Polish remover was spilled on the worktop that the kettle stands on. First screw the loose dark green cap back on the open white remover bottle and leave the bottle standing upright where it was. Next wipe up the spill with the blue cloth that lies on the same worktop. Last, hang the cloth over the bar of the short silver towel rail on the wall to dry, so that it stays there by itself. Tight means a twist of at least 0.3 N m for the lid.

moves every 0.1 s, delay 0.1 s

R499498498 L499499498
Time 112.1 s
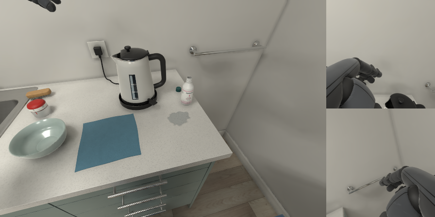C542 R596528323436554554553481582096t517487622i529606624m506607625r482607621e632579251 L440507343568564535538510408096t517513622i529394624m506393625r482393621e384543271

hold
Rr501490501
R500499499r504458495
Rr505437468
Rr504448448
Rr501476453
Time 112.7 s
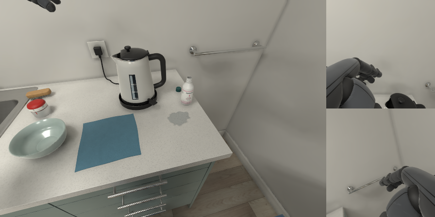C542 R596528323436554554553481582096t517487622i529606624m506607625r487552604e632579251 L440507343568564535538510408096t517513622i529394624m506393625r482393621e384543271

hold
Rr500500492
hold
Le496496496
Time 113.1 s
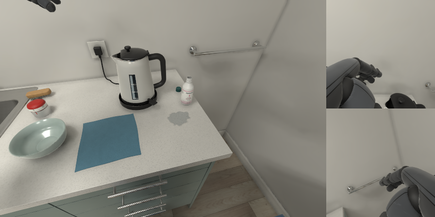C542 R596528323436554554553481582096t517487622i529606624m506607625r487540567e632579251 L440507343569564535538510408096t517513622i529394624m506393625r482393621e384543271

Le490489490
L500498498e487484486
Le487483485
Le487482483
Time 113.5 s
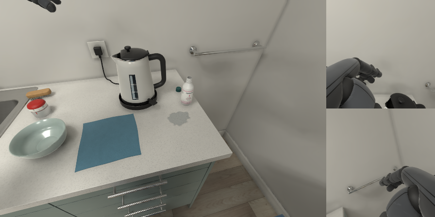C542 R596528323436554554553481582096t517487622i529606624m506607625r487540567e632580251 L440507343568564535538510408096t517513622i529394623m506393625r482393621e378537265

Le489482484
Le491482485
Le493485487
Le495489490
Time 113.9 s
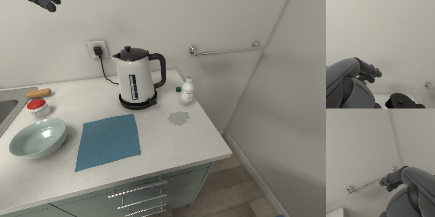C542 R596528323436555554553481582096t517487622i529606624m506607625r487540567e632579251 L440507343568564535538510408096t517513622i529394623m506393625r482393621e374529259

hold
L499499499
hold
hold
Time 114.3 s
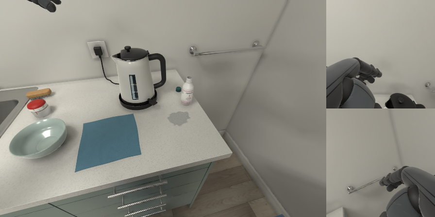C542 R596529323436555554553481582096t517487622i529606624m506607625r487540567e632580251 L440507343569564535538510408096t517513622i529394623m506393625r482393621e374527258

hold
Re498502506
Re495505514
Re494506518
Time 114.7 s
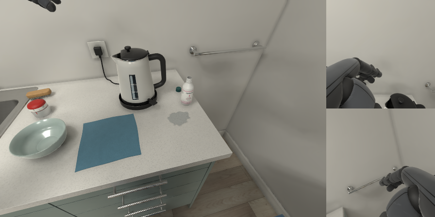C542 R596529323436555554553481582096t517487622i529606624m506607625r487540567e631581254 L440507343569564535538510408096t517513622i529394623m506393625r482393621e374527258

Re493506519
Re492505520
Re491505520
Re491504520
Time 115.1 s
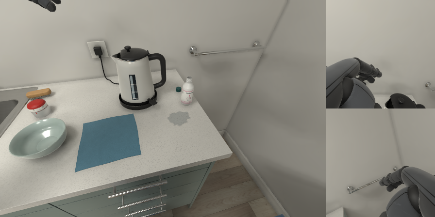C542 R596528323436554554553481582096t517487622i529606624m506607625r487540567e627583263 L440507343569564535538510408096t517513622i529394623m506393625r482393621e374527258

Re491503521
Re490503521
Rt500501500i500499500m500499500e489502520 Lt500499500i500501500m500501500r500501500
R496500501501498498500t500506502i499494501m500493500 L504502498501499499500t500494502i499506501m500507500r501507500
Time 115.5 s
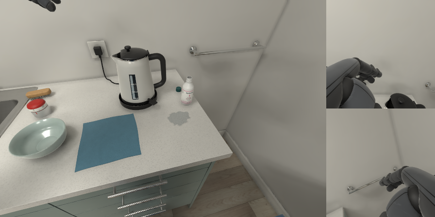C542 R596528323436554554553481582096t517487622i529606624m506607625r487540567e623584272 L440507343568564535538510408096t517513622i529394624m506393625r482393621e374527258

R491503506501494495500t500512502i499489501m500488500 L510508498501498498500t500489502i499511501m500512500r501512500
R484506514502489492500t500514502i499486501m500488500 L520517499502497496500t500485501i499514501m500512500r501512500
R476509522503485488500t500511500i499488500m500488500 L529525500503496494500t500487500i499511500m500512500r501512500
R471512527504482485500t500509499i499489500m500488500 L536530500503495492500t500495500i500502500m500501500r500505500
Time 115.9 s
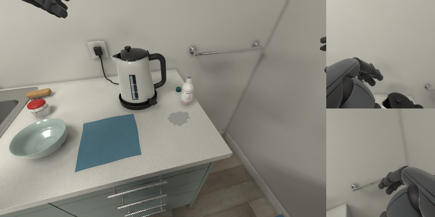C542 R591531328435559548541474588077t517500624i528592625m506595625r487540567e621586273 L446512344570560539542510410076t517499624i528408625m506405625r483406621e374532259

R469513529505480484500t500508499i499489500m500488500 L539532500503494492500i500500499m500501500r500501500
R468513529505479483500t500512500i499489500m500488500 L541533499503494492500t500498500i500501500m500501500r500502500
R467513529505479483500t500506500i500498500m500498500 L541534499503494491500t500486500i499508501m500505500e518522522
R466514529505479484500t500499500i500499500m500499500 L540534500504494491500t500501500i500502501m500501500r500501500e521525523
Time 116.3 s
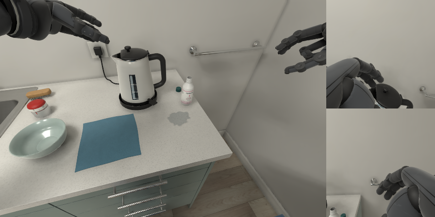C542 R577538340440573532504463593052t517511624i526579625m506580625r487540567e622582276 L464527344573549548551509414069t517495624i528410624m506409625r484410621e380540268

R467513529505480484500t500502500i500498500m500497500 L540533500504494492500t500502500m500502500r500501500e525529524
R467513529505480484500t500504500 L540533500504494492500i500498499e531532524
R466513529505479484500t500505500 L540533500504494491500e535533522
R466513529505479483500t500506499i500496499m500497499 L540534499504494491500e538535519
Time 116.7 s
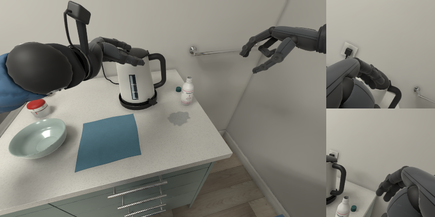C542 R563545353452585519465461585047t517514624i526577625m506578625r487540567e622572285 L482542345573537557559506420066t517495624i527412625m506411625r484411621e394554278

R466513529505479483500t501517498i499491499m500491498r500500497 L540533500504494492500e541535516
R465513528505479484500t500501500i500501500m500501500r500500499 L539533500504494492500e545544510
R465513528505479484500m500503501r500500501 L538533501503494492500e547547504
R464513527505480483500m500505501r500500502 L535532504503495493500e541536501
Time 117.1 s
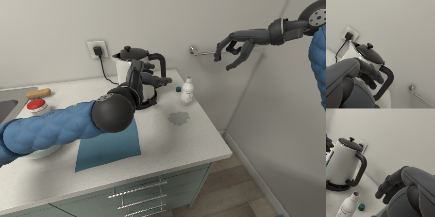C542 R548553367470595512431470566034t517523623i526574624m506574624r487540565e608566302 L500557346572524565567502426067t517495624i527412624m506411625r484412621e413572282

R465513527505480483500r500500501 L530530510503496495500e535528497
R466515526504481485500 L522530517502498497500e529528493
R468517525503483487500t500499500 L516530522e522521493
R473523524501488490500 L512528524e519516494
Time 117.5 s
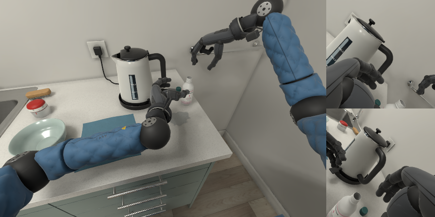C542 R534560379490599511409486540043t517517623i526577625m506577625r487540567e590560315 L513571352570517569570500429067t517495624i527412624m506411625r484412621e427583280

R478527521499493493500 L510525524e518510496
R482532519497497496500 L508520519e513500501
R483534518496499498500 L504513512e506491506
R484535517496500499500 L501506506e502491506
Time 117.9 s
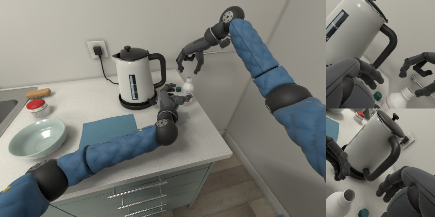C542 R525574389498600507405496531044t517517623i526577625m506577625r487540567e577558319 L518582362570517569570500429067t517495624i527412624m506411625r484412621e433585280

R485532516496500499500
R488525512497500499500
R492516507498501499500
R496507503
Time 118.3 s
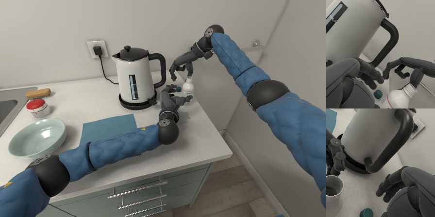C542 R520587396500600500405500531044t517517623i526577625m506577625r487540567e566556321 L518583363570517569570500429067t517495624i527412624m506411625r484412621e433583281

L499498499
R500499498
hold
hold
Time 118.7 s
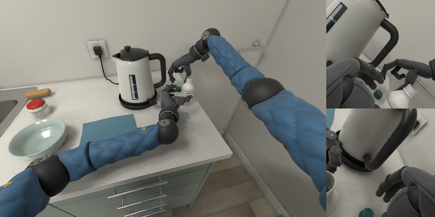C542 R519589397500600500405500531044t517517623i526577625m506577625r487540567e565555321 L518583363570517569570500429067t517495624i527412624m506411625r484412621e433583281

hold
R499498497
R499497496 L499497498
R499496496
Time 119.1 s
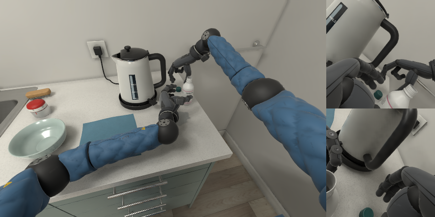C542 R519589397500600500405500531044t517517623i526577625m506577625r487540567e566556321 L518583363570517569570500429067t517495624i527412624m506411625r484412621e433583281

hold
L499498498
hold
Rt500501500i500499500m500499500
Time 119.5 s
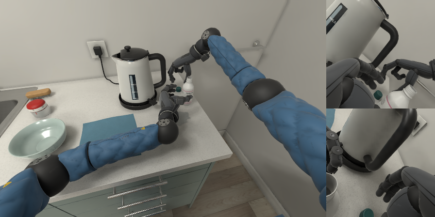C542 R519588396500600500405500532044t517517623i526577625m506577625r487540567e566556321 L518583363570517569570500429067t517495624i527412624m506411625r484412621e432583281

R499501497t500503500 L501500501
R499504497t500501500 L504502504
R500507498t500503500i500499500m500499500 L508504508
R500510498t500508499i500496499m500496499r500500498 L513506513
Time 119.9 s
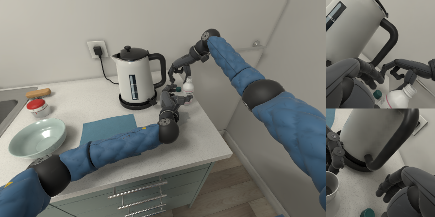C542 R519590396500600500405500532041t517518623i526576625m506576624r487540567e566557321 L519584364570517569570500429067t517495624i527412624m506411625r484412621e435583281

R499513497t500501500i500499500m500499500r500500499 L516506516e524494504
R499514498t500498500r500500501 L518505517e527492504
R500512498r500500501 L518504517e529491503
R500509497 L517503517
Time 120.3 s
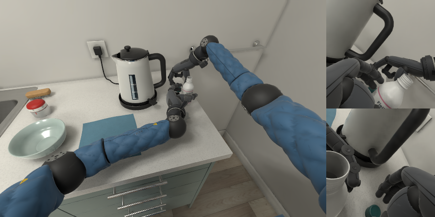C542 R519596396500600500405500532038t517520623i526575625m506575624r487540567e566560320 L527587372570517569570500429067t517495624i527412624m506411625r484412621e447580282

R500506497 L513502513
R499503498 L509501507
R499501498 L504499503
R499499498
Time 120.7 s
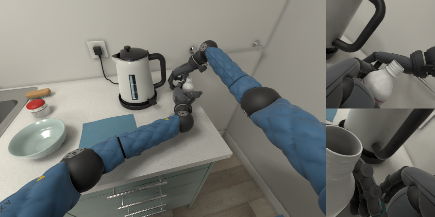C542 R519599396500600500405500532040t517519623i526575625m506575624r487540567e566561320 L532589378570517569570500429067t517495624i527412624m506411625r484412621e454578282

hold
hold
Rt500501500i500499500m500499500 Lt500501499i500502500m500501500r500501500
Rt500505500i500495500m500495500 Lt500497499i499506500m500505500r500505500
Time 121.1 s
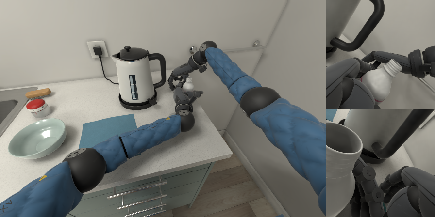C542 R519599396500600500405500532040t517519623i526575625m506575624r487540567e566561320 L532588378570517569570500429067t517495624i527412624m506411625r484412621e455578282

Lt500496500
Rt500504500i500495500m500495500 Lt500494500i499506500m500505500r500505500
Rt500504500i500495500m500495500 Lt500494500i499505500m500505500r500505500
Ri500495500m500495500 Li500505500m500505500r500505500
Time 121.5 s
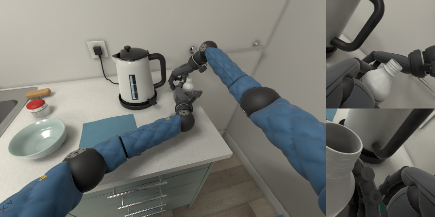C542 R519599396500600500405500532029t517523623i526570625m506569624r487540567e566561320 L532588378570517569570500429056t517490624i527419624m506417625r484417621e455578282

Rt500503500i500495500m500495500 Lt500496500i500505500m500505500r500505500
Rt500504500i500495500m500495500 Lt500496500i500505500m500505500r500505500
Rt500501500i500495500m500495500 Lt500496500i500504500m500505500r500505500
Ri500499500m500499500 Lt500496500i500504500m500505500r500505500
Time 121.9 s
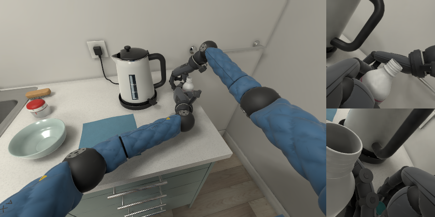C542 R519599396500600500405500532022t517526624i525564625m506564625r487540567e566561320 L532588378570517569570500429045t517485623i526425624m506423625r485423621e454578282

Rt501515496i500494498m500494497r500500498 Lt500496500i500504500m500505500r500505500
Rt503529490i499488495m500489494r500500497 Lt500496500i500504500m500505500r500505500
Rt504535486i499484494m500485492r500500497 Lt500496500i500504500m500505500r500505500
Rt504532487r500500497 Lt500496500i500504500m500505500r500505500
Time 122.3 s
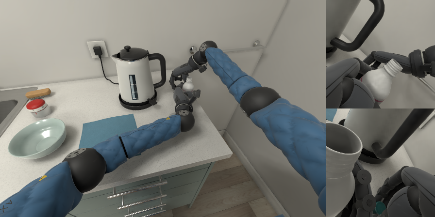C542 R519599396500600500405500532018t517528623i525563624m506563624r487540565e566561320 L532588378570517569570500429035t517481623i526430624m506429625r485429621e454578282

Rt504532487i499483494m500484493r500500497 Lt500496500i500504500m500505500r500505500
Rr500500497 Lt500496500i500504500m500505500r500505500
Rr500500497 Lt500496500i500504500m500505500r500505500
Lt500496500i500504500m500505500r500505500
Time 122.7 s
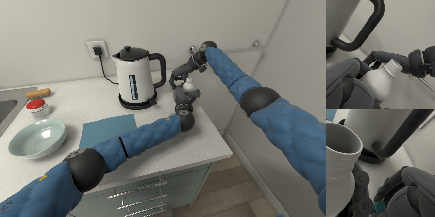C542 R519599396500600500405500532018t517529623i525563624m506563624r487540561e566561320 L532588378570517569570500429025t517476623i525434624m506435625r486435621e454578282

Rr500501497 Lt500496500i500504500m500505500r500505500
Lt500495500i500504500m500505500r500505500
Lt499500500i500499500m500506500r500505500
Rm500483492r500501499 Lm500506500r500505500
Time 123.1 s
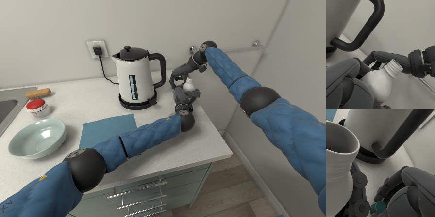C542 R519599396500600500405500532018t517529623i525563624m506563624r487541558e566561320 L532588378570517569570500429017t517473624i525438625m506441625r486441621e454578282

Lt500501500m500506500r500500499
Lt500495499i500502499m500501499r500502499
Lt502482495i499509497m500503497r500503499
Lt503470490i499516495m500505496r500503499
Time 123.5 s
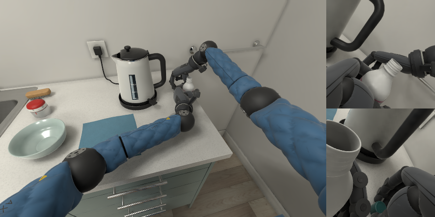C542 R519599396500600500405500532018t517529623i525563624m506563624r487542557e566561320 L532588378570517569570500429014t517472623i525438624m506447624r487443621e454578282

Lt504468487i499517494m500507496r500505498
R499495497 Lt503474489r500506497
R499490497 Lt503478491
R500482497 Lr500505498
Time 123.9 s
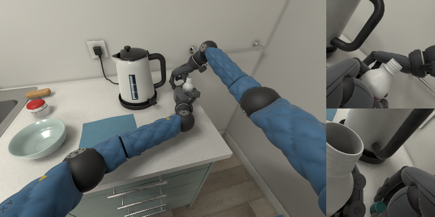C542 R519598396500600500405500531018t517529623i525563624m506563624r487542557e566561320 L532588378570517569570500429000t517461620i524445621m506452621r487446619e454578282

R501474495500499500500 Lt503480492r500504499
R503466493500498500500
R504460490500497500500
R506457487500496500500
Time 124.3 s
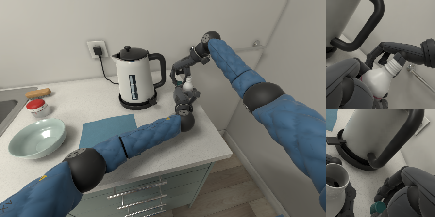C542 R520586395500600500405500530018t517529623i525563624m506563624r487542557e568556320 L532588378570517569570500429000t517461620i524445621m506452621r487447619e454578282

R508455485500495500500
R509457483500493500500
R508460481500490500500
R507469479499487500500
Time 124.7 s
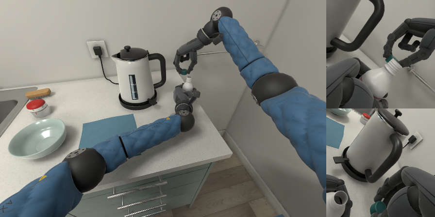C542 R524568388500600501402500520018t517529623i525563624m506563624r487542557e571549321 L532588378570517569570500429000t517461620i524445621m506452621r487447619e454578282

R506480478499483500500
R504489477500481500500
R503494477500480500500 Li499510497r500505498
R502497481500484499500e500496501
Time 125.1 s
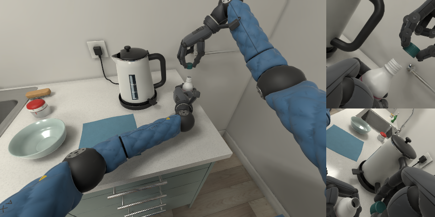C542 R526560379499600501400500494018t517529623i525563624m506563624r487542557e572547321 L532588378570517569570500429000t517461620i524445621m506452621r487447619e454578282

R501498487499489499500e501494500
R500498492499494500500
hold
hold
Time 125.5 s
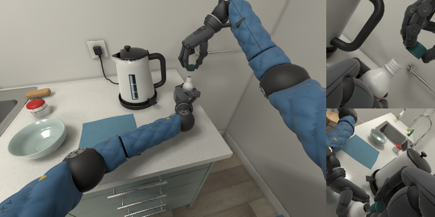C542 R527560375500600500402500480018t517529623i525563624m506563624r487542557e573546321 L532588378570518569570500429000t517461620i524444622m506452621r487447619e454578282

hold
hold
hold
hold
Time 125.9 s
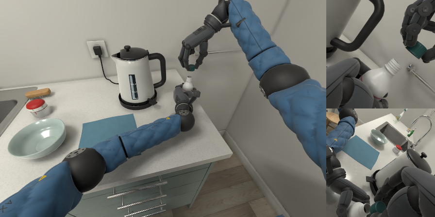C542 R527560375500600500402500480018t517529623i525563624m506563624r487542557e573546321 L532588378570517569570500429000t517461620i524444622m506452621r487447619e454578282

R499499498
hold
hold
R498501497499500501500
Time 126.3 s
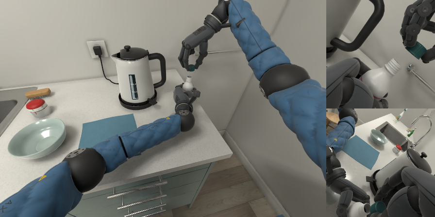C542 R527560375500600500402500480018t517529623i525563624m506563624r487542557e573546321 L532588378570517569570500429000t517461620i524444622m506452621r487447619e454578282

R498504496497500501500
R497508494494500502500
R497510493494500502500 Lt503481492i499511496
R498510495496500502500
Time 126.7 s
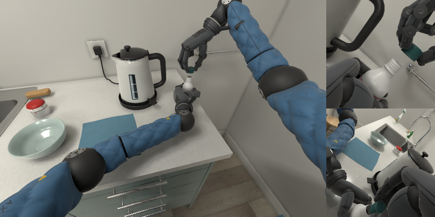C542 R526563373498600493402496480018t517529623i525563624m506563624r487542557e573549321 L532588378570517569570500429000t517461620i524444622m506452621r487447619e454578282

R498508496498500501500
R499507497
R499507497
R499505497
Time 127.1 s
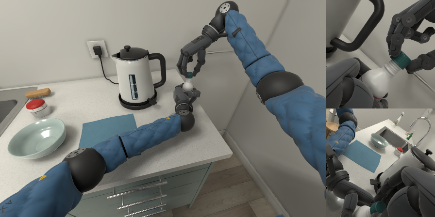C542 R526567372496599491402495480018t517529623i525563624m506563624r487542557e573552320 L532588378570517569570500429000t517462620i524445621m506452621r487448619e454578282

R499502498
R499500498
hold
hold
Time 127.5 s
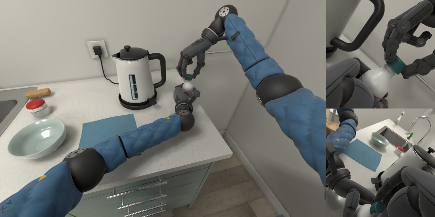C542 R526569372496599491402494480018t517528623i525563624m506563624r487542557e574553320 L532588378570517569570500429000t517461620i524445621m506453621r487448619e454578282

R499500499499519498500
R499500499499538496500
R500500498499545495500 Lt502482493r500504498
R499500498498546495500
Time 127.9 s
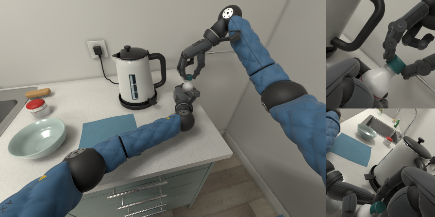C542 R526569372497600491401498516018t517528623i525563624m506563624r487542557e583560317 L532588378570517569570500429000t517461620i524445621m506453621r487449619e454578282

R499500499498547496500
R499500499499547496500
R499500499498547495500
R499500499498547495500
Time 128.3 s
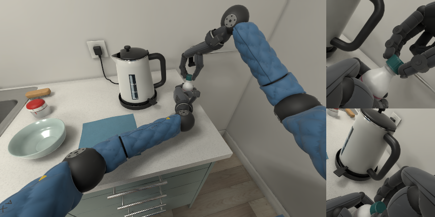C542 R525569372496600491436504577018t516528623i525563624m506563624r487542557e588563314 L532588378570517569570500429000t517461620i524445621m506453621r487449618e454578282

R499500499498547495500
R499499498498547495500e483488508
R499499498498547495500e485474510
R499499498498546495500e486464510
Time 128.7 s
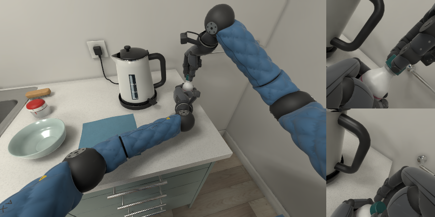C542 R525569373496599491503509600018t516528623i525563624m506563624r487542557e583557317 L532588378570517569570500429000t517461620i524445621m506453621r487449618e454578282

R499499499498543496500e483464509
R499499499499538497500e483459507
R499499498499537497500e480451505
R500499498498540496500e474448501
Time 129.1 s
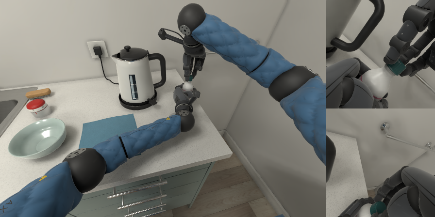C542 R525569373496600491561509578018t516528623i525563624m506563624r487542557e576538320 L532588378570517569570500429000t517461620i524445621m506453620r487449618e454578282

R500499499498538496500e468456499
R500498499500523498500
hold
Rt506532487m500484493r500501499
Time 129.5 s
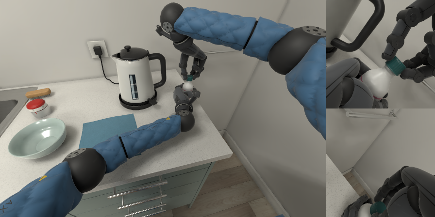C542 R526569373497600491589507545018t516528623i525563624m506563624r487542557e569527320 L532588378570517569570500429000t517461620i524446621m506453620r487449618e455578282

hold
Rt504523492i499488496m500488495
Rt500507498i500496499m500497499r500499501
Rt499500500i500501500m500501500r500499501
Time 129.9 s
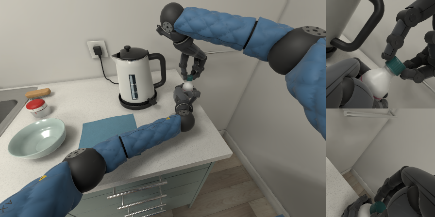C542 R526569373497600491589507545018t517528623i525563624m506563624r486543556e569527320 L532588378570517569570500429000t517462620i524445621m506453620r487449618e454578282

Rt499499500i500501500m500502500
Rt499499500i500502500m500502500
Rt500498500i500502500m500502500
Rt500494500i501506500m500506500r500499502
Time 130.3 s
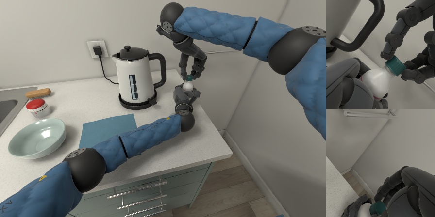C542 R526569373497600491589507545023t517526623i525566625m506566625r487542557e568527320 L532588378570517569570500429000t517462620i524445621m506453620r487449618e455578282

Rt500495500i501507500m500507500r500499505
Rt500497500i500505500m500504500r500498506
Rr500499506
R499499499500496500500r500500505e500495499
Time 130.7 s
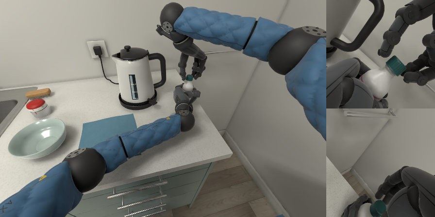C542 R526569373496600491589507545034t516521623i526572625m506572625r487540562e568527320 L532588378570517569570500429000t517461620i524445621m506453620r487449618e455578282

R499498499501478502500e518482494
R499498499501461504500e533482490
R500499497501455504500
R499499498502454505500 L500499499
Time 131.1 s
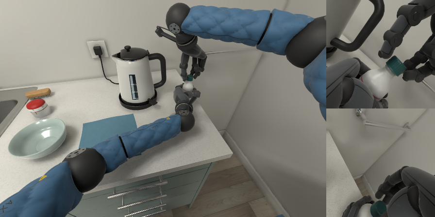C542 R526570373497599490564510576034t516521623i526572625m506572625r487541566e581522317 L532588378570517569570500429000t517461620i524445621m506453620r487449618e455578282

R499499499502453505500
R499499498502453504500
R499499498501454504500
R499499499501454505500
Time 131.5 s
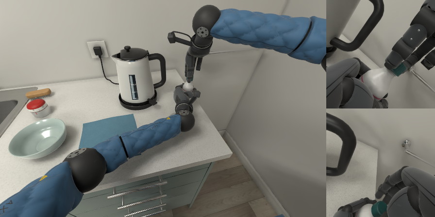C542 R525570373497600491497509600034t516521623i526572625m506572625r487541566e597528312 L532588378570518569570500429000t517461620i524445621m506453620r487450618e455578282

R499499499502456505500
R500499499502459504500e509513497
R499499499501460504500
R499498499501460504500
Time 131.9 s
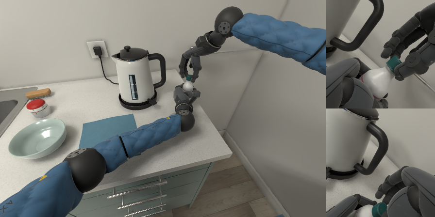C542 R525570373497599491436505577034t516521623i526572625m506572625r487541566e602533310 L532588378570518569570500429000t517461620i524445621m506453620r487450618e454578282

R499499498502458504500e484521511
R500499498502456503500
R500500498502455503500
R499499498502455504500 Lt503483494
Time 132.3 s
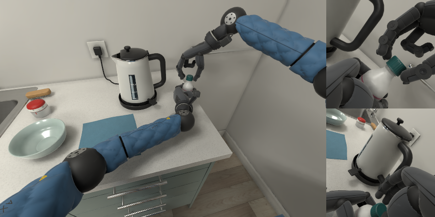C542 R525570373497599490403499523034t516521623i526572625m506572625r487541566e592540315 L532588378570518569570500429000t517461620i524445621m506453620r487450618e454578282

R498500498502463504500
R499499498501480502500t500501500
R500498498
hold
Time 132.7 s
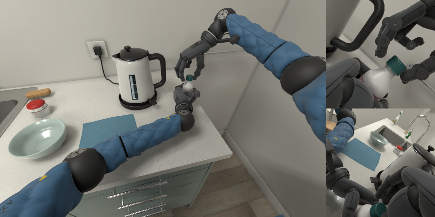C542 R525570373496599490402494480034t517521623i526572625m506572625r487541566e582541319 L532588378570518569570500429000t517462620i524445621m506453620r487450618e455578282

hold
Rt500499500i500495500m500496500
Rm500495500
Ri499495500m500495500
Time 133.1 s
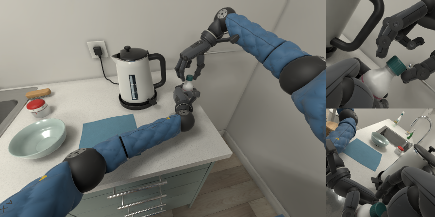C542 R525570373496599490402494480032t517521623i526570625m506570625r487541566e582540319 L532588378570518569570500429000t517462620i524445621m506453620r487450618e455578282

Ri499495500m500495500
Ri499495500m500495500
Ri499494500m500495500
Ri499494500m500495500
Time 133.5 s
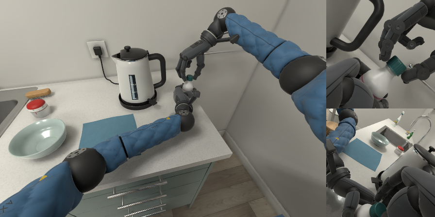C542 R525570373496599491402494480027t517520623i525564625m506563625r487541566e582540319 L532588378570518569570500429000t517462620i524445621m506453620r487450618e455578282

Ri499494500m500495500
Rm500495500
Rt500505500i500497499m500498499
Rt501519496i499492496m500494496r500500498
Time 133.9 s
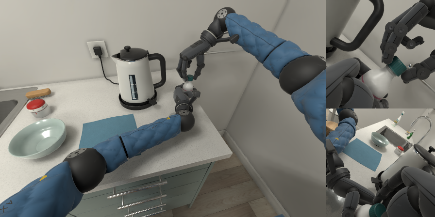C542 R525570373496599491402494480023t517519624i525559625m506559625r487541566e582540319 L532588378570518569570500429000t517462620i524446621m506453620r487450618e455578282

Rt503532491i499486494m500488493r500500497
R499499499500507499500t504536487i499483493m500485492
R499499499499525497500t504534488r500500497
R500499499499540496500t504535487i498481492m500483492r500500497
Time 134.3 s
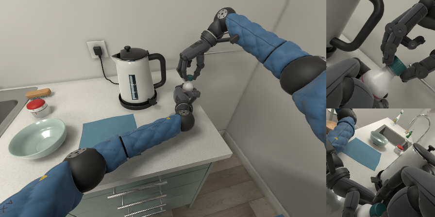C542 R525570373497599490401496489018t516524623i525558624m506559624r487541564e587541317 L532588378570518569570500429000t517462620i524445621m506453620r487450618e455578282

R501498499499544496500t504534488e536495485
R500499500499544496500r500500497
R500499500499544496500
R500499499499542497500
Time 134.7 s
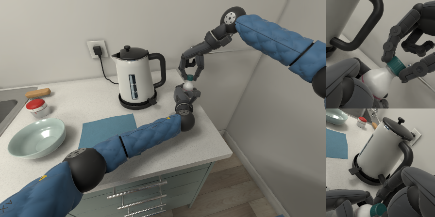C542 R525570373497600491415503553018t515524623i524557624m506559624r487541560e600538311 L533588378570518569570501429000t517462620i524446621m506453620r487450618e455578282

R500499499499541497500t506535487i499482493r500501498
R500498499498542496500
R500499498498543496500
R500499498498545496500r500501498e481485508
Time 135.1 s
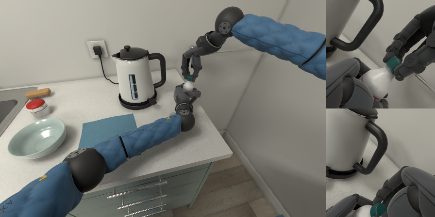C542 R526570373496599490464508593018t515524623i524558625m506559625r487542558e600533311 L533588378570518569570501429000t517462620i524446621m506453620r487450618e455578282

R500498498498546495500
R500498498499544495500
R500498498499529497500 L498499499t502483494i499509497m500503499r500503499
Rt510534488m500481490
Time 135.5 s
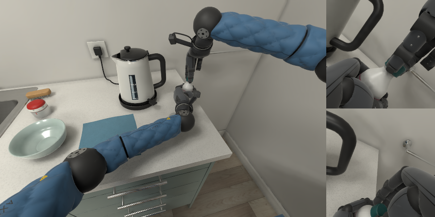C542 R526571373496600491527510596018t512524623i524557625m506560625r486542556e590529315 L533588378570518569570501429000t517460620i524447621m506452621r487451617e455578282

hold
Rt513535488
R500498499500503499500 L498499498500499499500t502482494i499509497m500504499
R500498499500517498500
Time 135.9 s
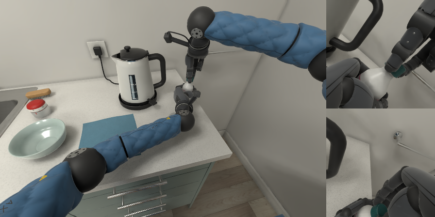C542 R526571373496599491531510595018t512524623i524557625m506559625r486542556e589529316 L533588378570518569570501428000t517460620i524448621m506453621r487452617e455578282

R500498498499531497500
R499498498499525498500e477494506 L497499499
Rt514536487i499484493 Lt502480492i499510496m500504498
R501498499500502499500
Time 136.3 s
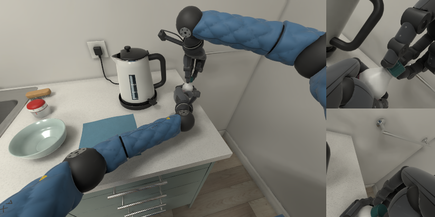C542 R526571373496599491559510580017t511523623i524556624m506559625r486542556e582527318 L533589378571518569570500428000t517461621i524449621m506454621r487452617e455578282

hold
R499498499500503499500t516536486
R499498499500513499500e486496503
R500498498499522498500e478489503
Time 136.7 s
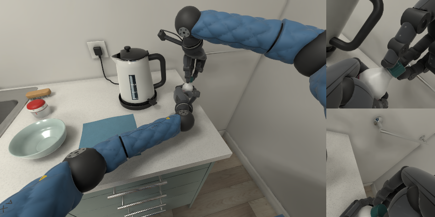C542 R526571373496599491561510578018t511523623i524556624m506559625r486542556e580526318 L533589378571518569570500428000t517460621i524449621m506454621r487452617e454578282

R500498498499518498500t517536486
L498498498
hold
Rt518537486m500481489
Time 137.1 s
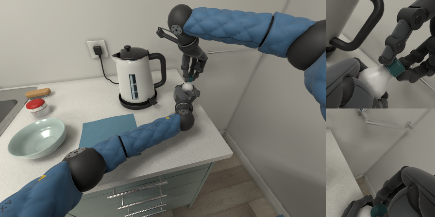C542 R526570372496599490575510565018t512523623i524556624m506559625r486542556e576523318 L533588378571518568570500428000t517460621i524449621m506454622r487452617e454578282

R500498499501502499500e496497500
R500498499500509498500e488491500
R500498499500516498500e480487499
R500498499500513498500
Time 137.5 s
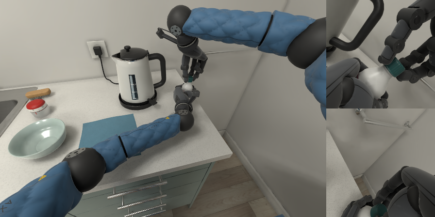C542 R526571373496599490580509559018t513523623i524556624m506559625r486542556e572520318 L533589378571518568569500428000t517460620i524449621m506454622r487452617e454579282

R500498500500506499500
Rt512537486m500484491
hold
Lt502484494i499509497m500504498r499500500
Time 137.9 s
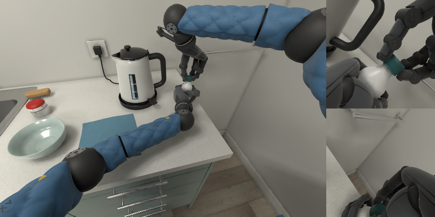C542 R526570372496599490584509553018t519522624i524557625m506557624r486542556e571519318 L532588378571518569570500428000t517459620i524448621m506454622r487453617e454578282

L499498497t501494498i500503499m500501499
Rt502532487m500483490 Lt500501500i500499500m500499500
Rt491520491i499486494m500486493 Lt500501500r500499500
Rt491515493m500492497 Lt499501500i500499500m500498500r500498500
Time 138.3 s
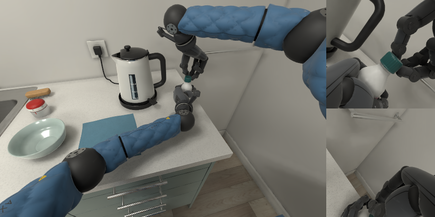C542 R527570373496599491585508552000t531544618i524551623m506545618r486542556e571519318 L532588378570517569571500429000t517461621i524446622m506453622r487452617e454578282

Rt492516493i499484493m500495499 Lt499501500i500499500m500497500r500497500
Ri499483493m500496499 Lt499504500i500496500m500493501r499493501
Lt499513501i501485501m500481502r499487502
Rt495518492i498479492m500495498 Lt500522501i502478501m500477502r499483503
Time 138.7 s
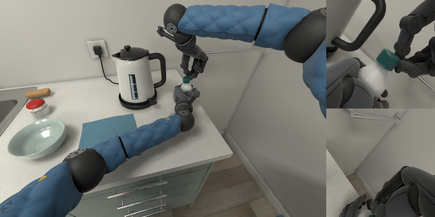C542 R527570373496599491585508552000t526545618i524553625m506541618r486542556e571519318 L532588378570517569570500429004t517466621i525442622m506448622r487447617e455578282

Lt500530501i503469501m500476502r498480503
Rt496519491i498478491m500496499 Lt500524501m500479501r498479503
Rt496520490 Li501486501m500482501r498477501
Rt496520489i498479490 Lt500504501i500497501m500488500r499485500
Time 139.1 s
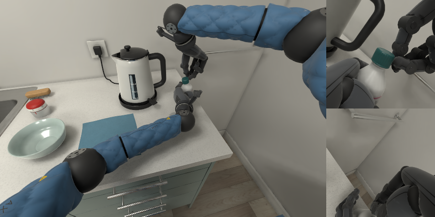C542 R526570373496599491585508552000t525543620i524552625m506537617r486542556e571519318 L532588378570517569570500429064t516496623i527410624m506419625r485422621e455578282

Rt495514492i499484493m500502501r500501498 Lr499491499
Rt494506496i499488495m500505503 Li500502500
Rt494500499i500495498m500509505r500501498
Rt493493502i500500499m500511506r500501498
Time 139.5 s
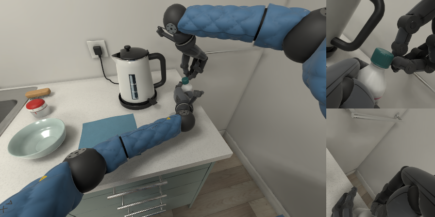C542 R526570373496599491585508552000t524541620i524551625m506539619r486543555e571519318 L533588378570517569570500429071t516497624i528410625m506410625r484410621e455578282

Rt494493501i500501500r500500501
Rt497494501r500499504
Rt499502499i500497499m500499499r500498506 Lt501499499
Rt501516495i499490496m500492496
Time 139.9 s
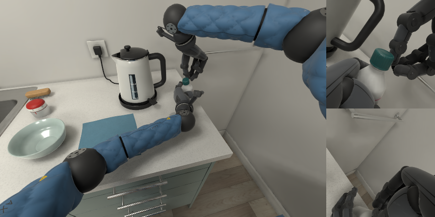C542 R526570373496599491585508552000t518535621i524552625m506549624r486543556e571519318 L532588378570517569571500429071t516497624i527410625m506410625r484410621e455578282

Rt503528488i499484492m500487492r500500501
Rt503523490i499487494m500490494r500501498
Rt499490503i500504501m500506503r500499507
Rt499493503
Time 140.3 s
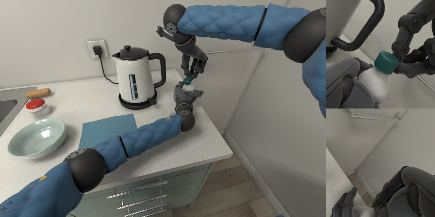C542 R526570373496599491585508552000t517542620i524550624m506545622r487542558e571519318 L532588378570517569571500429070t517496623i527410625m506410625r484410621e455578282

R500497499t499489502i501513501m500514502r500499506 Lt500493501i500505500m500505500r501506500
R501495500t499487502i502519502m500517501r500500503 Lt500497501
R502492501t500481501i502517501m500520500r500500501e497493498 Li500505500m500505500
R503489501t500479501i501514500m500517501e497490497 Li500505500m500505500r500505500
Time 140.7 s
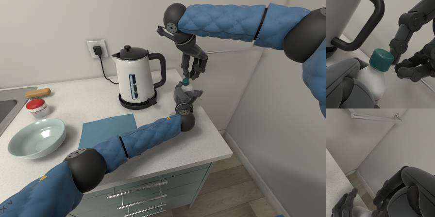C542 R527569373496599490585508552017t517530622i525566626m506561624r487540566e571517317 L532588378570517569571500429062t517493624i527414625m506414625r484415621e455578282

R502486501501499500500t500483500m500511500e497490497 Lt500502500i500505500m500505500r500505500
R500485500500497500500t500493500 Li500505500m500505500r500505500
R499485499500492501500t500502500i500501499 Li500505500m500505500r500505500
R499490497501484502500t500506500 Lt500501500i500505500m500505500r500505500
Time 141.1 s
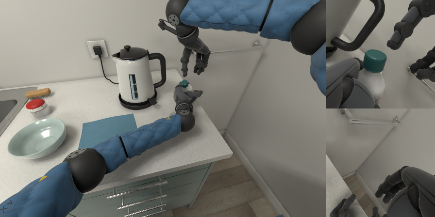C542 R528564374496599490583508555046t517512623i526575626m506575624r487540567e572514316 L532588378570517569571500429058t517495624i527420625m506420625r484420621e455578282

R499494497502478503500 Lt500501500i500505500m500505500r500505500
R498496497501476503500t500504501 Li500505500m500505500r500505500
R498497498501475503500 Li500505500m500505500r500505500
R498498498501474504500 Lt500501500i500505500m500505500r500505500
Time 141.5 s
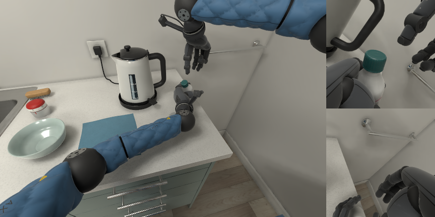C542 R527562374495599491560510580040t517518624i526575625m506575624r487540567e582514314 L532588378570517569570500429053t517495624i526426625m506426625r485426621e455578282

R498498497501475504500 Li500505500m500505500r500505500
R498497497501475504500 Li500505500m500505500r500504500
R498497498502477503500 Li500505500m500505500r500499500
R499497498501483502500 Li500505500m500505500r500499500
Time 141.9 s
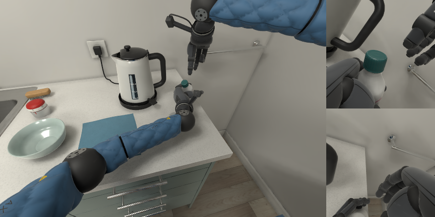C542 R527561373493599490524511596040t517519624i526575625m506575624r487540567e592517311 L532588378570517569570500429047t517496624i525432625m506432625r485431621e455578282

R499498498500489502500 Li500505500m500505500
R499498498500495501500 Li500505500m500505500
Li500505500m500505500
R499498499 Li500505500m500505500
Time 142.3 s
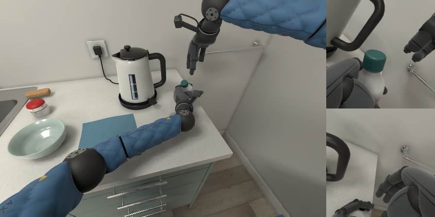C542 R527561373493599490510511599040t517519624i526575625m506575624r487540567e594519311 L532588378570517569570500429041t517496624i525438625m506438625r485430621e455578282

Li499505500m500505500
R498499498501499499500 Li500500499m500505500
R496499496502496497500 Li500499500m500506500
R493498493503491495500 Li500501500m500503500
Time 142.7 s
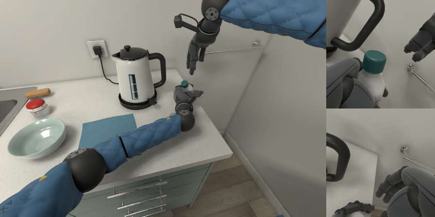C542 R526561373494599491509510599039t517519624i526575625m506575624r487540567e594518311 L532588378570517569570500429037t517497624i525442624m506444625r485430621e455578282

R490498490505486491500 Lt500488500i499508498m500502498r500501500
R488499487506483489500 Lt501474498i499516494m500504496r500503499
R487499486507481488500 Lt502463494i498519491m500507495r500505499
R487499486507480488500e495494500 Lt502472495m500507496
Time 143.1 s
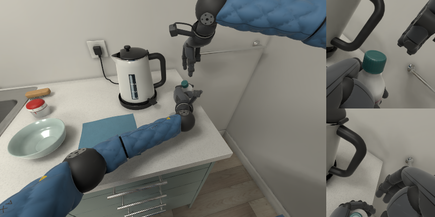C542 R523561369509600499487502599039t517519624i526575625m506575624r487540567e593517311 L532588378570517569570500429016t517482623i524449622m506448623r485431621e455578282

R487499486506480488500 Lt502476493i498519494m500516495r500505499
R487500487506480488500 Lt501483495r500505499
R489503489507480487500 Li499517495r500505499
R493505491507481488500 Lt501485496i498520491r500501500
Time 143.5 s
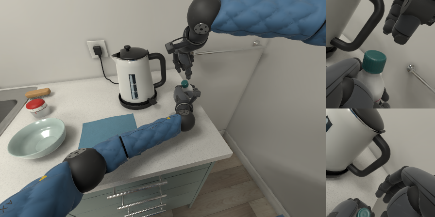C542 R518561364526595515457498590039t517519624i526575625m506575624r487540567e591515311 L532588378570517569570500429001t518470620i524450624m506456622r486436620e455578282

R496507493506482489500
R498508495505484490500 Li498525488m500507496
R498506497504488493500e501501500
R499503497503493496500e500500500
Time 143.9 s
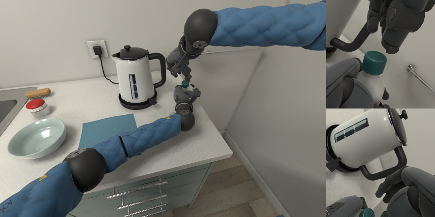C542 R517565363535588531435499576039t517519624i526575625m506575624r487540567e592516311 L532588378570517569570500429002t517472620i524450624m506456622r486436620e455578282

R499500498501497498500 Li498519491m500508495r500502500
hold
hold
hold
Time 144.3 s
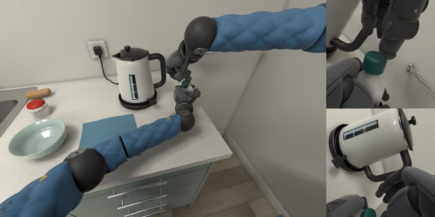C542 R517566363536587534432500573039t517519624i526575625m506575624r487540567e592516311 L532588378570517569570500429003t517473620i524449625m506456622r486436620e455578282

R501500498
R502502498 Lt501483497i498522490r500503499
R504506499
R505508500
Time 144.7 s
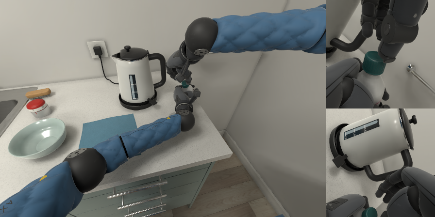C542 R517567363536587534432500573039t517519624i526575625m506575624r487540567e593517311 L532588378570517569570500429006t517473620i524446626m506456623r486436620e455578282

R504509502 Li498526488
R504509503
R503507502
R502504500
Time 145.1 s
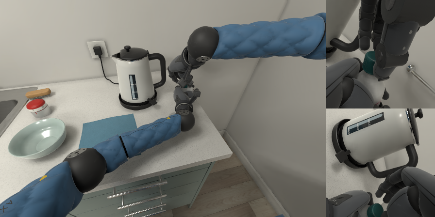C542 R520572364536587534432500573039t517519624i526575625m506575624r487540567e595520311 L532588378570517569570500429005t517474621i524449625m506456623r486436620e455578282

hold
R499499499
hold
hold
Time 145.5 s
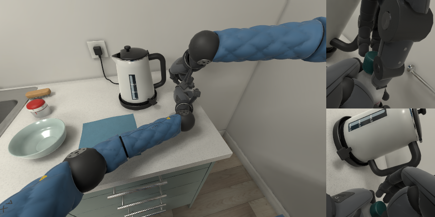C542 R520573364536587534432500573039t517519624i526575625m506575624r487540567e595520311 L532588378570517569570500429005t517474621i524449625m506456623r486436620e455578282

hold
hold
R499498499
Lt500483497i498523489r500504499
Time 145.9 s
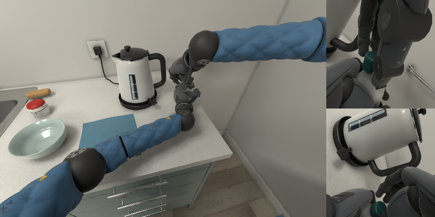C542 R520573364536587534432500573039t517519624i526575625m506575624r487540567e595520311 L532588378570517569570500429005t517474621i524449625m506456623r486436620e455578282

R500498499
hold
hold
R499498499
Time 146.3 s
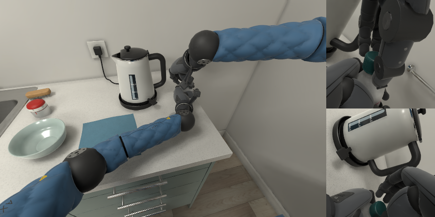C542 R520573365536587534432500573039t517519624i526575625m506575624r487540567e595520311 L532588378570517569570500429005t517474621i524449625m506456623r486436620e455578282

Rt500506500i500495500m500495500
hold
Rt500506499i500495500m500495500
Rt500501499i500495500m500495500
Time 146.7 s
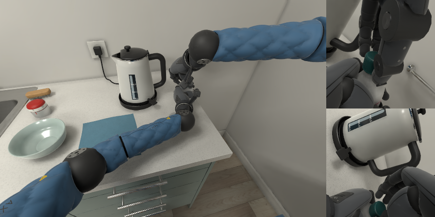C542 R520573365536587534432500573031t517523624i526571625m506571624r487540567e595520311 L532588378570517569570500429005t517474621i524449625m506456623r486436620e455578282

Ri500495500m500495500
Ri499495500m500495500
Rt500499500i499495500m500495500
Ri499495500m500495500 Lt500484497i498524488r500505498
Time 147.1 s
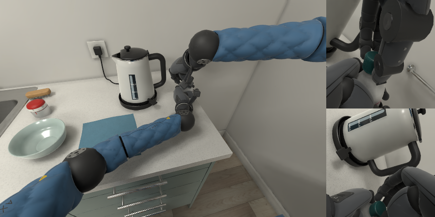C542 R520573365536587534432500573026t517523623i525565625m506565624r487540567e595520311 L532588378570517569570500429005t517474621i524449625m506456623r486436620e455578282

Ri499494500m500495500
Ri500499500m500495500
Rm500495500
Rt500503500i500497499m500499500
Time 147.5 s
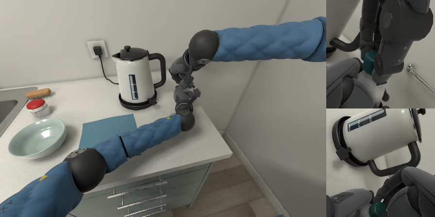C542 R520573365536587534432500573023t517521624i525562625m506560625r487540567e595520311 L532588378570517569570501429004t517475620i524451624m506456622r486437620e455578282

Rt501510498i499492498m500497498r500500499
Rt501515497i499491498m500495497r500500497
Rt501516497m500494497
Rt502517496i499491497m500494497r500500497
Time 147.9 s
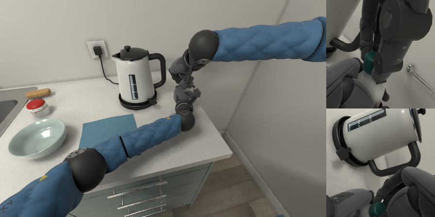C542 R520573365536587534432500573020t516523623i525561625m506559624r487540565e595520311 L532588378570517569570501429005t517475620i524451624m506456622r486437620e455578282

Rr500500497
Ri499490497m500493497r500500497
Rt502517496r500500497
Rr500500497 Lt500491500i499511496m500504498r500503499
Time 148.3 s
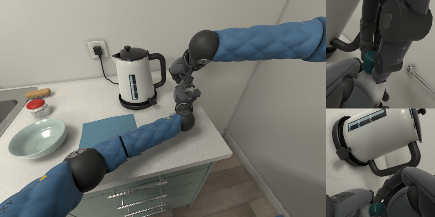C542 R520573365536587534432500573019t516524623i525561625m506559624r487540561e595520311 L532588378570517569570500429005t517475620i524451624m506456622r486437620e455578282

Rt502518495i499489496 Lt500499500i500501500m500501500r500501500
Rr500501498 Lt500501500i500500499m500499500r500499500
Rt502519495m500492496r500501498 Lt500500499i500503498m500499499r500498500
Lt500500499i500503498m500499499r500498500
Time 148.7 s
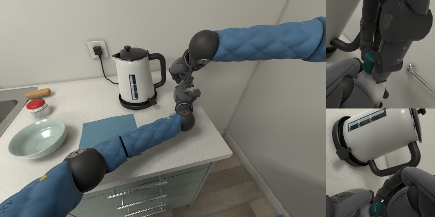C542 R520573365536587534432500573019t516524623i525561625m506559624r487541558e595520311 L533588378570517569570500429012t517478621i524446625m506454624r486435621e455578282

Ri499488496r500501499 Lt500501500i500500499m500498499r500498500
Rt503520495 Lt500507502i501488500m500488501r499493500
Rr500501499 Lt500514503i502476500m500470502r499487500
Rt503521494 Lt500519502i503472499m500467500r499484500
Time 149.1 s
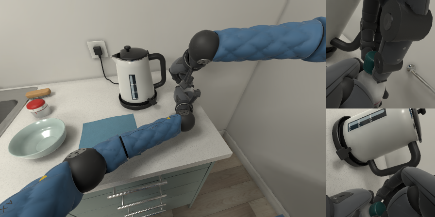C542 R520573365536587534432500573019t516524623i525561625m506559624r487542557e595520311 L532588378570518569570500429023t517483621i525441624m506446623r485430621e455578282

Rm500492496 Lt500525500i502477500m500475500r498482500
Rt503522494i499487495m500491496 Lt500521498m500485499r499486500
Lm500493501r499493500
R500497499499499500500 Lt501505499r500499500
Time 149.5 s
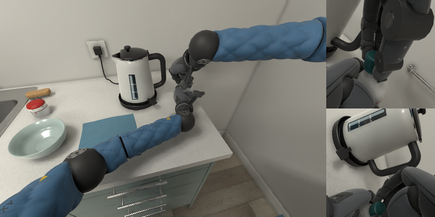C542 R520573365536587534432500573019t516524623i525561625m506559624r486543556e595520311 L532588378570517569571500429079t517510622i527414624m506415624r484410621e455578282

R500496500496496500500 Lt501500500r500503500
R501495501494493501500 Lt500497501r500504500
R502494502491491501500 Lt500495502
R504493504489489502500 Lt499494502r500501500
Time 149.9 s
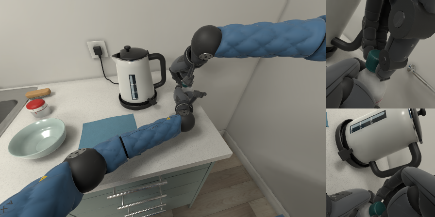C542 R520572365532590530426504567019t517524623i525561625m506558624r486543556e597520310 L532588378570517569571500429081t518511622i527413624m506413625r484412621e455578282

R504493505488486503500 Lt500494502
R504494505488485504500 Lt499495501
R504495506488484504500 Lt500496501
R504496506488483505500 Lt500498500
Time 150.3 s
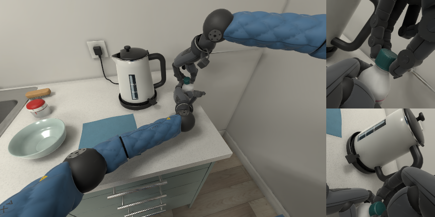C542 R522570368522596519413511549019t517524623i525561625m506558624r486543556e599523309 L532588378570517570571500429075t517504624i527413624m506413625r484413621e455578282

R504496505488483505500 Lt500498500
R504497504489483506500 Lt500497499
R503497504490483507500e489511508 Lt500496500
R503498504491484507500e485510510 Lt500496500
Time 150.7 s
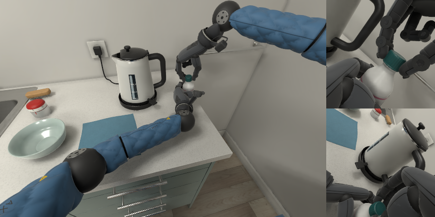C542 R524569370510599506403509523019t517524623i525561625m506558624r486543556e596528312 L532588378570517569570500429071t517501624i527413624m506413625r484413621e455578282

R502499504492484506500e482511510 Lt500496500
R502500502493486506500e481511511 Lt500495500
R501500501494489505500
R501500501496492504500
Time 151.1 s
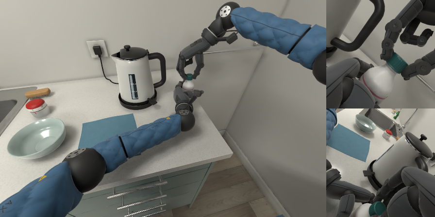C542 R525569372500600495400500500019t517524623i525561625m506558624r486543556e590532316 L532588378570517569571500429066t517496624i527413624m506413625r484413621e454578282

R500499500498494503500t501522494m500492497
R500498499499496502500
hold
hold
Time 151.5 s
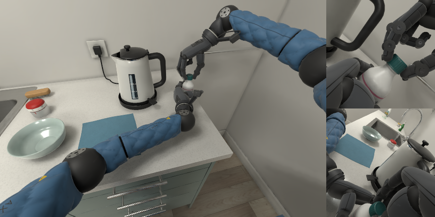C542 R525569372496600491400495492019t516524623i525561625m506559624r486543556e587533317 L532588378570517569571500429065t517495624i527413624m506413625r484413621e454578282

hold
Rt504527491i499484494m500489494 Lt499497500i500505501m500504500r500504500
Rt505533488i498481493m500486493 Lt499496500i499506501m500505500r500505500
Ri498481492 Li499505500m500505500r500505500
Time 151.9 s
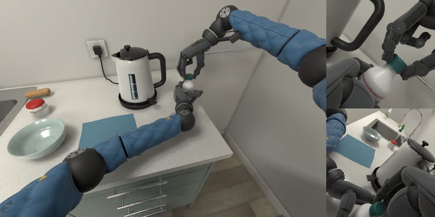C542 R525569372496600491400495492018t515525623i525560625m506559624r486543556e587533317 L532588378570517569570500429062t517493624i527416625m506414625r484414621e454578282

Lt500497500i500504500m500505500r500505500
Lt500496500i500505500m500505500r500505500
Li500505500m500505500r500505500
Rt506533487 Lt500496500i499506500m500506500r500505500
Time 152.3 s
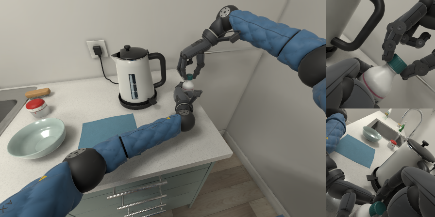C542 R525569372496600491400495492018t515525623i525560625m506559624r486543556e587533317 L532588378570517569570500429051t517489624i526422625m506421625r485421621e454578282

Lt500496500i499506500m500506500r500505500
Lt500496500i499506500m500506500r500505500
Lt500495500i499506500m500506500r500505500
Lt500495500i499507500m500506500r500505500
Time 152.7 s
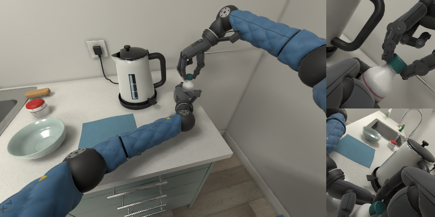C542 R525569372496600491400495492018t516526623i525561625m506559624r486543556e587533317 L532588378570517569570500429040t517485624i526429625m506428625r485427621e454578282

Lt500495500i499507500m500506500r500505500
Lt500495500i500502500m500506500r500505500
Lt500494500m500506500r500505500
Lt500494500m500506500r500505500
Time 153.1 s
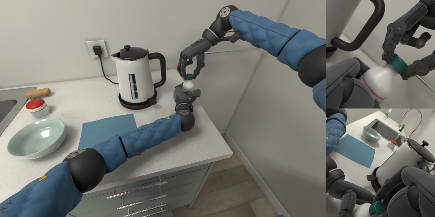C542 R525569372496600491400496492018t517526623i525561625m506559624r486543556e588533317 L532588378570517569570500429027t517479624i525435625m506435625r486433621e454578282

Lt500494500m500506500r500505500
Lt500494500m500506500r500505500
Lt500494500m500506500r500505500
Lt500500499m500506499r500505500
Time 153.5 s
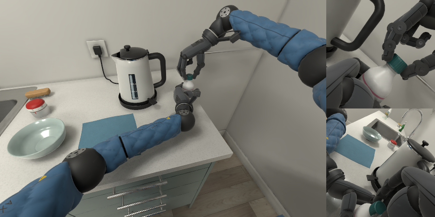C542 R525569372496600491400496492018t517526623i525561625m506559624r486543556e587533317 L532588378570517569570500429018t517472624i525433625m506443625r486439621e454578282

Lt500496499i500504499m500501499r501506500
Lt502484495i499512497m500503498
Lt503471489i499517494m500506496
Lt504468486i499518493m500508496
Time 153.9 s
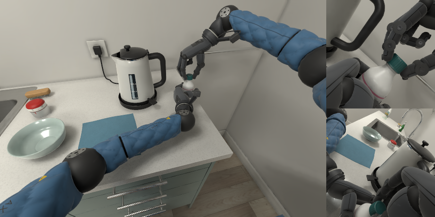C542 R525569372496600491400495492018t517526623i525561625m506559624r486543556e587533317 L532588378570517569570500429007t517466622i525438624m506447624r487445621e454578282

Lt503474489i499515494
Lt503480491i499511496r501507497
Lt503481492i499508498
hold
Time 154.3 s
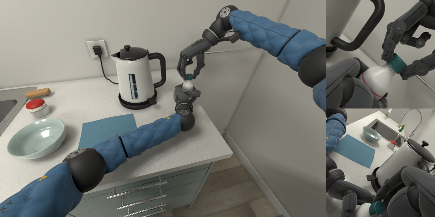C542 R525569372496600491400495492018t517526623i525561625m506559624r486543556e588533317 L532588378570517569570500429000t517459620i524445621m506451621r487448620e454578282

Lt504480491r500502499
hold
hold
R500499498499509498500
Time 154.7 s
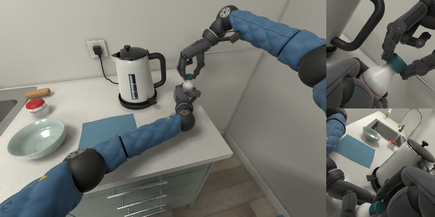C542 R525569372496600491400495492018t517526623i525561625m506559624r486543556e588533317 L532588378570517569570500429000t517459620i524444622m506452621r487450619e455578282

R500499499499519497500
R500498499500523497500e517493492
R500498499500523498500
R500498499500523498500
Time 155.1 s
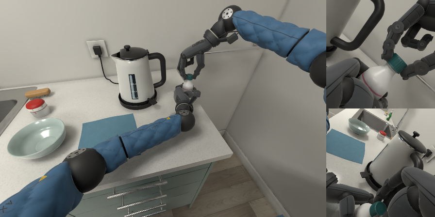C542 R525569373497600491402499519018t512526623i525560625m506559624r486543556e595531313 L533588378570517569570500429000t517459620i524444622m506452621r487450619e455578282

R500499500499522498500
R500499500500514499500t513532488m500485492 Lt502481492i499509497r500502499
R500498499
R500498499500501499500t515533488m500484492
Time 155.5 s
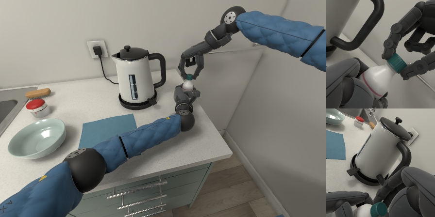C542 R525570373496600491409500542018t510525622i525559624m506560625r486543556e599530311 L533588378571517569570500428000t517459620i524444622m506452621r487450619e454578282

hold
Rt515533488
R500498499500502499500
R500498499500510498500e502492497
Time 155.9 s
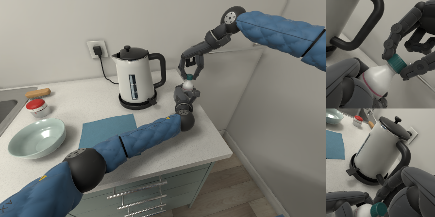C542 R525570373496599491409501542018t512525623i525559624m506560624r486543556e599530311 L533588378571518569570500428000t516459620i524444622m506452621r487450618e454578282

R500498499500518498500
R500498499500514499500t513534487 Lt503480492i499511497m500504499
R500498499 Lm500505498r500502499
hold
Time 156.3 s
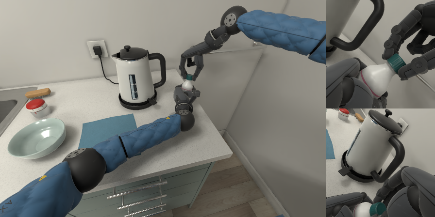C542 R525569373496599491418502557018t517524623i525559624m506559624r486543556e601527309 L532588378570518569570500429000t517457619i524446622m506451622r487451618e454578282

Li499511496m500505497
hold
R501497500501500498500 L500497498502499499500
R501497500502501497500 L502496500503499497500
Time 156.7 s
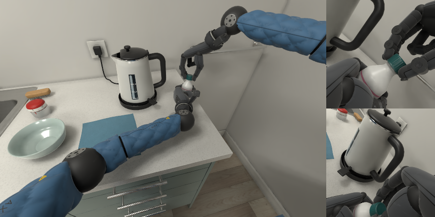C542 R525569373496599491418502557018t517524623i525559624m506559624r486543556e601527309 L532588378571517569570500428000t517457619i524446622m506451622r487452618e455578282

R501497501503501496500 L503496501503499497500e512505495
R502498501503500496500 L503496501504499497500e515509491
R501499500503500496500 L503498500503499497500e515509490
R501499500503501497500 L502499500502499497500e514508491
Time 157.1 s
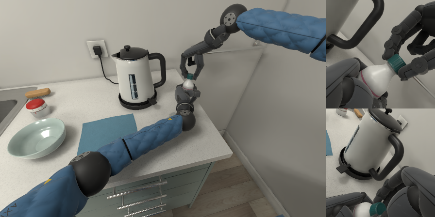C542 R526569374501600494418504557018t517524623i525559624m506559624r486543556e600526309 L534587379571511569570500428000t517457619i524446622m506451622r487452618e459581279

hold
hold
R499498499500500499500 L498498497501499500500
hold
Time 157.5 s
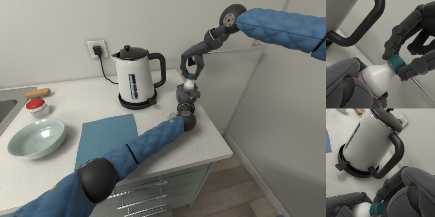C542 R526569374502600496418504558018t517524623i525559624m506559624r486543556e600525309 L535587380572509569570499428000t517457619i524446622m506451622r487452618e461582278

Rt506526493i499486495m500489495 Lt502486495i499508497m500504498
Rt502509498i500495498m500496498 Lt500495498i500503499m500501499
Rt500499500i500501500m500501500 Lt500501500i500499500m500499500r500499500
Rt501499500m500501500 Li500499500r500498500
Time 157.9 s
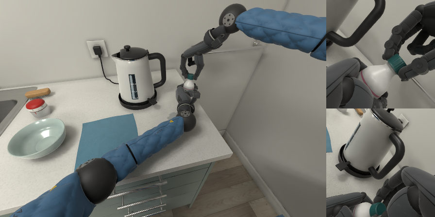C542 R526569374503600496418504557020t516523623i525560624m506559624r486543556e600525309 L535587380572509569570499428000t517458620i524445622m506451622r487452618e461582278

Rt501499500i500502500m500502500 Lt500501500i500499500m500498500r500497500
Rt501499500i500502500m500502500 Lt500501500i500499500m500497500r500497500
Rt501496500i501507500m500507500r500499502 Lt500505501i501494501m500492501r499492501
Rt500492500i501515500m500513500r500499505 Lt500516502i501484501m500481502r499485502
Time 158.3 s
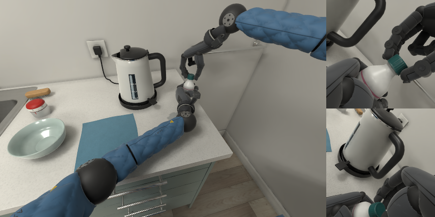C542 R526569374503600496418505558025t517521624i525563625m506562624r486543556e600525309 L535587380571509570570499429000t517462620i525442622m506448622r487448618e461583278

Rt500488500i502517500m500518500r500498507 Lt500526502i502476501m500477502r498480503
Rt500492500r500498506 Lt500529502i503473501m500476502r498480503
Rt500498500r500499505 Lt500523501i502480501m500483501r498480502
Rr500500504 Lt500513501m500484501r499485501
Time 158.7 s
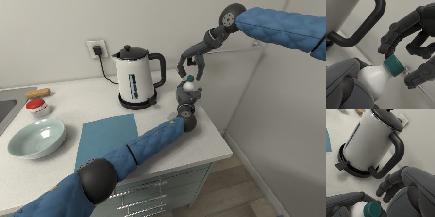C542 R526569374503600496418505558053t517510624i527580625m506580625r487540563e600525309 L535587379571509570570499429054t517489623i527415624m506422624r485426621e461583278

Rt500502500 Lt500505500i500498500m500490500r499487500
Lr499492499
L498497498
R500496498 L495494496499500502500
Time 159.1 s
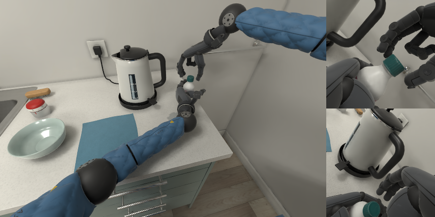C542 R526569374503600496418505558052t517512624i527581625m506581625r487540567e600525309 L535587379571509570570499429070t516497623i528410625m506410625r484411621e461583278

R500492498 L491491492496499504500e486499504
R499486498 L485486485493500507500e473494510
R498482498501499500500 L481482480490500511500e463485515
R498482498502497500500 L477479477488500513500e462475519
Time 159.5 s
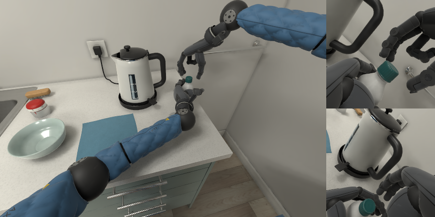C542 R526566374503600496418504557052t517512624i527581625m506581625r487540567e600523309 L530583375569520569571500429070t516497623i528410625m506410625r484410621e449581282

R498485497504493500500 L477478476488501513500e463466519
R496487495507488501500 L475477474490502514500e465468514
R494489493509485501500 L472475472494504516500
R494491492510483501500 L469472470498506517500
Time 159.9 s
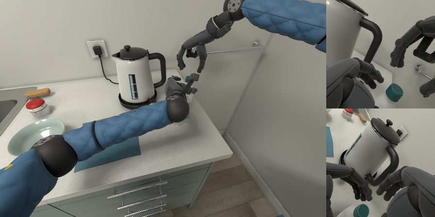C542 R525560373502600505411500546052t517512624i527581625m506581625r487540567e601523308 L519575364564544563569503428070t516497623i528410625m506410625r484410621e433568288

R493492492511482502500 L467469469501508518500
R492494491511482502500 L467468468503510518500e458473499
R489495489510482501500 L466468468504510518500e457469496
R480499483509483501500 L466468468505510518500e460469493
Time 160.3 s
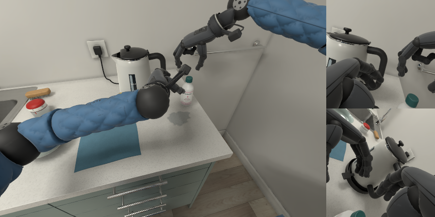C542 R522557370496598521402492519052t517512624i527581625m506581625r487540567e603526308 L505563350557560556556522420070t516497623i528410625m506410625r484410621e415557287

R471504477509484502500 L465468468504509518500e460470489
R464508472509484503500 L462472471503507516500e460472485
R459510468508485503500 L459477476503505514500e460476481
R457512467508485503500e487505509 L454484481501502512500e461483477
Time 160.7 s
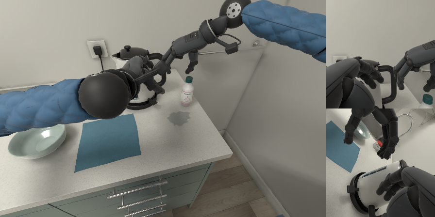C542 R508559361486594532401488493052t517512624i527581625m506581625r487540567e602529309 L489552338547570554538539416070t516497623i528410625m506410625r484410621e398545281

R458513468507485502500e484504510 L450488485500499510500e461488473
R459515469503488500500e477503512 L448490488500498509500e459490468
R460519471498492498500e471503514 L448492489500498508500e460492464
R460523473493495495500e464502516 L448492488500498508500e464493461
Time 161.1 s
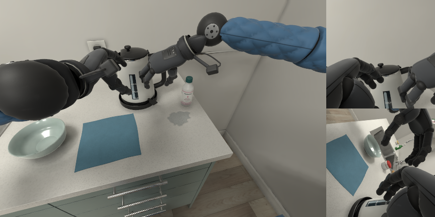C542 R490566347478591535405488473052t517512624i527581625m506581625r487540567e593529314 L466548332535576555533545417070t516497623i528410625m506410625r484410621e380540267

R461526474489498493500e457502515 L448492488500497508500e466495459
R462527475487500491500e453503514 L448492489500497508500e470497457
R463528475486500491500e451507511 L449493489500497508500e474497456
R465527476486500491500e453510508 L449493488500497509500
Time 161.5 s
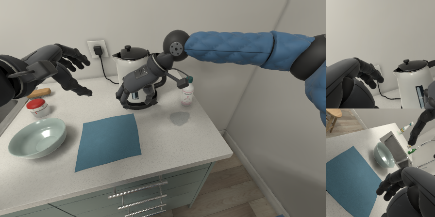C542 R473579336489598518404494471052t517512624i527581625m506581625r487540567e573530320 L443545327523579556530549418070t516497623i528410625m506410625r484410621e367538248

R468525478488500492500e455512505 L450492488500498509500
R476519483491500494500e466510502 L452492489500498508500
R485511489494500497500 L456493490500497507500
R494504495497500499500 L468495493500498505500
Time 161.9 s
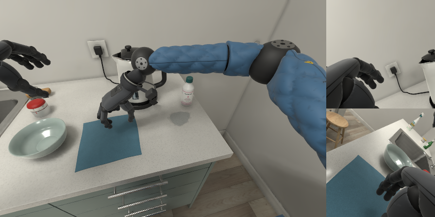C542 R461589327500600501404500472052t517512624i527581625m506581625r487540567e558534322 L420542323511581557527553419070t516497623i528410625m506410625r484410621e360538228

R500500498 L480496495500499504500
L491497497
hold
hold
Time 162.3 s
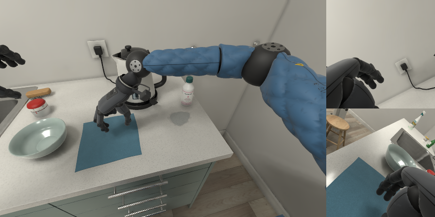C542 R460590326500600500404500472052t517512624i527581625m506581625r487540567e557535322 L412541321507582557525554420070t516497623i528410625m506410625r483410621e359538222

hold
hold
hold
R503499500 L503499500
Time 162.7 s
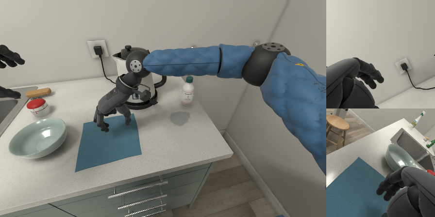C542 R460590326500600500404500472052t517512624i527581625m506581625r487540567e557535322 L412541321507582557525554420070t516497623i528410625m506410625r484410621e359538223

R504499500 L504499500
hold
hold
hold
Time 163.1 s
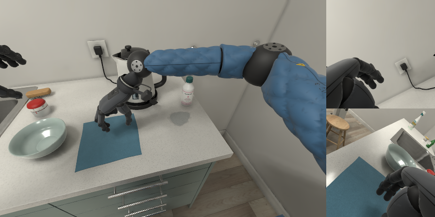C542 R460590326500600500404500472052t517512624i527581625m506581625r487540567e558535322 L412542321506582557525554420070t516497623i528410625m506410625r484410621e359538223

R501503499
R501508498
R502514498
R502517498
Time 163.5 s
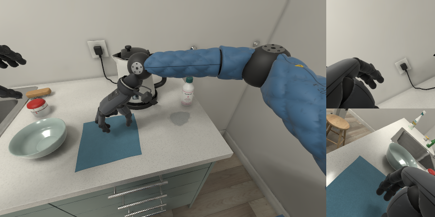C542 R460593326500600500404500472052t517512624i527581625m506581625r487540567e558537322 L412542321507582557525554420070t516497623i528410625m506410625r484410621e359538223

R502515499
R501510499
R501507499
R501504499
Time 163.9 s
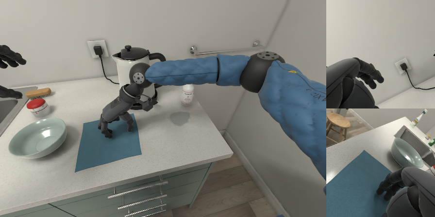C542 R460599326500600500404500472052t517512624i527581625m506581625r487540567e558540322 L412542321507582557525554420070t516497623i528410625m506410625r484410621e359538223

hold
hold
Rm500501500
Ri500501500
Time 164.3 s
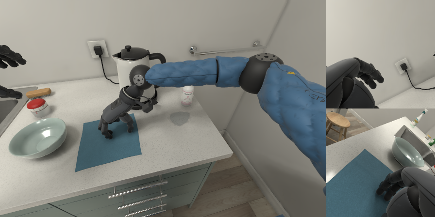C542 R460599326500600500404500472052t517512624i527580625m506580624r487540567e557540322 L412542321506582557525554420070t516497623i528410625m506410625r483410621e359538223

R502501499t500503500i500497500m500498500
R503501499t500505500i500495500m500495500
R504500500
Rt500505500i500495500m500495500 L502498499
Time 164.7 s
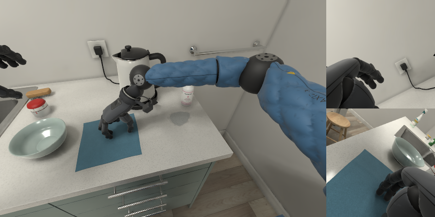C542 R461599326500600500404500472047t517514624i526578625m506578624r487540567e558540322 L412542321507582557525554420070t516497623i528410625m506410625r484410621e359538223

Rt500504500i500495500m500496500
Rt500504500m500496500
Rt500504500i500495500m500496500
Rt500505500i500495500m500496500
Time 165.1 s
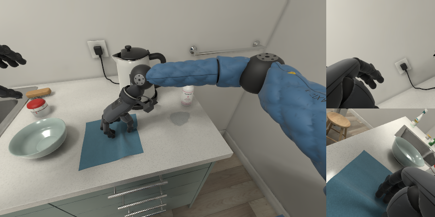C542 R461599326500600500404500472039t517517624i526573625m506573624r487540567e558540322 L413542321507582557525554420070t516497623i528410625m506410625r484410621e359538223

R502501499t500505500m500496500
Rt500505500i500495500m500496500
Rt500505500i500495500m500496500
Rt500506500m500496500
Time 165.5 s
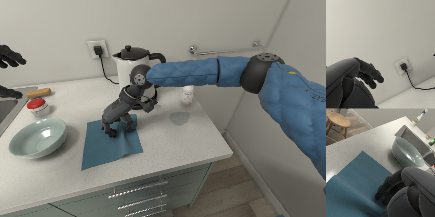C542 R461599326500600500404500472030t517521624i525567625m506568624r487540567e558540322 L413541321507582557525554420070t516497623i528410625m506410625r484410621e359538223

Rt500506500i500495500m500496500
Rt500506500i500495500m500496500
Rt500506500i500495500m500496500
Rt501506500i500495500m500496500
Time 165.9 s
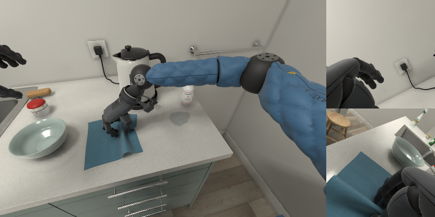C542 R461599326500600500404500472019t516527624i525561625m506563624r487540567e558540322 L413541321507582557525554420070t516497623i528410625m506410625r484410621e359538223

Rt501507499i500495500m500496500
Rt501507499i500495500m500496500
Rt500506500i499494500m500496500
Ri499495500m500495500
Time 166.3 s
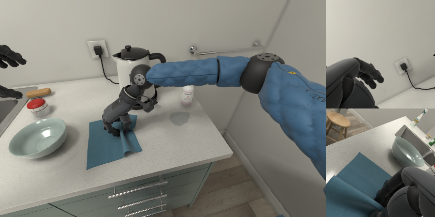C542 R461599326500600500404500472006t517534623i524556625m506558624r487540567e558540322 L413542321507582557525554420070t516497623i528410625m506410625r484410621e359538223

Rt500504500i499494499m500495500
Rt500505500i500494499m500495500
Rt500506500m500495500
Rt500501500m500495500
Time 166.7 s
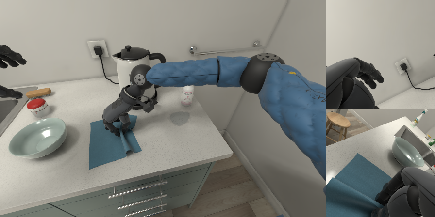C542 R461599326500600500404500472000t517537624i524551625m506552625r487540567e558540322 L413541321507582557525554420070t516497623i528410625m506410625r484410621e359538223

R502501499t501508498m500497499
R505500501t502522491i499488495m500492495r500500498
R509497502t505534484i498482492m500487491r500500497
R514493503t505538481i498479490m500485490e510495500
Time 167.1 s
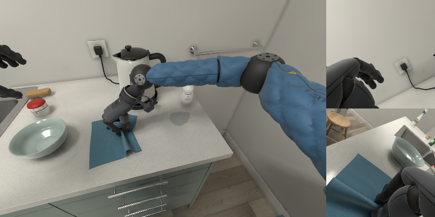C542 R462599327500600500404500472000t516538624i524551625m506549624r487540566e560540322 L413542321507582557525554420070t516497623i528410625m506410625r484410621e359538223

R516490504m500485491r500500497
R514491504r500500497
R510494502
Rr500500497
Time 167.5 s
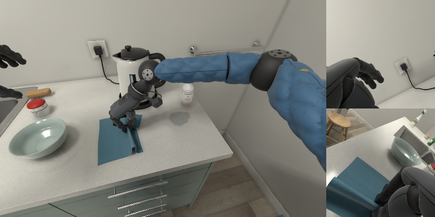C542 R468596329500600500404500472000t516539624i524551625m506549624r487540562e565538322 L413541321507582557525554420070t516497623i528410625m506410625r484410621e359538223

hold
Rr500500497
Rr500501497
R503499500
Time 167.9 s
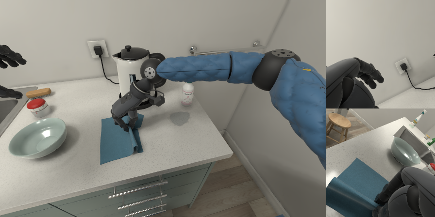C542 R468596329500600500404500472000t516539624i524551625m506549624r487540559e565538322 L413542321507582557525554420070t516497623i528410625m506410625r484410621e359538223

R508499501503500501500
R515499502506500502500r500501499
R527499505510500504500r500502499
R537500507513500506500
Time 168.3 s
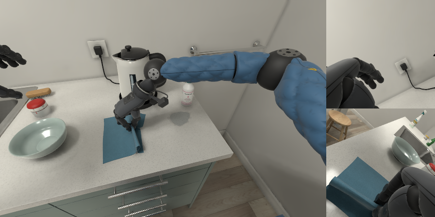C542 R473596330498600506404500472000t516539624i524551625m506549624r487542557e573537321 L413542321507582557525554420070t516497623i528410625m506410625r484410621e359538223

R542500508515500507500e548497489
R543501508516500507500e548497485
R541503508513500505500e545501483
R537504508510500504500
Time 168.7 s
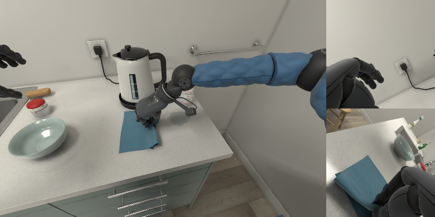C542 R490597335488595529404496471000t516539624i524551625m506549624r486543556e594536315 L412541321507582557525554420070t516497623i528410625m506410625r484410621e359538223

R532505510506500502500
R527505511
R523503513
R522501514500500500500
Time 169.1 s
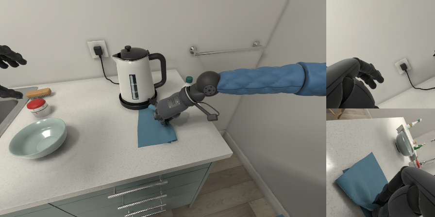C542 R503599340485592536404496471000t516539624i524551625m506549624r486543556e605540309 L412542321507582557525554420070t516497623i528410625m506410625r484410621e359538223

R523501509
R524501502
R524501494
R524501489e517499486
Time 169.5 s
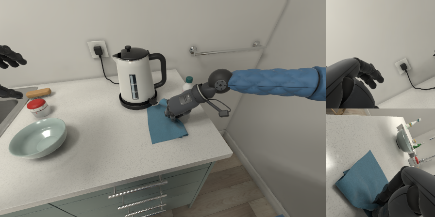C542 R513599343484592536404495471000t516539624i524551625m506549624r486543556e613541304 L412542321507582557525554420070t516497623i528410625m506410625r484410621e359538223

R522501493
R519501501
R516501511
R515500518
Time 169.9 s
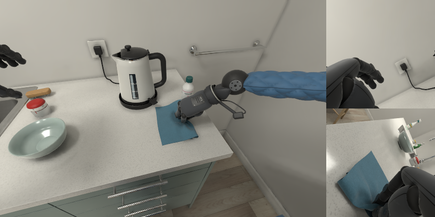C542 R522599342484592536404495471000t516539624i524551625m506549624r486543556e618541299 L412541321506582557525554420070t516497623i528410625m506410625r484410621e359538224

R515501519
R517501515
R520501507
R522501501
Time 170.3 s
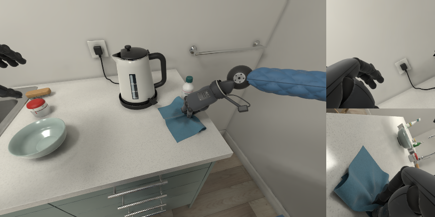C542 R529599350485592536404495471000t516539624i524551625m506549624r486543556e620543297 L413541321506582557525554420070t516497623i528410625m506410625r484410621e359538224

R523501497
R522501495
R517501496
R511501497
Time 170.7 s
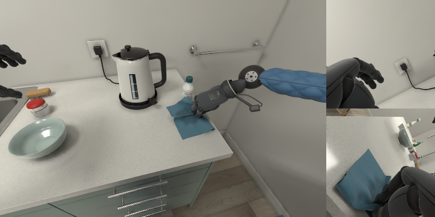C542 R538599349484592536404495471000t516539624i524551625m506549624r486543556e625543291 L412541321506582557525554420070t516497623i528410625m506410625r483410621e359538224

R506501498
hold
hold
hold
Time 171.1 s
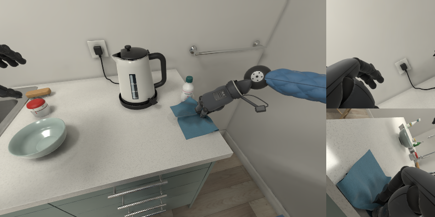C542 R540599348485592536404495471000t516539624i524551625m506549624r486543556e625544290 L412541321506582557525554420070t516497623i528410625m506410625r483410621e359538224

R501495499
R502489499e499494501
R503479500500501500500t505534484i498480491m500487492e501491499
R505471501501504501500t504527488i499484493m500490494
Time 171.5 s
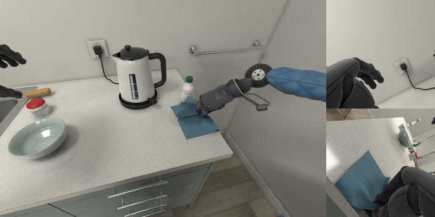C542 R540596349485592536404496471000t516539624i524551625m506549624r486543556e626542290 L412541321506582557525554420070t516497623i528410625m506410625r484410621e359539223

R506469502501509503500t503519493i499488495m500493496r500500499
R508467503501514505500i499489496m500494497
R509469504502519506500
R509470505503523507500r500500501
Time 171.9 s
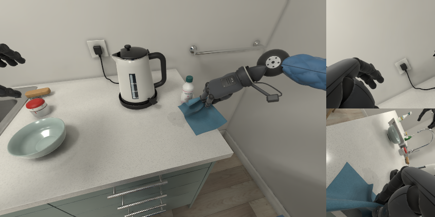C542 R544582350486591540401491488000t516538624i524552625m506549624r486543555e630539283 L413541321506582557525554420070t516497623i528410625m506410625r484410621e359538223

R509471505503524508500
R509471506503524509500
R511471508502524510500
R514471510502523511500
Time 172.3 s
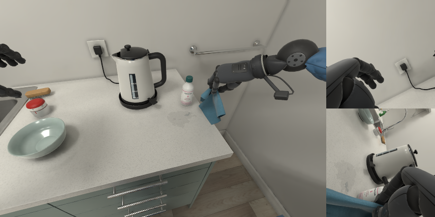C542 R548569353491587548405478523000t516538624i524551625m506549624r486543556e634539276 L412541321506582557525554420070t516497623i528410625m506410625r484410621e359538224

R519472513503520514500
R523472517504518517500
R526473521504517518500
R526473522504517519500
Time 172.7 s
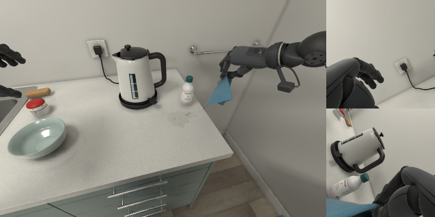C542 R557557361488583555424457548000t516538624i524551625m506549624r486543556e636540270 L412541321506582557525554420070t516497623i528410625m506410625r484410621e359538224

R527473522504517520500
R527473522504516520500t503521492i499487495m500493496
R526474523504516519500t502519493i499488496m500494497
R524475524505516518500t503521492i499488495m500493496
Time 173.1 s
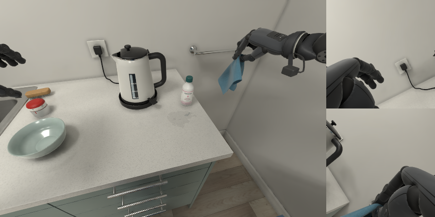C542 R568545372479574563454435561000t516538624i524551625m506549624r486543556e637541267 L412541321506582557525554420070t516497623i528410625m506410625r484410621e359538224

R517478529505514514500t503524490i499486494m500491495
R510482535505512510500t504528488i499484493m500490494e491492524
R502487542506510506500t505531486i499483493m500488493e487489533
R497490547506508503500t505534484i498482492m500487492
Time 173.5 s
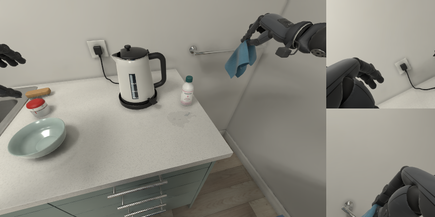C542 R575537387479565573480424562000t516538624i524550625m506549624r486543556e633539276 L412541322506582557525554420070t516497623i528410625m506410625r484410621e359538224

R494491549506507502500t506537481i498480490m500486491
R494493549506508501500
R494492549506508501500
R493492549506507501500
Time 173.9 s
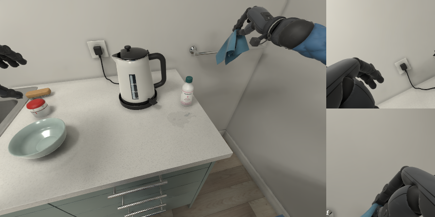C542 R573534409486558580489419557000t516539624i524551625m506549624r486543556e622538294 L412542321506582557525554420070t516497623i528410625m506410625r484410621e359538223

R493492547506507501500e462503538
R494493542506507501500e462503533
R496493531505505501500i498479490e468505525
R497496519503503500500
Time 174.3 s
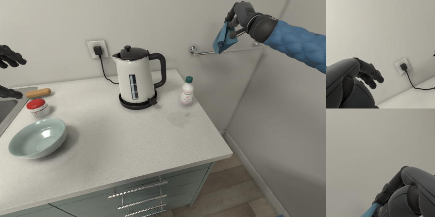C542 R571531430492551585495414551000t516539624i524551625m506549624r486543556e608539307 L412542321506582557525554420070t516497623i528410625m506410625r484410621e359538223

R499497508501502500500t505534484i498480491m500487492
Rt504527489i499484494m500490495r500500499
Rt503519493i499488496m500493497
hold
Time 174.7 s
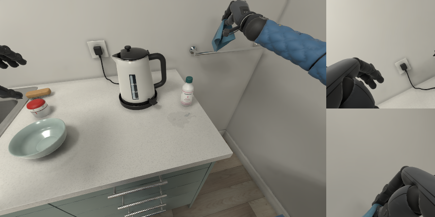C542 R571531434494550586497414550000t516538624i524551625m506549624r486543556e605540309 L412542321506582557525554420070t516497623i528410625m506410625r484410621e359538223

R500499499
Rr500500501
hold
hold
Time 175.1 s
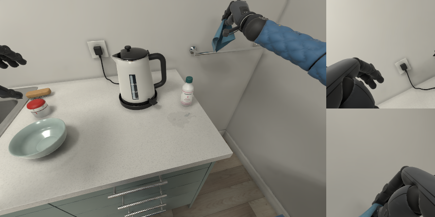C542 R571531434494550586497414550000t516538624i524551625m506549624r486543556e605540309 L412542321506582557525554420070t516497623i528410625m506410625r484410621e359538223

hold
hold
hold
hold
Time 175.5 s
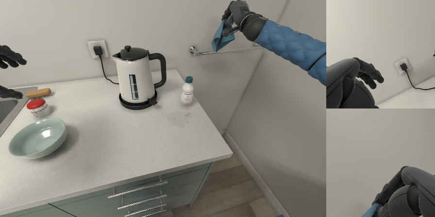C542 R571531434494550586497414550000t516538624i524551625m506549624r486543556e605540309 L412542321506582557525554420070t516497623i528410625m506410625r484410621e359538223

hold
hold
hold
hold
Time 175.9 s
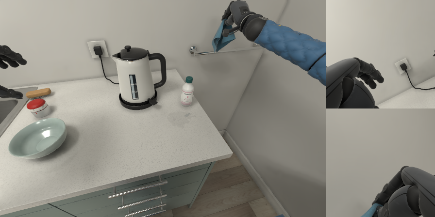C542 R571531434494550586497414550000t516538624i524551625m506549624r486543556e605540309 L412542321506582557525554420070t516497623i528410625m506410625r484410621e359538223

hold
hold
hold
hold
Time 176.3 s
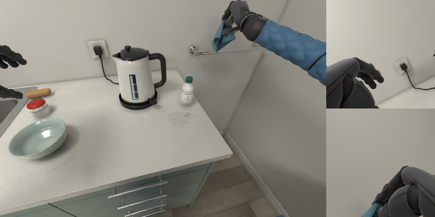C542 R571531434494550586497414550000t516538624i524551625m506549624r486543556e605540309 L412542321506582557525554420070t516497623i528410625m506410625r484410621e359538223

hold
hold
hold
hold
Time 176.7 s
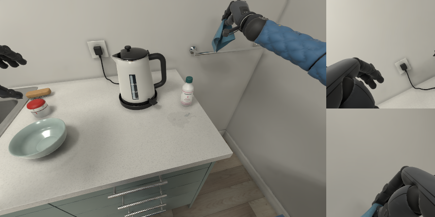C542 R571531434494550586497414550000t516538624i524551625m506549624r486543556e605540309 L412542321506582557525554420070t516497623i528410625m506410625r484410621e359538223

R500498497
R499498491499499498500
R497499482498497496500
R496500468497495493500
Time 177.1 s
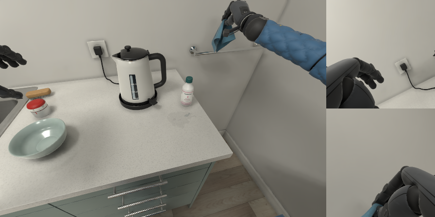C542 R570531431494551586494414551000t516538624i524551625m506549624r486543556e608539306 L412542321506582557525554420070t516497623i528410625m506410625r484410621e359538223

R493501457495493491500
R492502450493491489500t503521492i499487495m500493496
R491503448492490488500t503525490i499485494m500491495
R491504447492491488500t504528488i499484493m500489494
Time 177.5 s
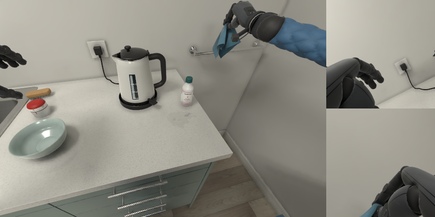C542 R567533412493559581476421556000t516538624i524551625m506549624r486543556e621534294 L412542321506582557525554420070t516497623i528410625m506410625r483410621e359538223

R490504446493491488500t505531486i499482492m500488493e520490472 Le500499502
R490503446493490488500t505534484i498481491m500486492
R491502447492490488500t506537481i498479490m500485490
R490503447492490488500
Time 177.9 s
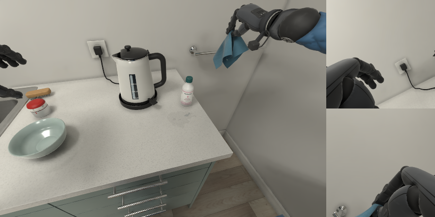C542 R563535389494568573455433559000t516539624i524551625m506549624r486543556e630532282 L413541321507582557525554420070t516497623i528410625m506410625r484410621e359538223

R489503447492490488500
R488504448492490489500
R484505451493488489500
R477508458495485490500
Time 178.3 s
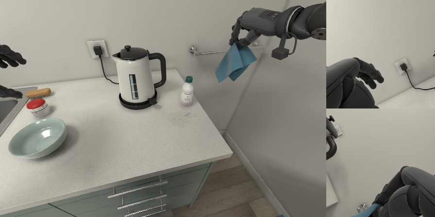C542 R558537366496576564435449557000t516539624i524551625m506549624r486543556e634534274 L412541321506582557525554420070t516497623i528410625m506410625r484410621e359538223

R469511464496483491500
R463514469496481492500
R459516472496479492500t505534484i498480491m500486492e491487514
R457516473497478492500t506535482m500485491e488484518
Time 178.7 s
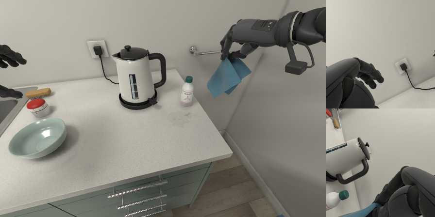C542 R543544351490581558416462539000t516539624i524551625m506549624r486543556e633532277 L412541322506582557525554420070t516497623i528410625m506410625r484410621e359538223

R457515474497478493500t506537481i498479490e485483521
R455517477496479492500t506534483i498481491m500486491
R454517482497480491500t506535483i498480491
R452516487497480490500t506534483i498481491
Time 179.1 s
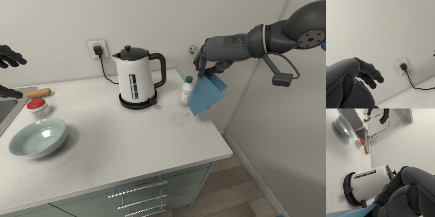C542 R523552340484585549404475511000t516539624i524550625m506549624r486543556e624524289 L412541322506582557525554420070t516497623i528410625m506410625r483410621e359538223

R451515490497481489500t505531486i499482492m500487493
R452516492497482488500t504524490i499487494m500491495r500500499e451481538
R457518493497483489500t503519493i499489495m500493496e452487533
R471524497498486492500e464500525
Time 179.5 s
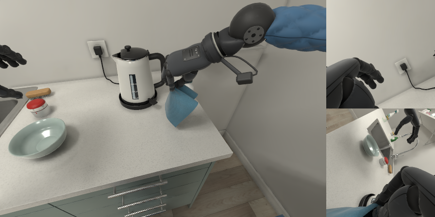C542 R502560336486590540402493483000t515539624i524551625m506550624r486543556e604516304 L412542321506582557525554420070t516497623i528410625m506410625r484410621e359538223

R487530502499491495500e480509516
R504535507500496498500r500500501
R516538510
R522538511500500500500
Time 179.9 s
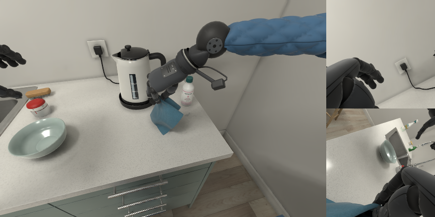C542 R499574338488592537404499472000t515539624i524551625m506550624r486543556e601522309 L413541321507582557525554420070t516497623i528410625m506410625r484410621e359538223

R522536511
R522532512e511518497
R523528512e510515496
R523524512
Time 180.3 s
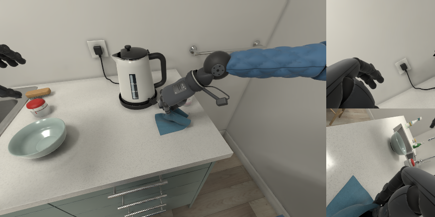C542 R508590343488592537404499472000t515539624i524551625m506550624r486543556e607531307 L412541321506582557525554420070t516497623i528410625m506410625r484410621e359538223

R523520511
R522513510
R521508509
R520503509
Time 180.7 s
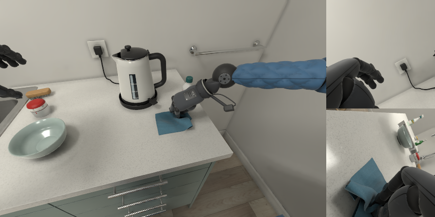C542 R518598348488592537404499472000t515539624i524551625m506550624r486543556e612537304 L413541321506582557525554420070t516497623i528410625m506410625r484410621e359538223

R519501508
R519502509t504522491i499486494m500491495
R519502510t504526489i499485493m500489494
R520502508t505529487i499483493m500487493
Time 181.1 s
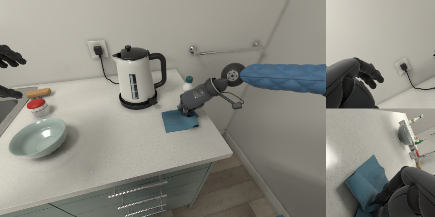C542 R526598353487592537404498472000t515539624i524551625m506550624r486543556e616539301 L412541321506582557525554420070t516497623i528410625m506410625r484410621e359538223

R521502506t505532485i498481492m500486492e505501495
R522502504t506535483i498480491m500485491
R521501501t506537481i498479490m500484490
R517501500
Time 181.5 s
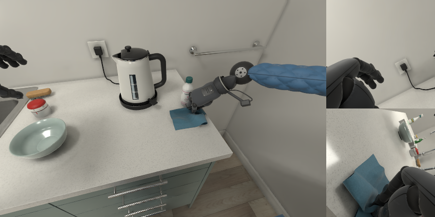C542 R534599356487592537404498472000t515539624i524550625m506549624r486543556e619540298 L412542322506582557525554420070t516497623i528410625m506410625r484410621e359538223

R512501499
R506501499
hold
hold
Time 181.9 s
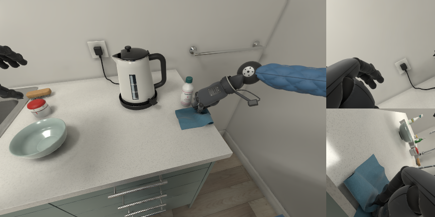C542 R538599356488592537404498472000t515539624i524550625m506549624r486543556e621541296 L412542322506582557525554420070t516497623i528410625m506410625r484410621e359538223

R502496498
R504490498
R505480497500501500500t506534483i498481491m500486491
R507472496501503501500t505527489i499485494m500489494r500500499
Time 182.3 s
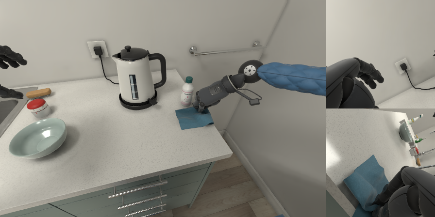C542 R539596355488592537404499472000t515539624i524550625m506549624r486543556e622539294 L412542322506582557525554420070t516497623i528410625m506410625r484410621e359538223

R509468497501508503500t503520493i499489496m500493496
R511468499501513505500t503519493
R512469500502518507500
R512470501503522508500
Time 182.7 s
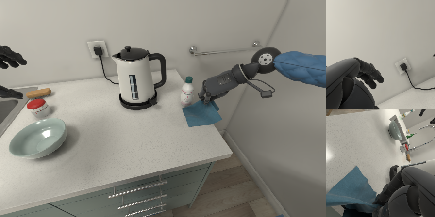C542 R544583355489591541401494487000t515538624i524550625m506550624r486543556e628538287 L412542322506582557525554420070t516497623i528410625m506410625r484410621e359538223

R512471501503524509500r500500501
R512471501502524509500
R514471503502523510500
R516472506503522511500t504523491i499487495m500491495
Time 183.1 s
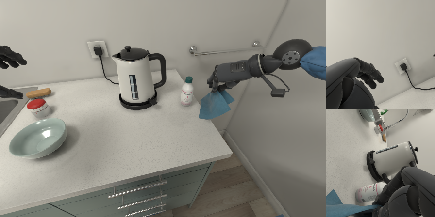C542 R550571357493588547404480522000t516538624i524550625m506549624r486543556e633538278 L412542322506582557525554420070t516497623i528410625m506410625r484410621e359538223

R518472511503521514500t503520493i499489496m500493496
R521473516503519517500
R523473519504517518500
R524474521504516519500
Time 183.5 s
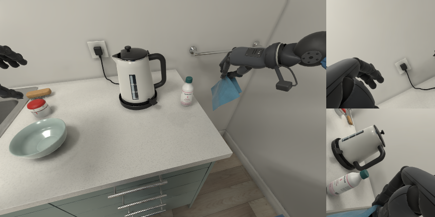C542 R558559363489583554422459548000t516538624i524550625m506549624r486543556e636540271 L412542322506582557525554420070t516497623i528410625m506410625r484410621e359538223

R525473522504516520500
R525473521505516520500
R524474521505516519500
R522474522504516518500t504523491i499487495m500491495
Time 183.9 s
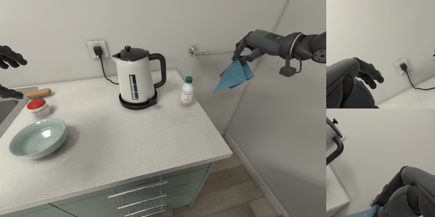C542 R569547374479575563452436560000t516538624i524550625m506549624r486543556e637541268 L412542322506582557525554420070t516497623i528410625m506410625r484410621e359538223

R516477527505514516500t503522492i499488495m500492496
R511481533506512512500t504525490i499486494m500490495
R503486540505510507500t504528488i499484493m500489494e486489530 Le499500501
R498489546506509504500t505531486i499482492m500487493e481488537
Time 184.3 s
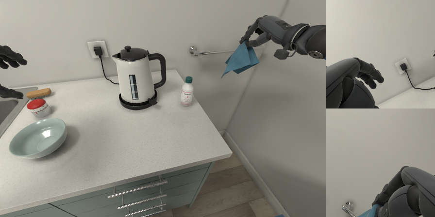C542 R575538388478565572479424562000t516538624i524551625m506549624r486543556e633538277 L412542322506582557525554420070t516497623i528410625m506410625r483410621e359538223

R495490548507508502500t506534483i498481491m500486491
R493492548506508501500t506537481i498479490m500484490
R493491549506508501500
R493492549506508501500
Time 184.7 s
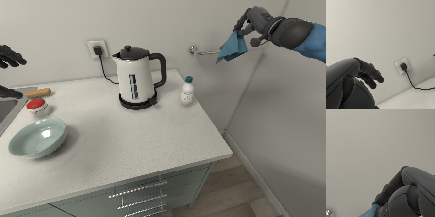C542 R573534410485558580488419557000t515539624i524551625m506549624r486543556e622536293 L412542321506582557525554420070t516497623i528410625m506410625r483410621e359538223

R494493546506508501500e463504538
R494492541506507501500e463503533
R496493531504505500500
R497495519503503500500
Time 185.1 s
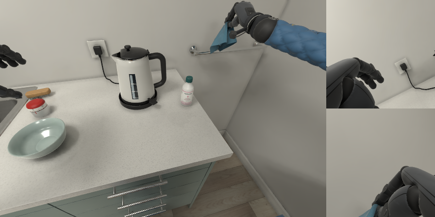C542 R571531429492552585495414551000t515539624i524551625m506549624r486543556e608536307 L413541321506582557525554420070t516497623i528410625m506410625r484410621e359538223

R499497508
Rt506534483i498481491m500486491
R501498498500501500500t504527488i499484493m500489494r500500499
Rt503520492i499488495m500493496
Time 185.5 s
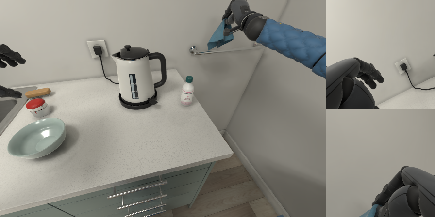C542 R571530433494550586496413550000t515539624i524551625m506549624r486543556e605537308 L413541321506582557525554420070t516497623i528410625m506410625r483410621e359538223

Rt503519493
hold
hold
R499498498i499489495r500500501
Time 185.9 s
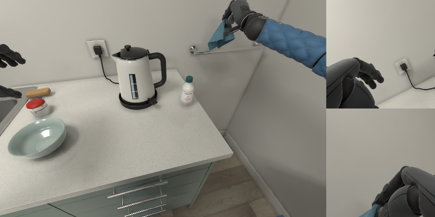C542 R571530433494550586496414550000t516538624i524551625m506549624r486543556e606537308 L412541321506582557525554420070t516497623i528410625m506410625r484410621e359538223

hold
hold
hold
hold
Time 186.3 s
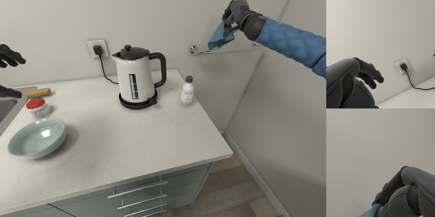C542 R570530433495550586496414550000t516539624i524551625m506550624r486543556e606537308 L413541321506582557525554420070t516497623i528410625m506410625r484410621e359538223

hold
R500497498 L500500499
L500503499e500511505
R500497498e498503503 L500507499e500519508
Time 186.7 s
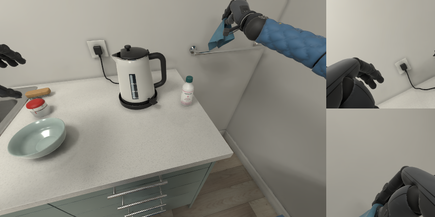C542 R570530433494550586496414550000t516539624i524551625m506550624r486543557e606537308 L412541321506582557525554420070t516497623i528410625m506410625r483410621e359539223

Re498505503 L500510500e500522509
Re499506503 L500512500e500524509
Re500507503 L500515499e499527509
Re500508504 L500517499e500529510
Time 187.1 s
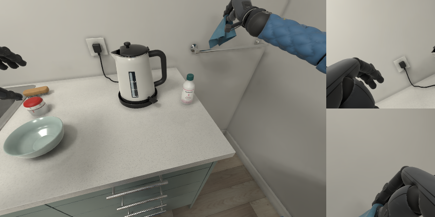C542 R571525431495550586496414550000t516539624i524551625m506550624r486543557e607535307 L413542320506582557525554420070t516497623i528410625m506410625r483410621e359545225

Re499508504 L500517499e500529510
Re499508504 L500518498500500500500e499529509
Re499509504 L500518498e499529510
Re498509504 L500516499e500528510
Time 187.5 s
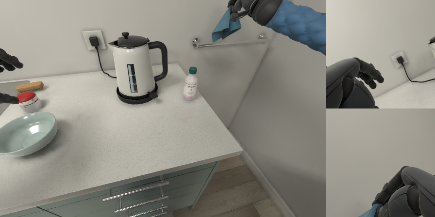C542 R572516427495550586496414550000t516539624i524551625m506550624r486543557e608529304 L414542316507582557525554419070t516497623i528410625m506410625r483410621e360548224

Re498508504 L500515499e500526510
R500497498e498507504 L500513498e500523509
R500500499e498507504 L500511498e501522509
R500499499e498504503 L500506498e502518508
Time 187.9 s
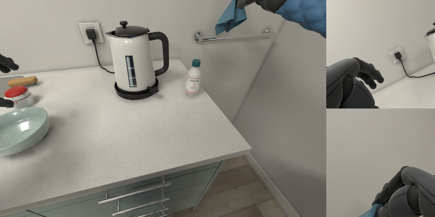C542 R572508424494550586496414550000t516539624i524551625m506550624r486543557e609525302 L415541312507582557525554419070t516497623i528410625m506410625r484410621e360551224

Re498503503 L501503498e502514508
L501501498e502509507
R500499499 Le501505504
hold
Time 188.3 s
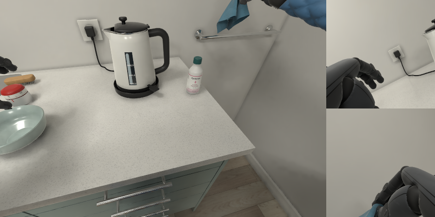C542 R573507423494550586496414550000t516539624i524551625m506550624r486543557e610524301 L415541311507582557525554420070t516497623i528410625m506410625r484410621e361553225

hold
hold
hold
hold
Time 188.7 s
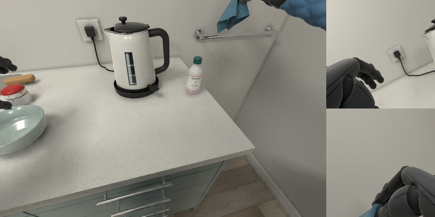C542 R573507423494550586496414550000t516539624i524551625m506550624r486543557e609524301 L415541311507582557525554420070t516497623i528410625m506410625r484410621e361553225

hold
hold
hold
R499499505502500500500
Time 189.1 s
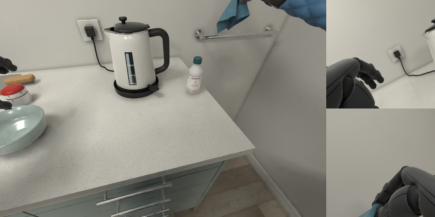C542 R573507423494550586496414550000t516539624i524551625m506550624r486543557e609524301 L415541311507582557525554420070t516497623i528410625m506410625r484410621e361553225

R497499513503500501500
R493499523505500501500
R491499531507499500500
R491500531507499500500t503521492i499487495m500492496
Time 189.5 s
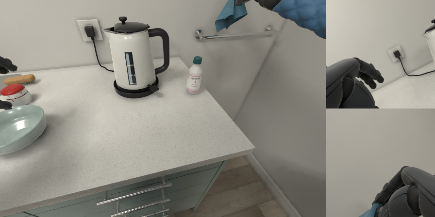C542 R571507432494545589497411545000t516539624i524551625m506550624r486543557e599527309 L415541311506582557525554420070t516497623i528410625m506410625r484410621e361553225

R493499526508500500500t504524490i499485494m500490495
R495500518507500501500t504528488i499484493m500489494
R497503509504500501500t505531486i499482492m500487493
R499502503503500500500t505530487i499483493m500488493
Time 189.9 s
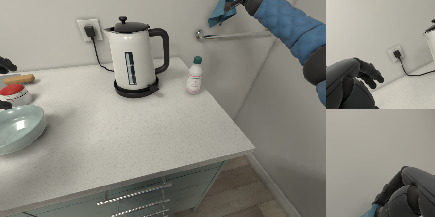C542 R568507443492536593497407536000t516538624i524551625m506549624r486543557e584533316 L415541311507582557525554419070t516497623i528410625m506410625r483410621e361553225

R501499501503501500500t504527489i499485494m500490494
R502494501504501500500t503520493i499489496m500493496r500500499
R501495501
R497508501501500500500t504525490i499487494m500491495
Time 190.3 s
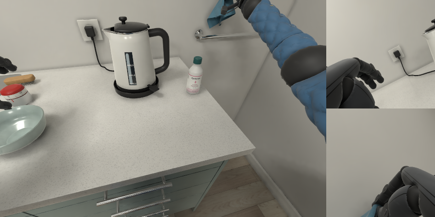C542 R568507445493532594497405532000t516538624i524550625m506549624r486543556e575533318 L415541311506582557525554420070t516497623i528410625m506410625r484410621e361553225

R496516500
R499520500t503521492i499488495m500493496
R500519499500500501500t503520493i499489495e491500502
R499519499498500501500r500500501e493500501
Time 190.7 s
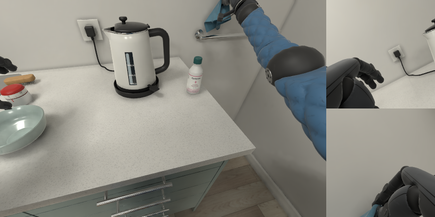C542 R567515447493532595497405532000t516538624i524551625m506549624r486543556e570535319 L415541311507582557525554419070t516497623i528410625m506410625r484410621e361553225

R500513497498500500500e497503501
R501510497e499503501
R500503496e499501500
R500500495499500500500e499501501
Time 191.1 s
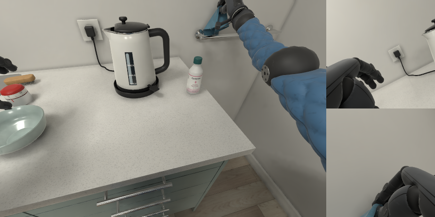C542 R567521448493534594497406534000t516539624i524551625m506550624r486543556e569535319 L415541311507582557525554419070t516497623i528410625m506410625r483410621e361553225

Re500501501
hold
R501500496
hold
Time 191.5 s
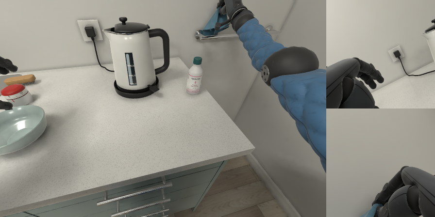C542 R567521448493535594497406534000t516539624i524551625m506550624r486543557e569536319 L415541311507582557525554420070t516497623i528410625m506410625r483410621e361554225

hold
hold
hold
hold
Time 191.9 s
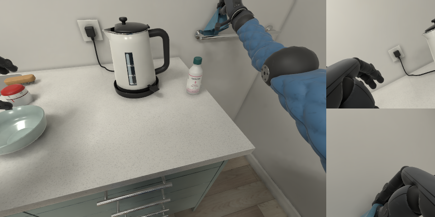C542 R567522448493535594497406534000t516539624i524551625m506550624r486543557e569535319 L415541311507582557525554419070t516497623i528410625m506410625r484410621e361554225

hold
hold
hold
hold
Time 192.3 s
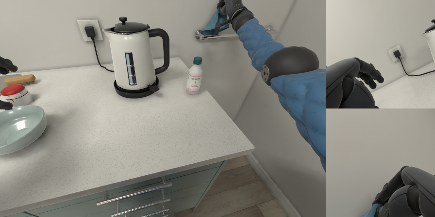C542 R567521448493535594497406534000t516539624i524551625m506550624r486543557e569535319 L415541311507582557525554420070t516497623i528410625m506410625r483410621e361554225

hold
R501498496
hold
hold
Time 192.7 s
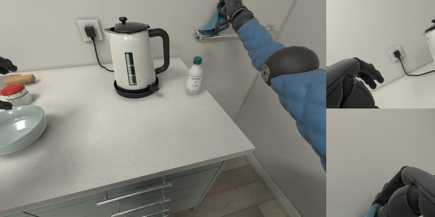C542 R567521448493535594497406534000t516539624i524551625m506550624r486543557e569535319 L415541311507582557525554419070t516497623i528410625m506410625r484410621e361553225

hold
hold
R500499495
hold
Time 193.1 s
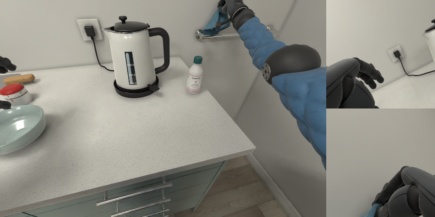C542 R567520448493534594497406534000t516539624i524551625m506550624r486543557e569534319 L415540311507582557525554420070t516497623i528410625m506410625r484410621e361553225

R500504495498500501500e513513499
R503503491495501500500
R505510484488500499500e542538494
R505518478481499499500e544537491
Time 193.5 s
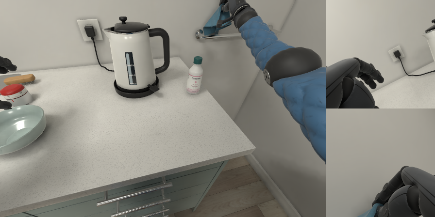C542 R570518448496534594498406534000t516539624i524551625m506550624r486543557e576541319 L415541311507582557525554420070t516497623i528410625m506410625r484410621e361554225

R504517472478497499500t504522491i499486495m500491495e541527489
R503511470480496498500t504526489i499485494m500489494e532512490
R505510479485499499500t505529487i499483493m500488493e516503494
R504516489489500499500t505533485i498481492m500486492
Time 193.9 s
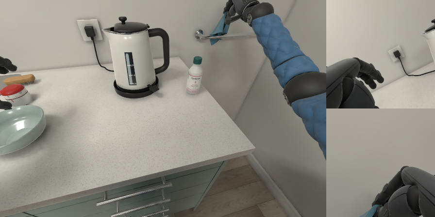C542 R573526438495559581496419558000t516538624i524551625m506549624r486543557e590549315 L415541311507582557525554420070t516497623i528410625m506410625r484410621e361553225

R501520497492500500500t504528488i499484493m500489494
R500521502493500500500t503521492i499489495m500493496r500500499
R498520505494500500500t503520493i499489496
R497516508495500500500
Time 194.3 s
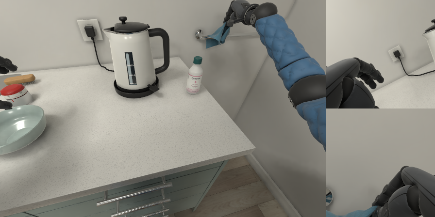C542 R574536437496569573496427569000t515538624i524551625m506549624r486543556e589549315 L415541311507582557525554419070t516497623i528410625m506410625r483410621e361553225

R497512511495500499500t503520493
R497508510496500499500r500500501
R498505503497500500500t504523491i499487495m500491495
R500504496t503520493i499489495m500492496
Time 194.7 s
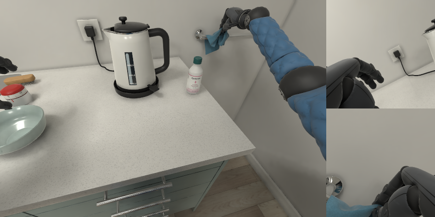C542 R573542442496574568495432573000t515538624i524551625m506549624r486543556e582544317 L415541311507582557525554420070t516497623i528410625m506410625r484410621e361553225

R502505491
R503506488
R503507489m500493496
R501507492
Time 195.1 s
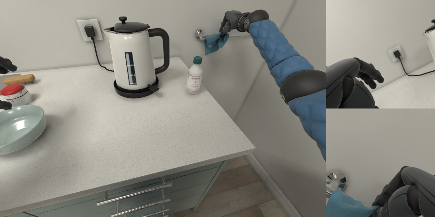C542 R574545439496574567495433574000t515538625i524550625m506549624r486543557e587550315 L415541311507582557525554419070t516497623i528410625m506410625r484410621e361553225

R500505496
R500503498
R500501498
hold
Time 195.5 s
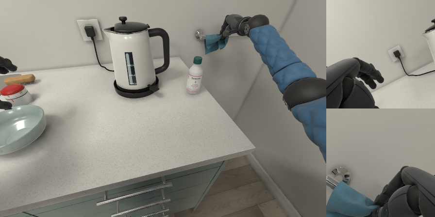C542 R574547438496574567495433574000t515538625i524550625m506549624r486543557e589552315 L415541311507582557525554419070t516497623i528410625m506410625r483410621e361553225

hold
hold
hold
hold
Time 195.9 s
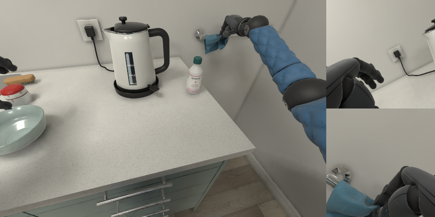C542 R574548438496574567495433574000t515538625i524550625m506549624r486543557e589552315 L415541311507582557525554419070t516497623i528410625m506410625r483410621e361553225

R499499498
hold
R500499498
hold
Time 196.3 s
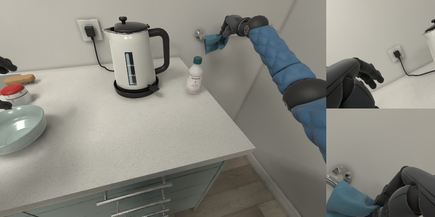C542 R574548438496574567495433574000t515538625i524550625m506549624r486543557e589552315 L415541311507582557525554420070t516497623i528410625m506410625r484410621e361553225

hold
Rt499496498i501507502m500505499
Rt497486500
Rt494470501m500504499
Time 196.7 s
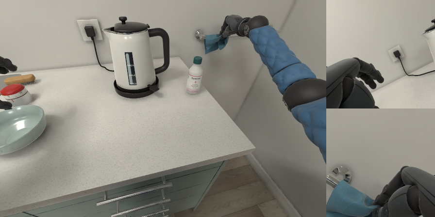C542 R574548438496574567495433574000t515536624i524551625m506551623r486543557e589552315 L415541311507582557525554420070t516497623i528410625m506410625r484410621e361553225

Rt493466500i501507502m500501500
Rt494468497i501507501
Rt496474495
Rt497481495i501507501
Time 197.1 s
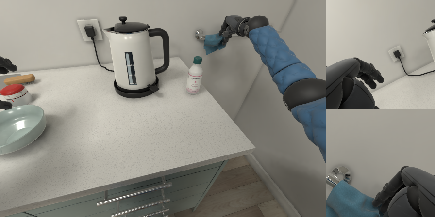C542 R574548438496574567495433574039t508499624i524556627m506553623r486543557e589552315 L415541311507582557525554420070t516497623i528410625m506410625r484410621e361553225

Rt498487496
hold
hold
Ri501507501
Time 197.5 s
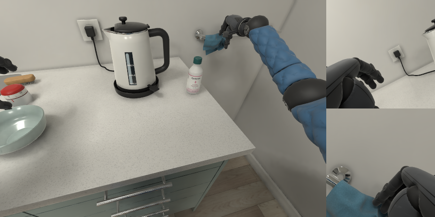C542 R574548438496574567495433574055t505483619i524558627m506553623r486543557e589552315 L415541311507582557525554420070t516497623i528410625m506410625r484410621e361553225

hold
hold
Ri501507501
hold
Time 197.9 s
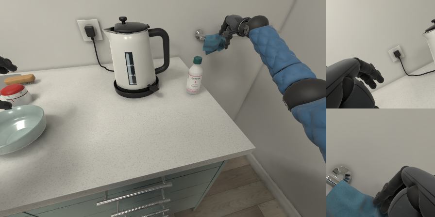C542 R574548438496574567495433574057t505482618i525559627m506553623r486543557e589552315 L415541311507582557525554420070t516497623i528410625m506410625r484410621e361553225

hold
Ri501507501
hold
Ri501507501
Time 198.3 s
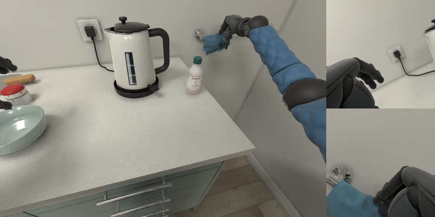C542 R574548438496574567495433574059t505482618i525564628m506553623r486543557e589552315 L415541311507582557525554419070t516497623i528410625m506410625r484410621e361553225

Ri500504500
Ri500502500
Ri500498500
Ri499494499
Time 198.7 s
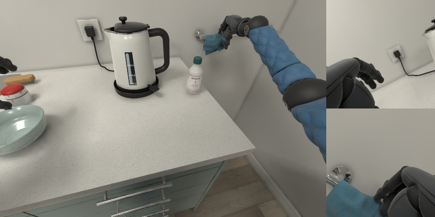C542 R574548438496574567495433574061t505483618i525568628m506553623r486543557e589552315 L415541311507582557525554419070t516497623i528410625m506410625r483410621e361553225

Ri500495499
Ri500499500
Ri500498499
Ri500498499
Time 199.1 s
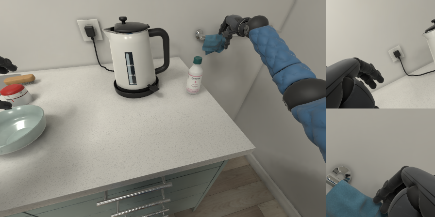C542 R574548438496574567495433574059t505483618i525564628m506553623r486543557e589552315 L415541311507582557525554420070t516497623i528410625m506410625r484410621e361553225

Ri500500499
Ri500497499
Ri500495498
hold
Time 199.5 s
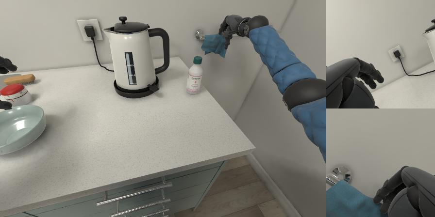C542 R574548438496574567495433574058t505483618i525561626m506553623r486543557e589552315 L415541311507582557525554420070t516497623i528410625m506410625r484410621e361553225

hold
hold
Ri500499500
hold
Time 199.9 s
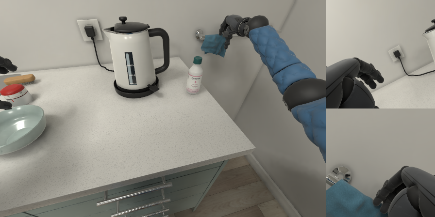C542 R574548438496574567495433574056t505482618i524557625m506553623r486543557e589552315 L415541311507582557525554420070t516497623i528410625m506410625r483410621e361553225

hold
hold
hold
hold
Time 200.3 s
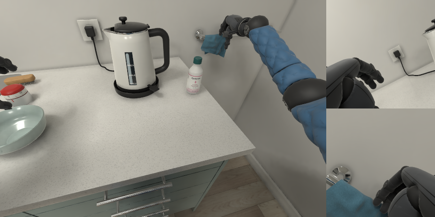C542 R574548438496574567495433574056t505482618i524557625m506553623r486543557e589552315 L415541311507582557525554420070t516497623i528410625m506410625r484410621e361553225

hold
hold
hold
hold
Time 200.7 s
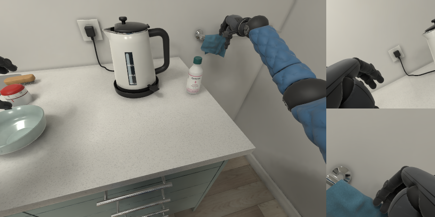C542 R574548438496574567495433574056t505482618i524557625m506553623r486543557e589552315 L415541311507582557525554420070t516497623i528410625m506410625r484410621e361553225

hold
hold
hold
hold
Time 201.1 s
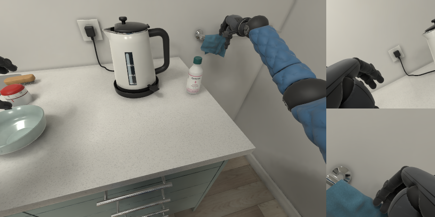C542 R574548438496574567495433574056t505482618i524557625m506553623r486543557e589552315 L415541311507582557525554419070t516497623i528410625m506410625r483410621e361553225

hold
hold
hold
hold
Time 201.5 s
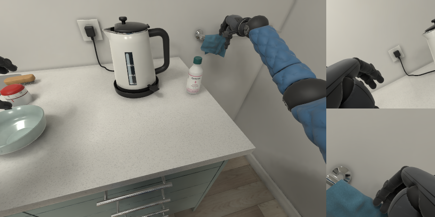C542 R574548438496574567495433574056t505482618i524557625m506553623r486543557e589552315 L415541311507582557525554419070t516497623i528410625m506410625r484410621e361553225

R499498501
R499497503
R498497504
R498498504
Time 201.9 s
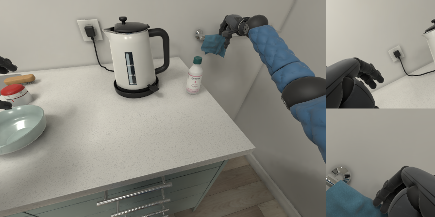C542 R573547439496574567496433574055t505482618i524556625m506553623r486543557e586550316 L415541311507582557525554420070t516497623i528410625m506410625r484410621e361553225

hold
R499500499
hold
hold
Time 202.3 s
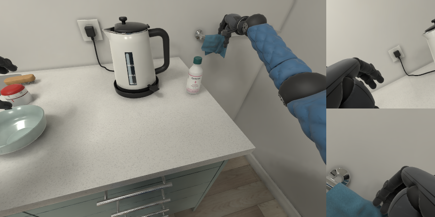C542 R573547440496574567496433574055t505482618i524556625m506551622r486543557e585549316 L415541311507582557525554420070t516497623i528410625m506410625r484410621e361553225

hold
R500497498t510526506i502525500m500535502r500498508
R500493496t511523505i502526500m500546500
R502487489t510513504i503531500m500546498
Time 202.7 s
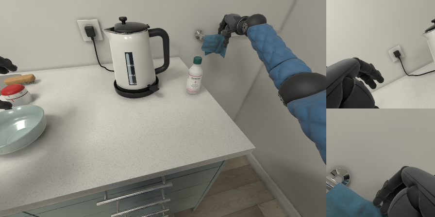C542 R573547440496574567495433574057t510494623i525568626m506568625r487542561e585549316 L415541311507582557525554419070t516497623i528410625m506410625r484410621e361554225

R505483480500501500500t504494500i502524499m500523499r500499504 L500498498
R508484470499501500500i502517499m500507501
R510485462498501500500r500499502
R511486456498501500500m500498501
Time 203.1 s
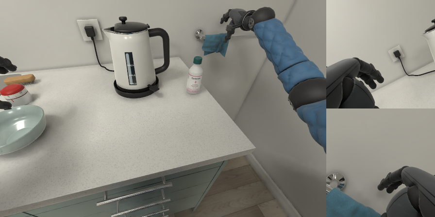C542 R575540430497575566496434575088t517495624i528597625m506601624r487540566e597554311 L415541311507582557525554419070t516497623i528410625m506410625r484410621e361553225

R511486453497501500500i500501500
R512487453496501500500
R511487455497501501500
R509490463497501501500
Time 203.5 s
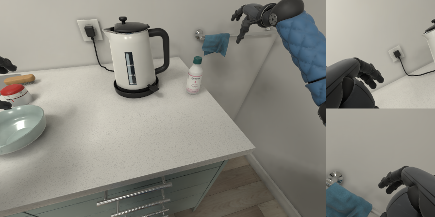C542 R580535411499577563498437577089t517494624i528599625m506600625r487540567e612556301 L415541311507582557525554419070t516497623i528410625m506410625r484410621e361553225

R506492474498501500500
R503495486
hold
hold
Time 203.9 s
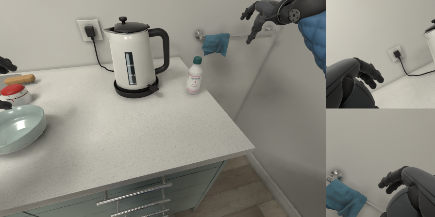C542 R583533401499578562499438578089t517494624i528599625m506599625r487540567e616556297 L415541311507582557525554419070t516497623i528410625m506410625r484410621e361554225

hold
hold
hold
hold
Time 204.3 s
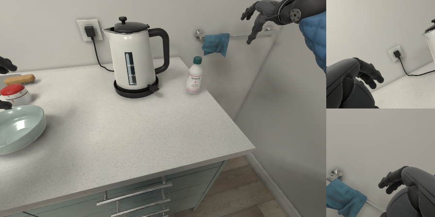C542 R583533401499579562499438579089t517494624i528599625m506599625r487540567e616556297 L415541311507582557525554419070t516497623i528410625m506410625r484410621e361553225

hold
hold
hold
hold
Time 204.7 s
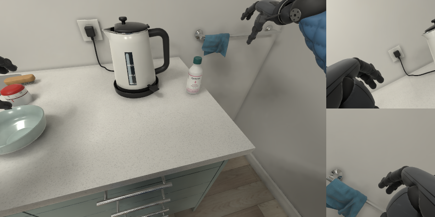C542 R583533401499579562499438579089t517494624i528599625m506599625r487540567e616556297 L415541311507582557525554419070t516497623i528410625m506410625r484410621e361553225

hold
hold
hold
hold
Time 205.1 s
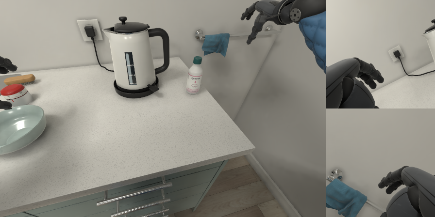C542 R583533401499579562499438579089t517494624i528599625m506599625r487540567e616556297 L415541311507582557525554419070t516497623i528410625m506410625r483410621e361553225

hold
hold
hold
hold
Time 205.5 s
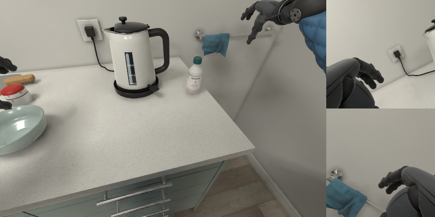C542 R583533401499579562499438579089t517494624i528599625m506599625r487540567e616556297 L415541311507582557525554419070t516497623i528410625m506410625r484410621e361553225

done
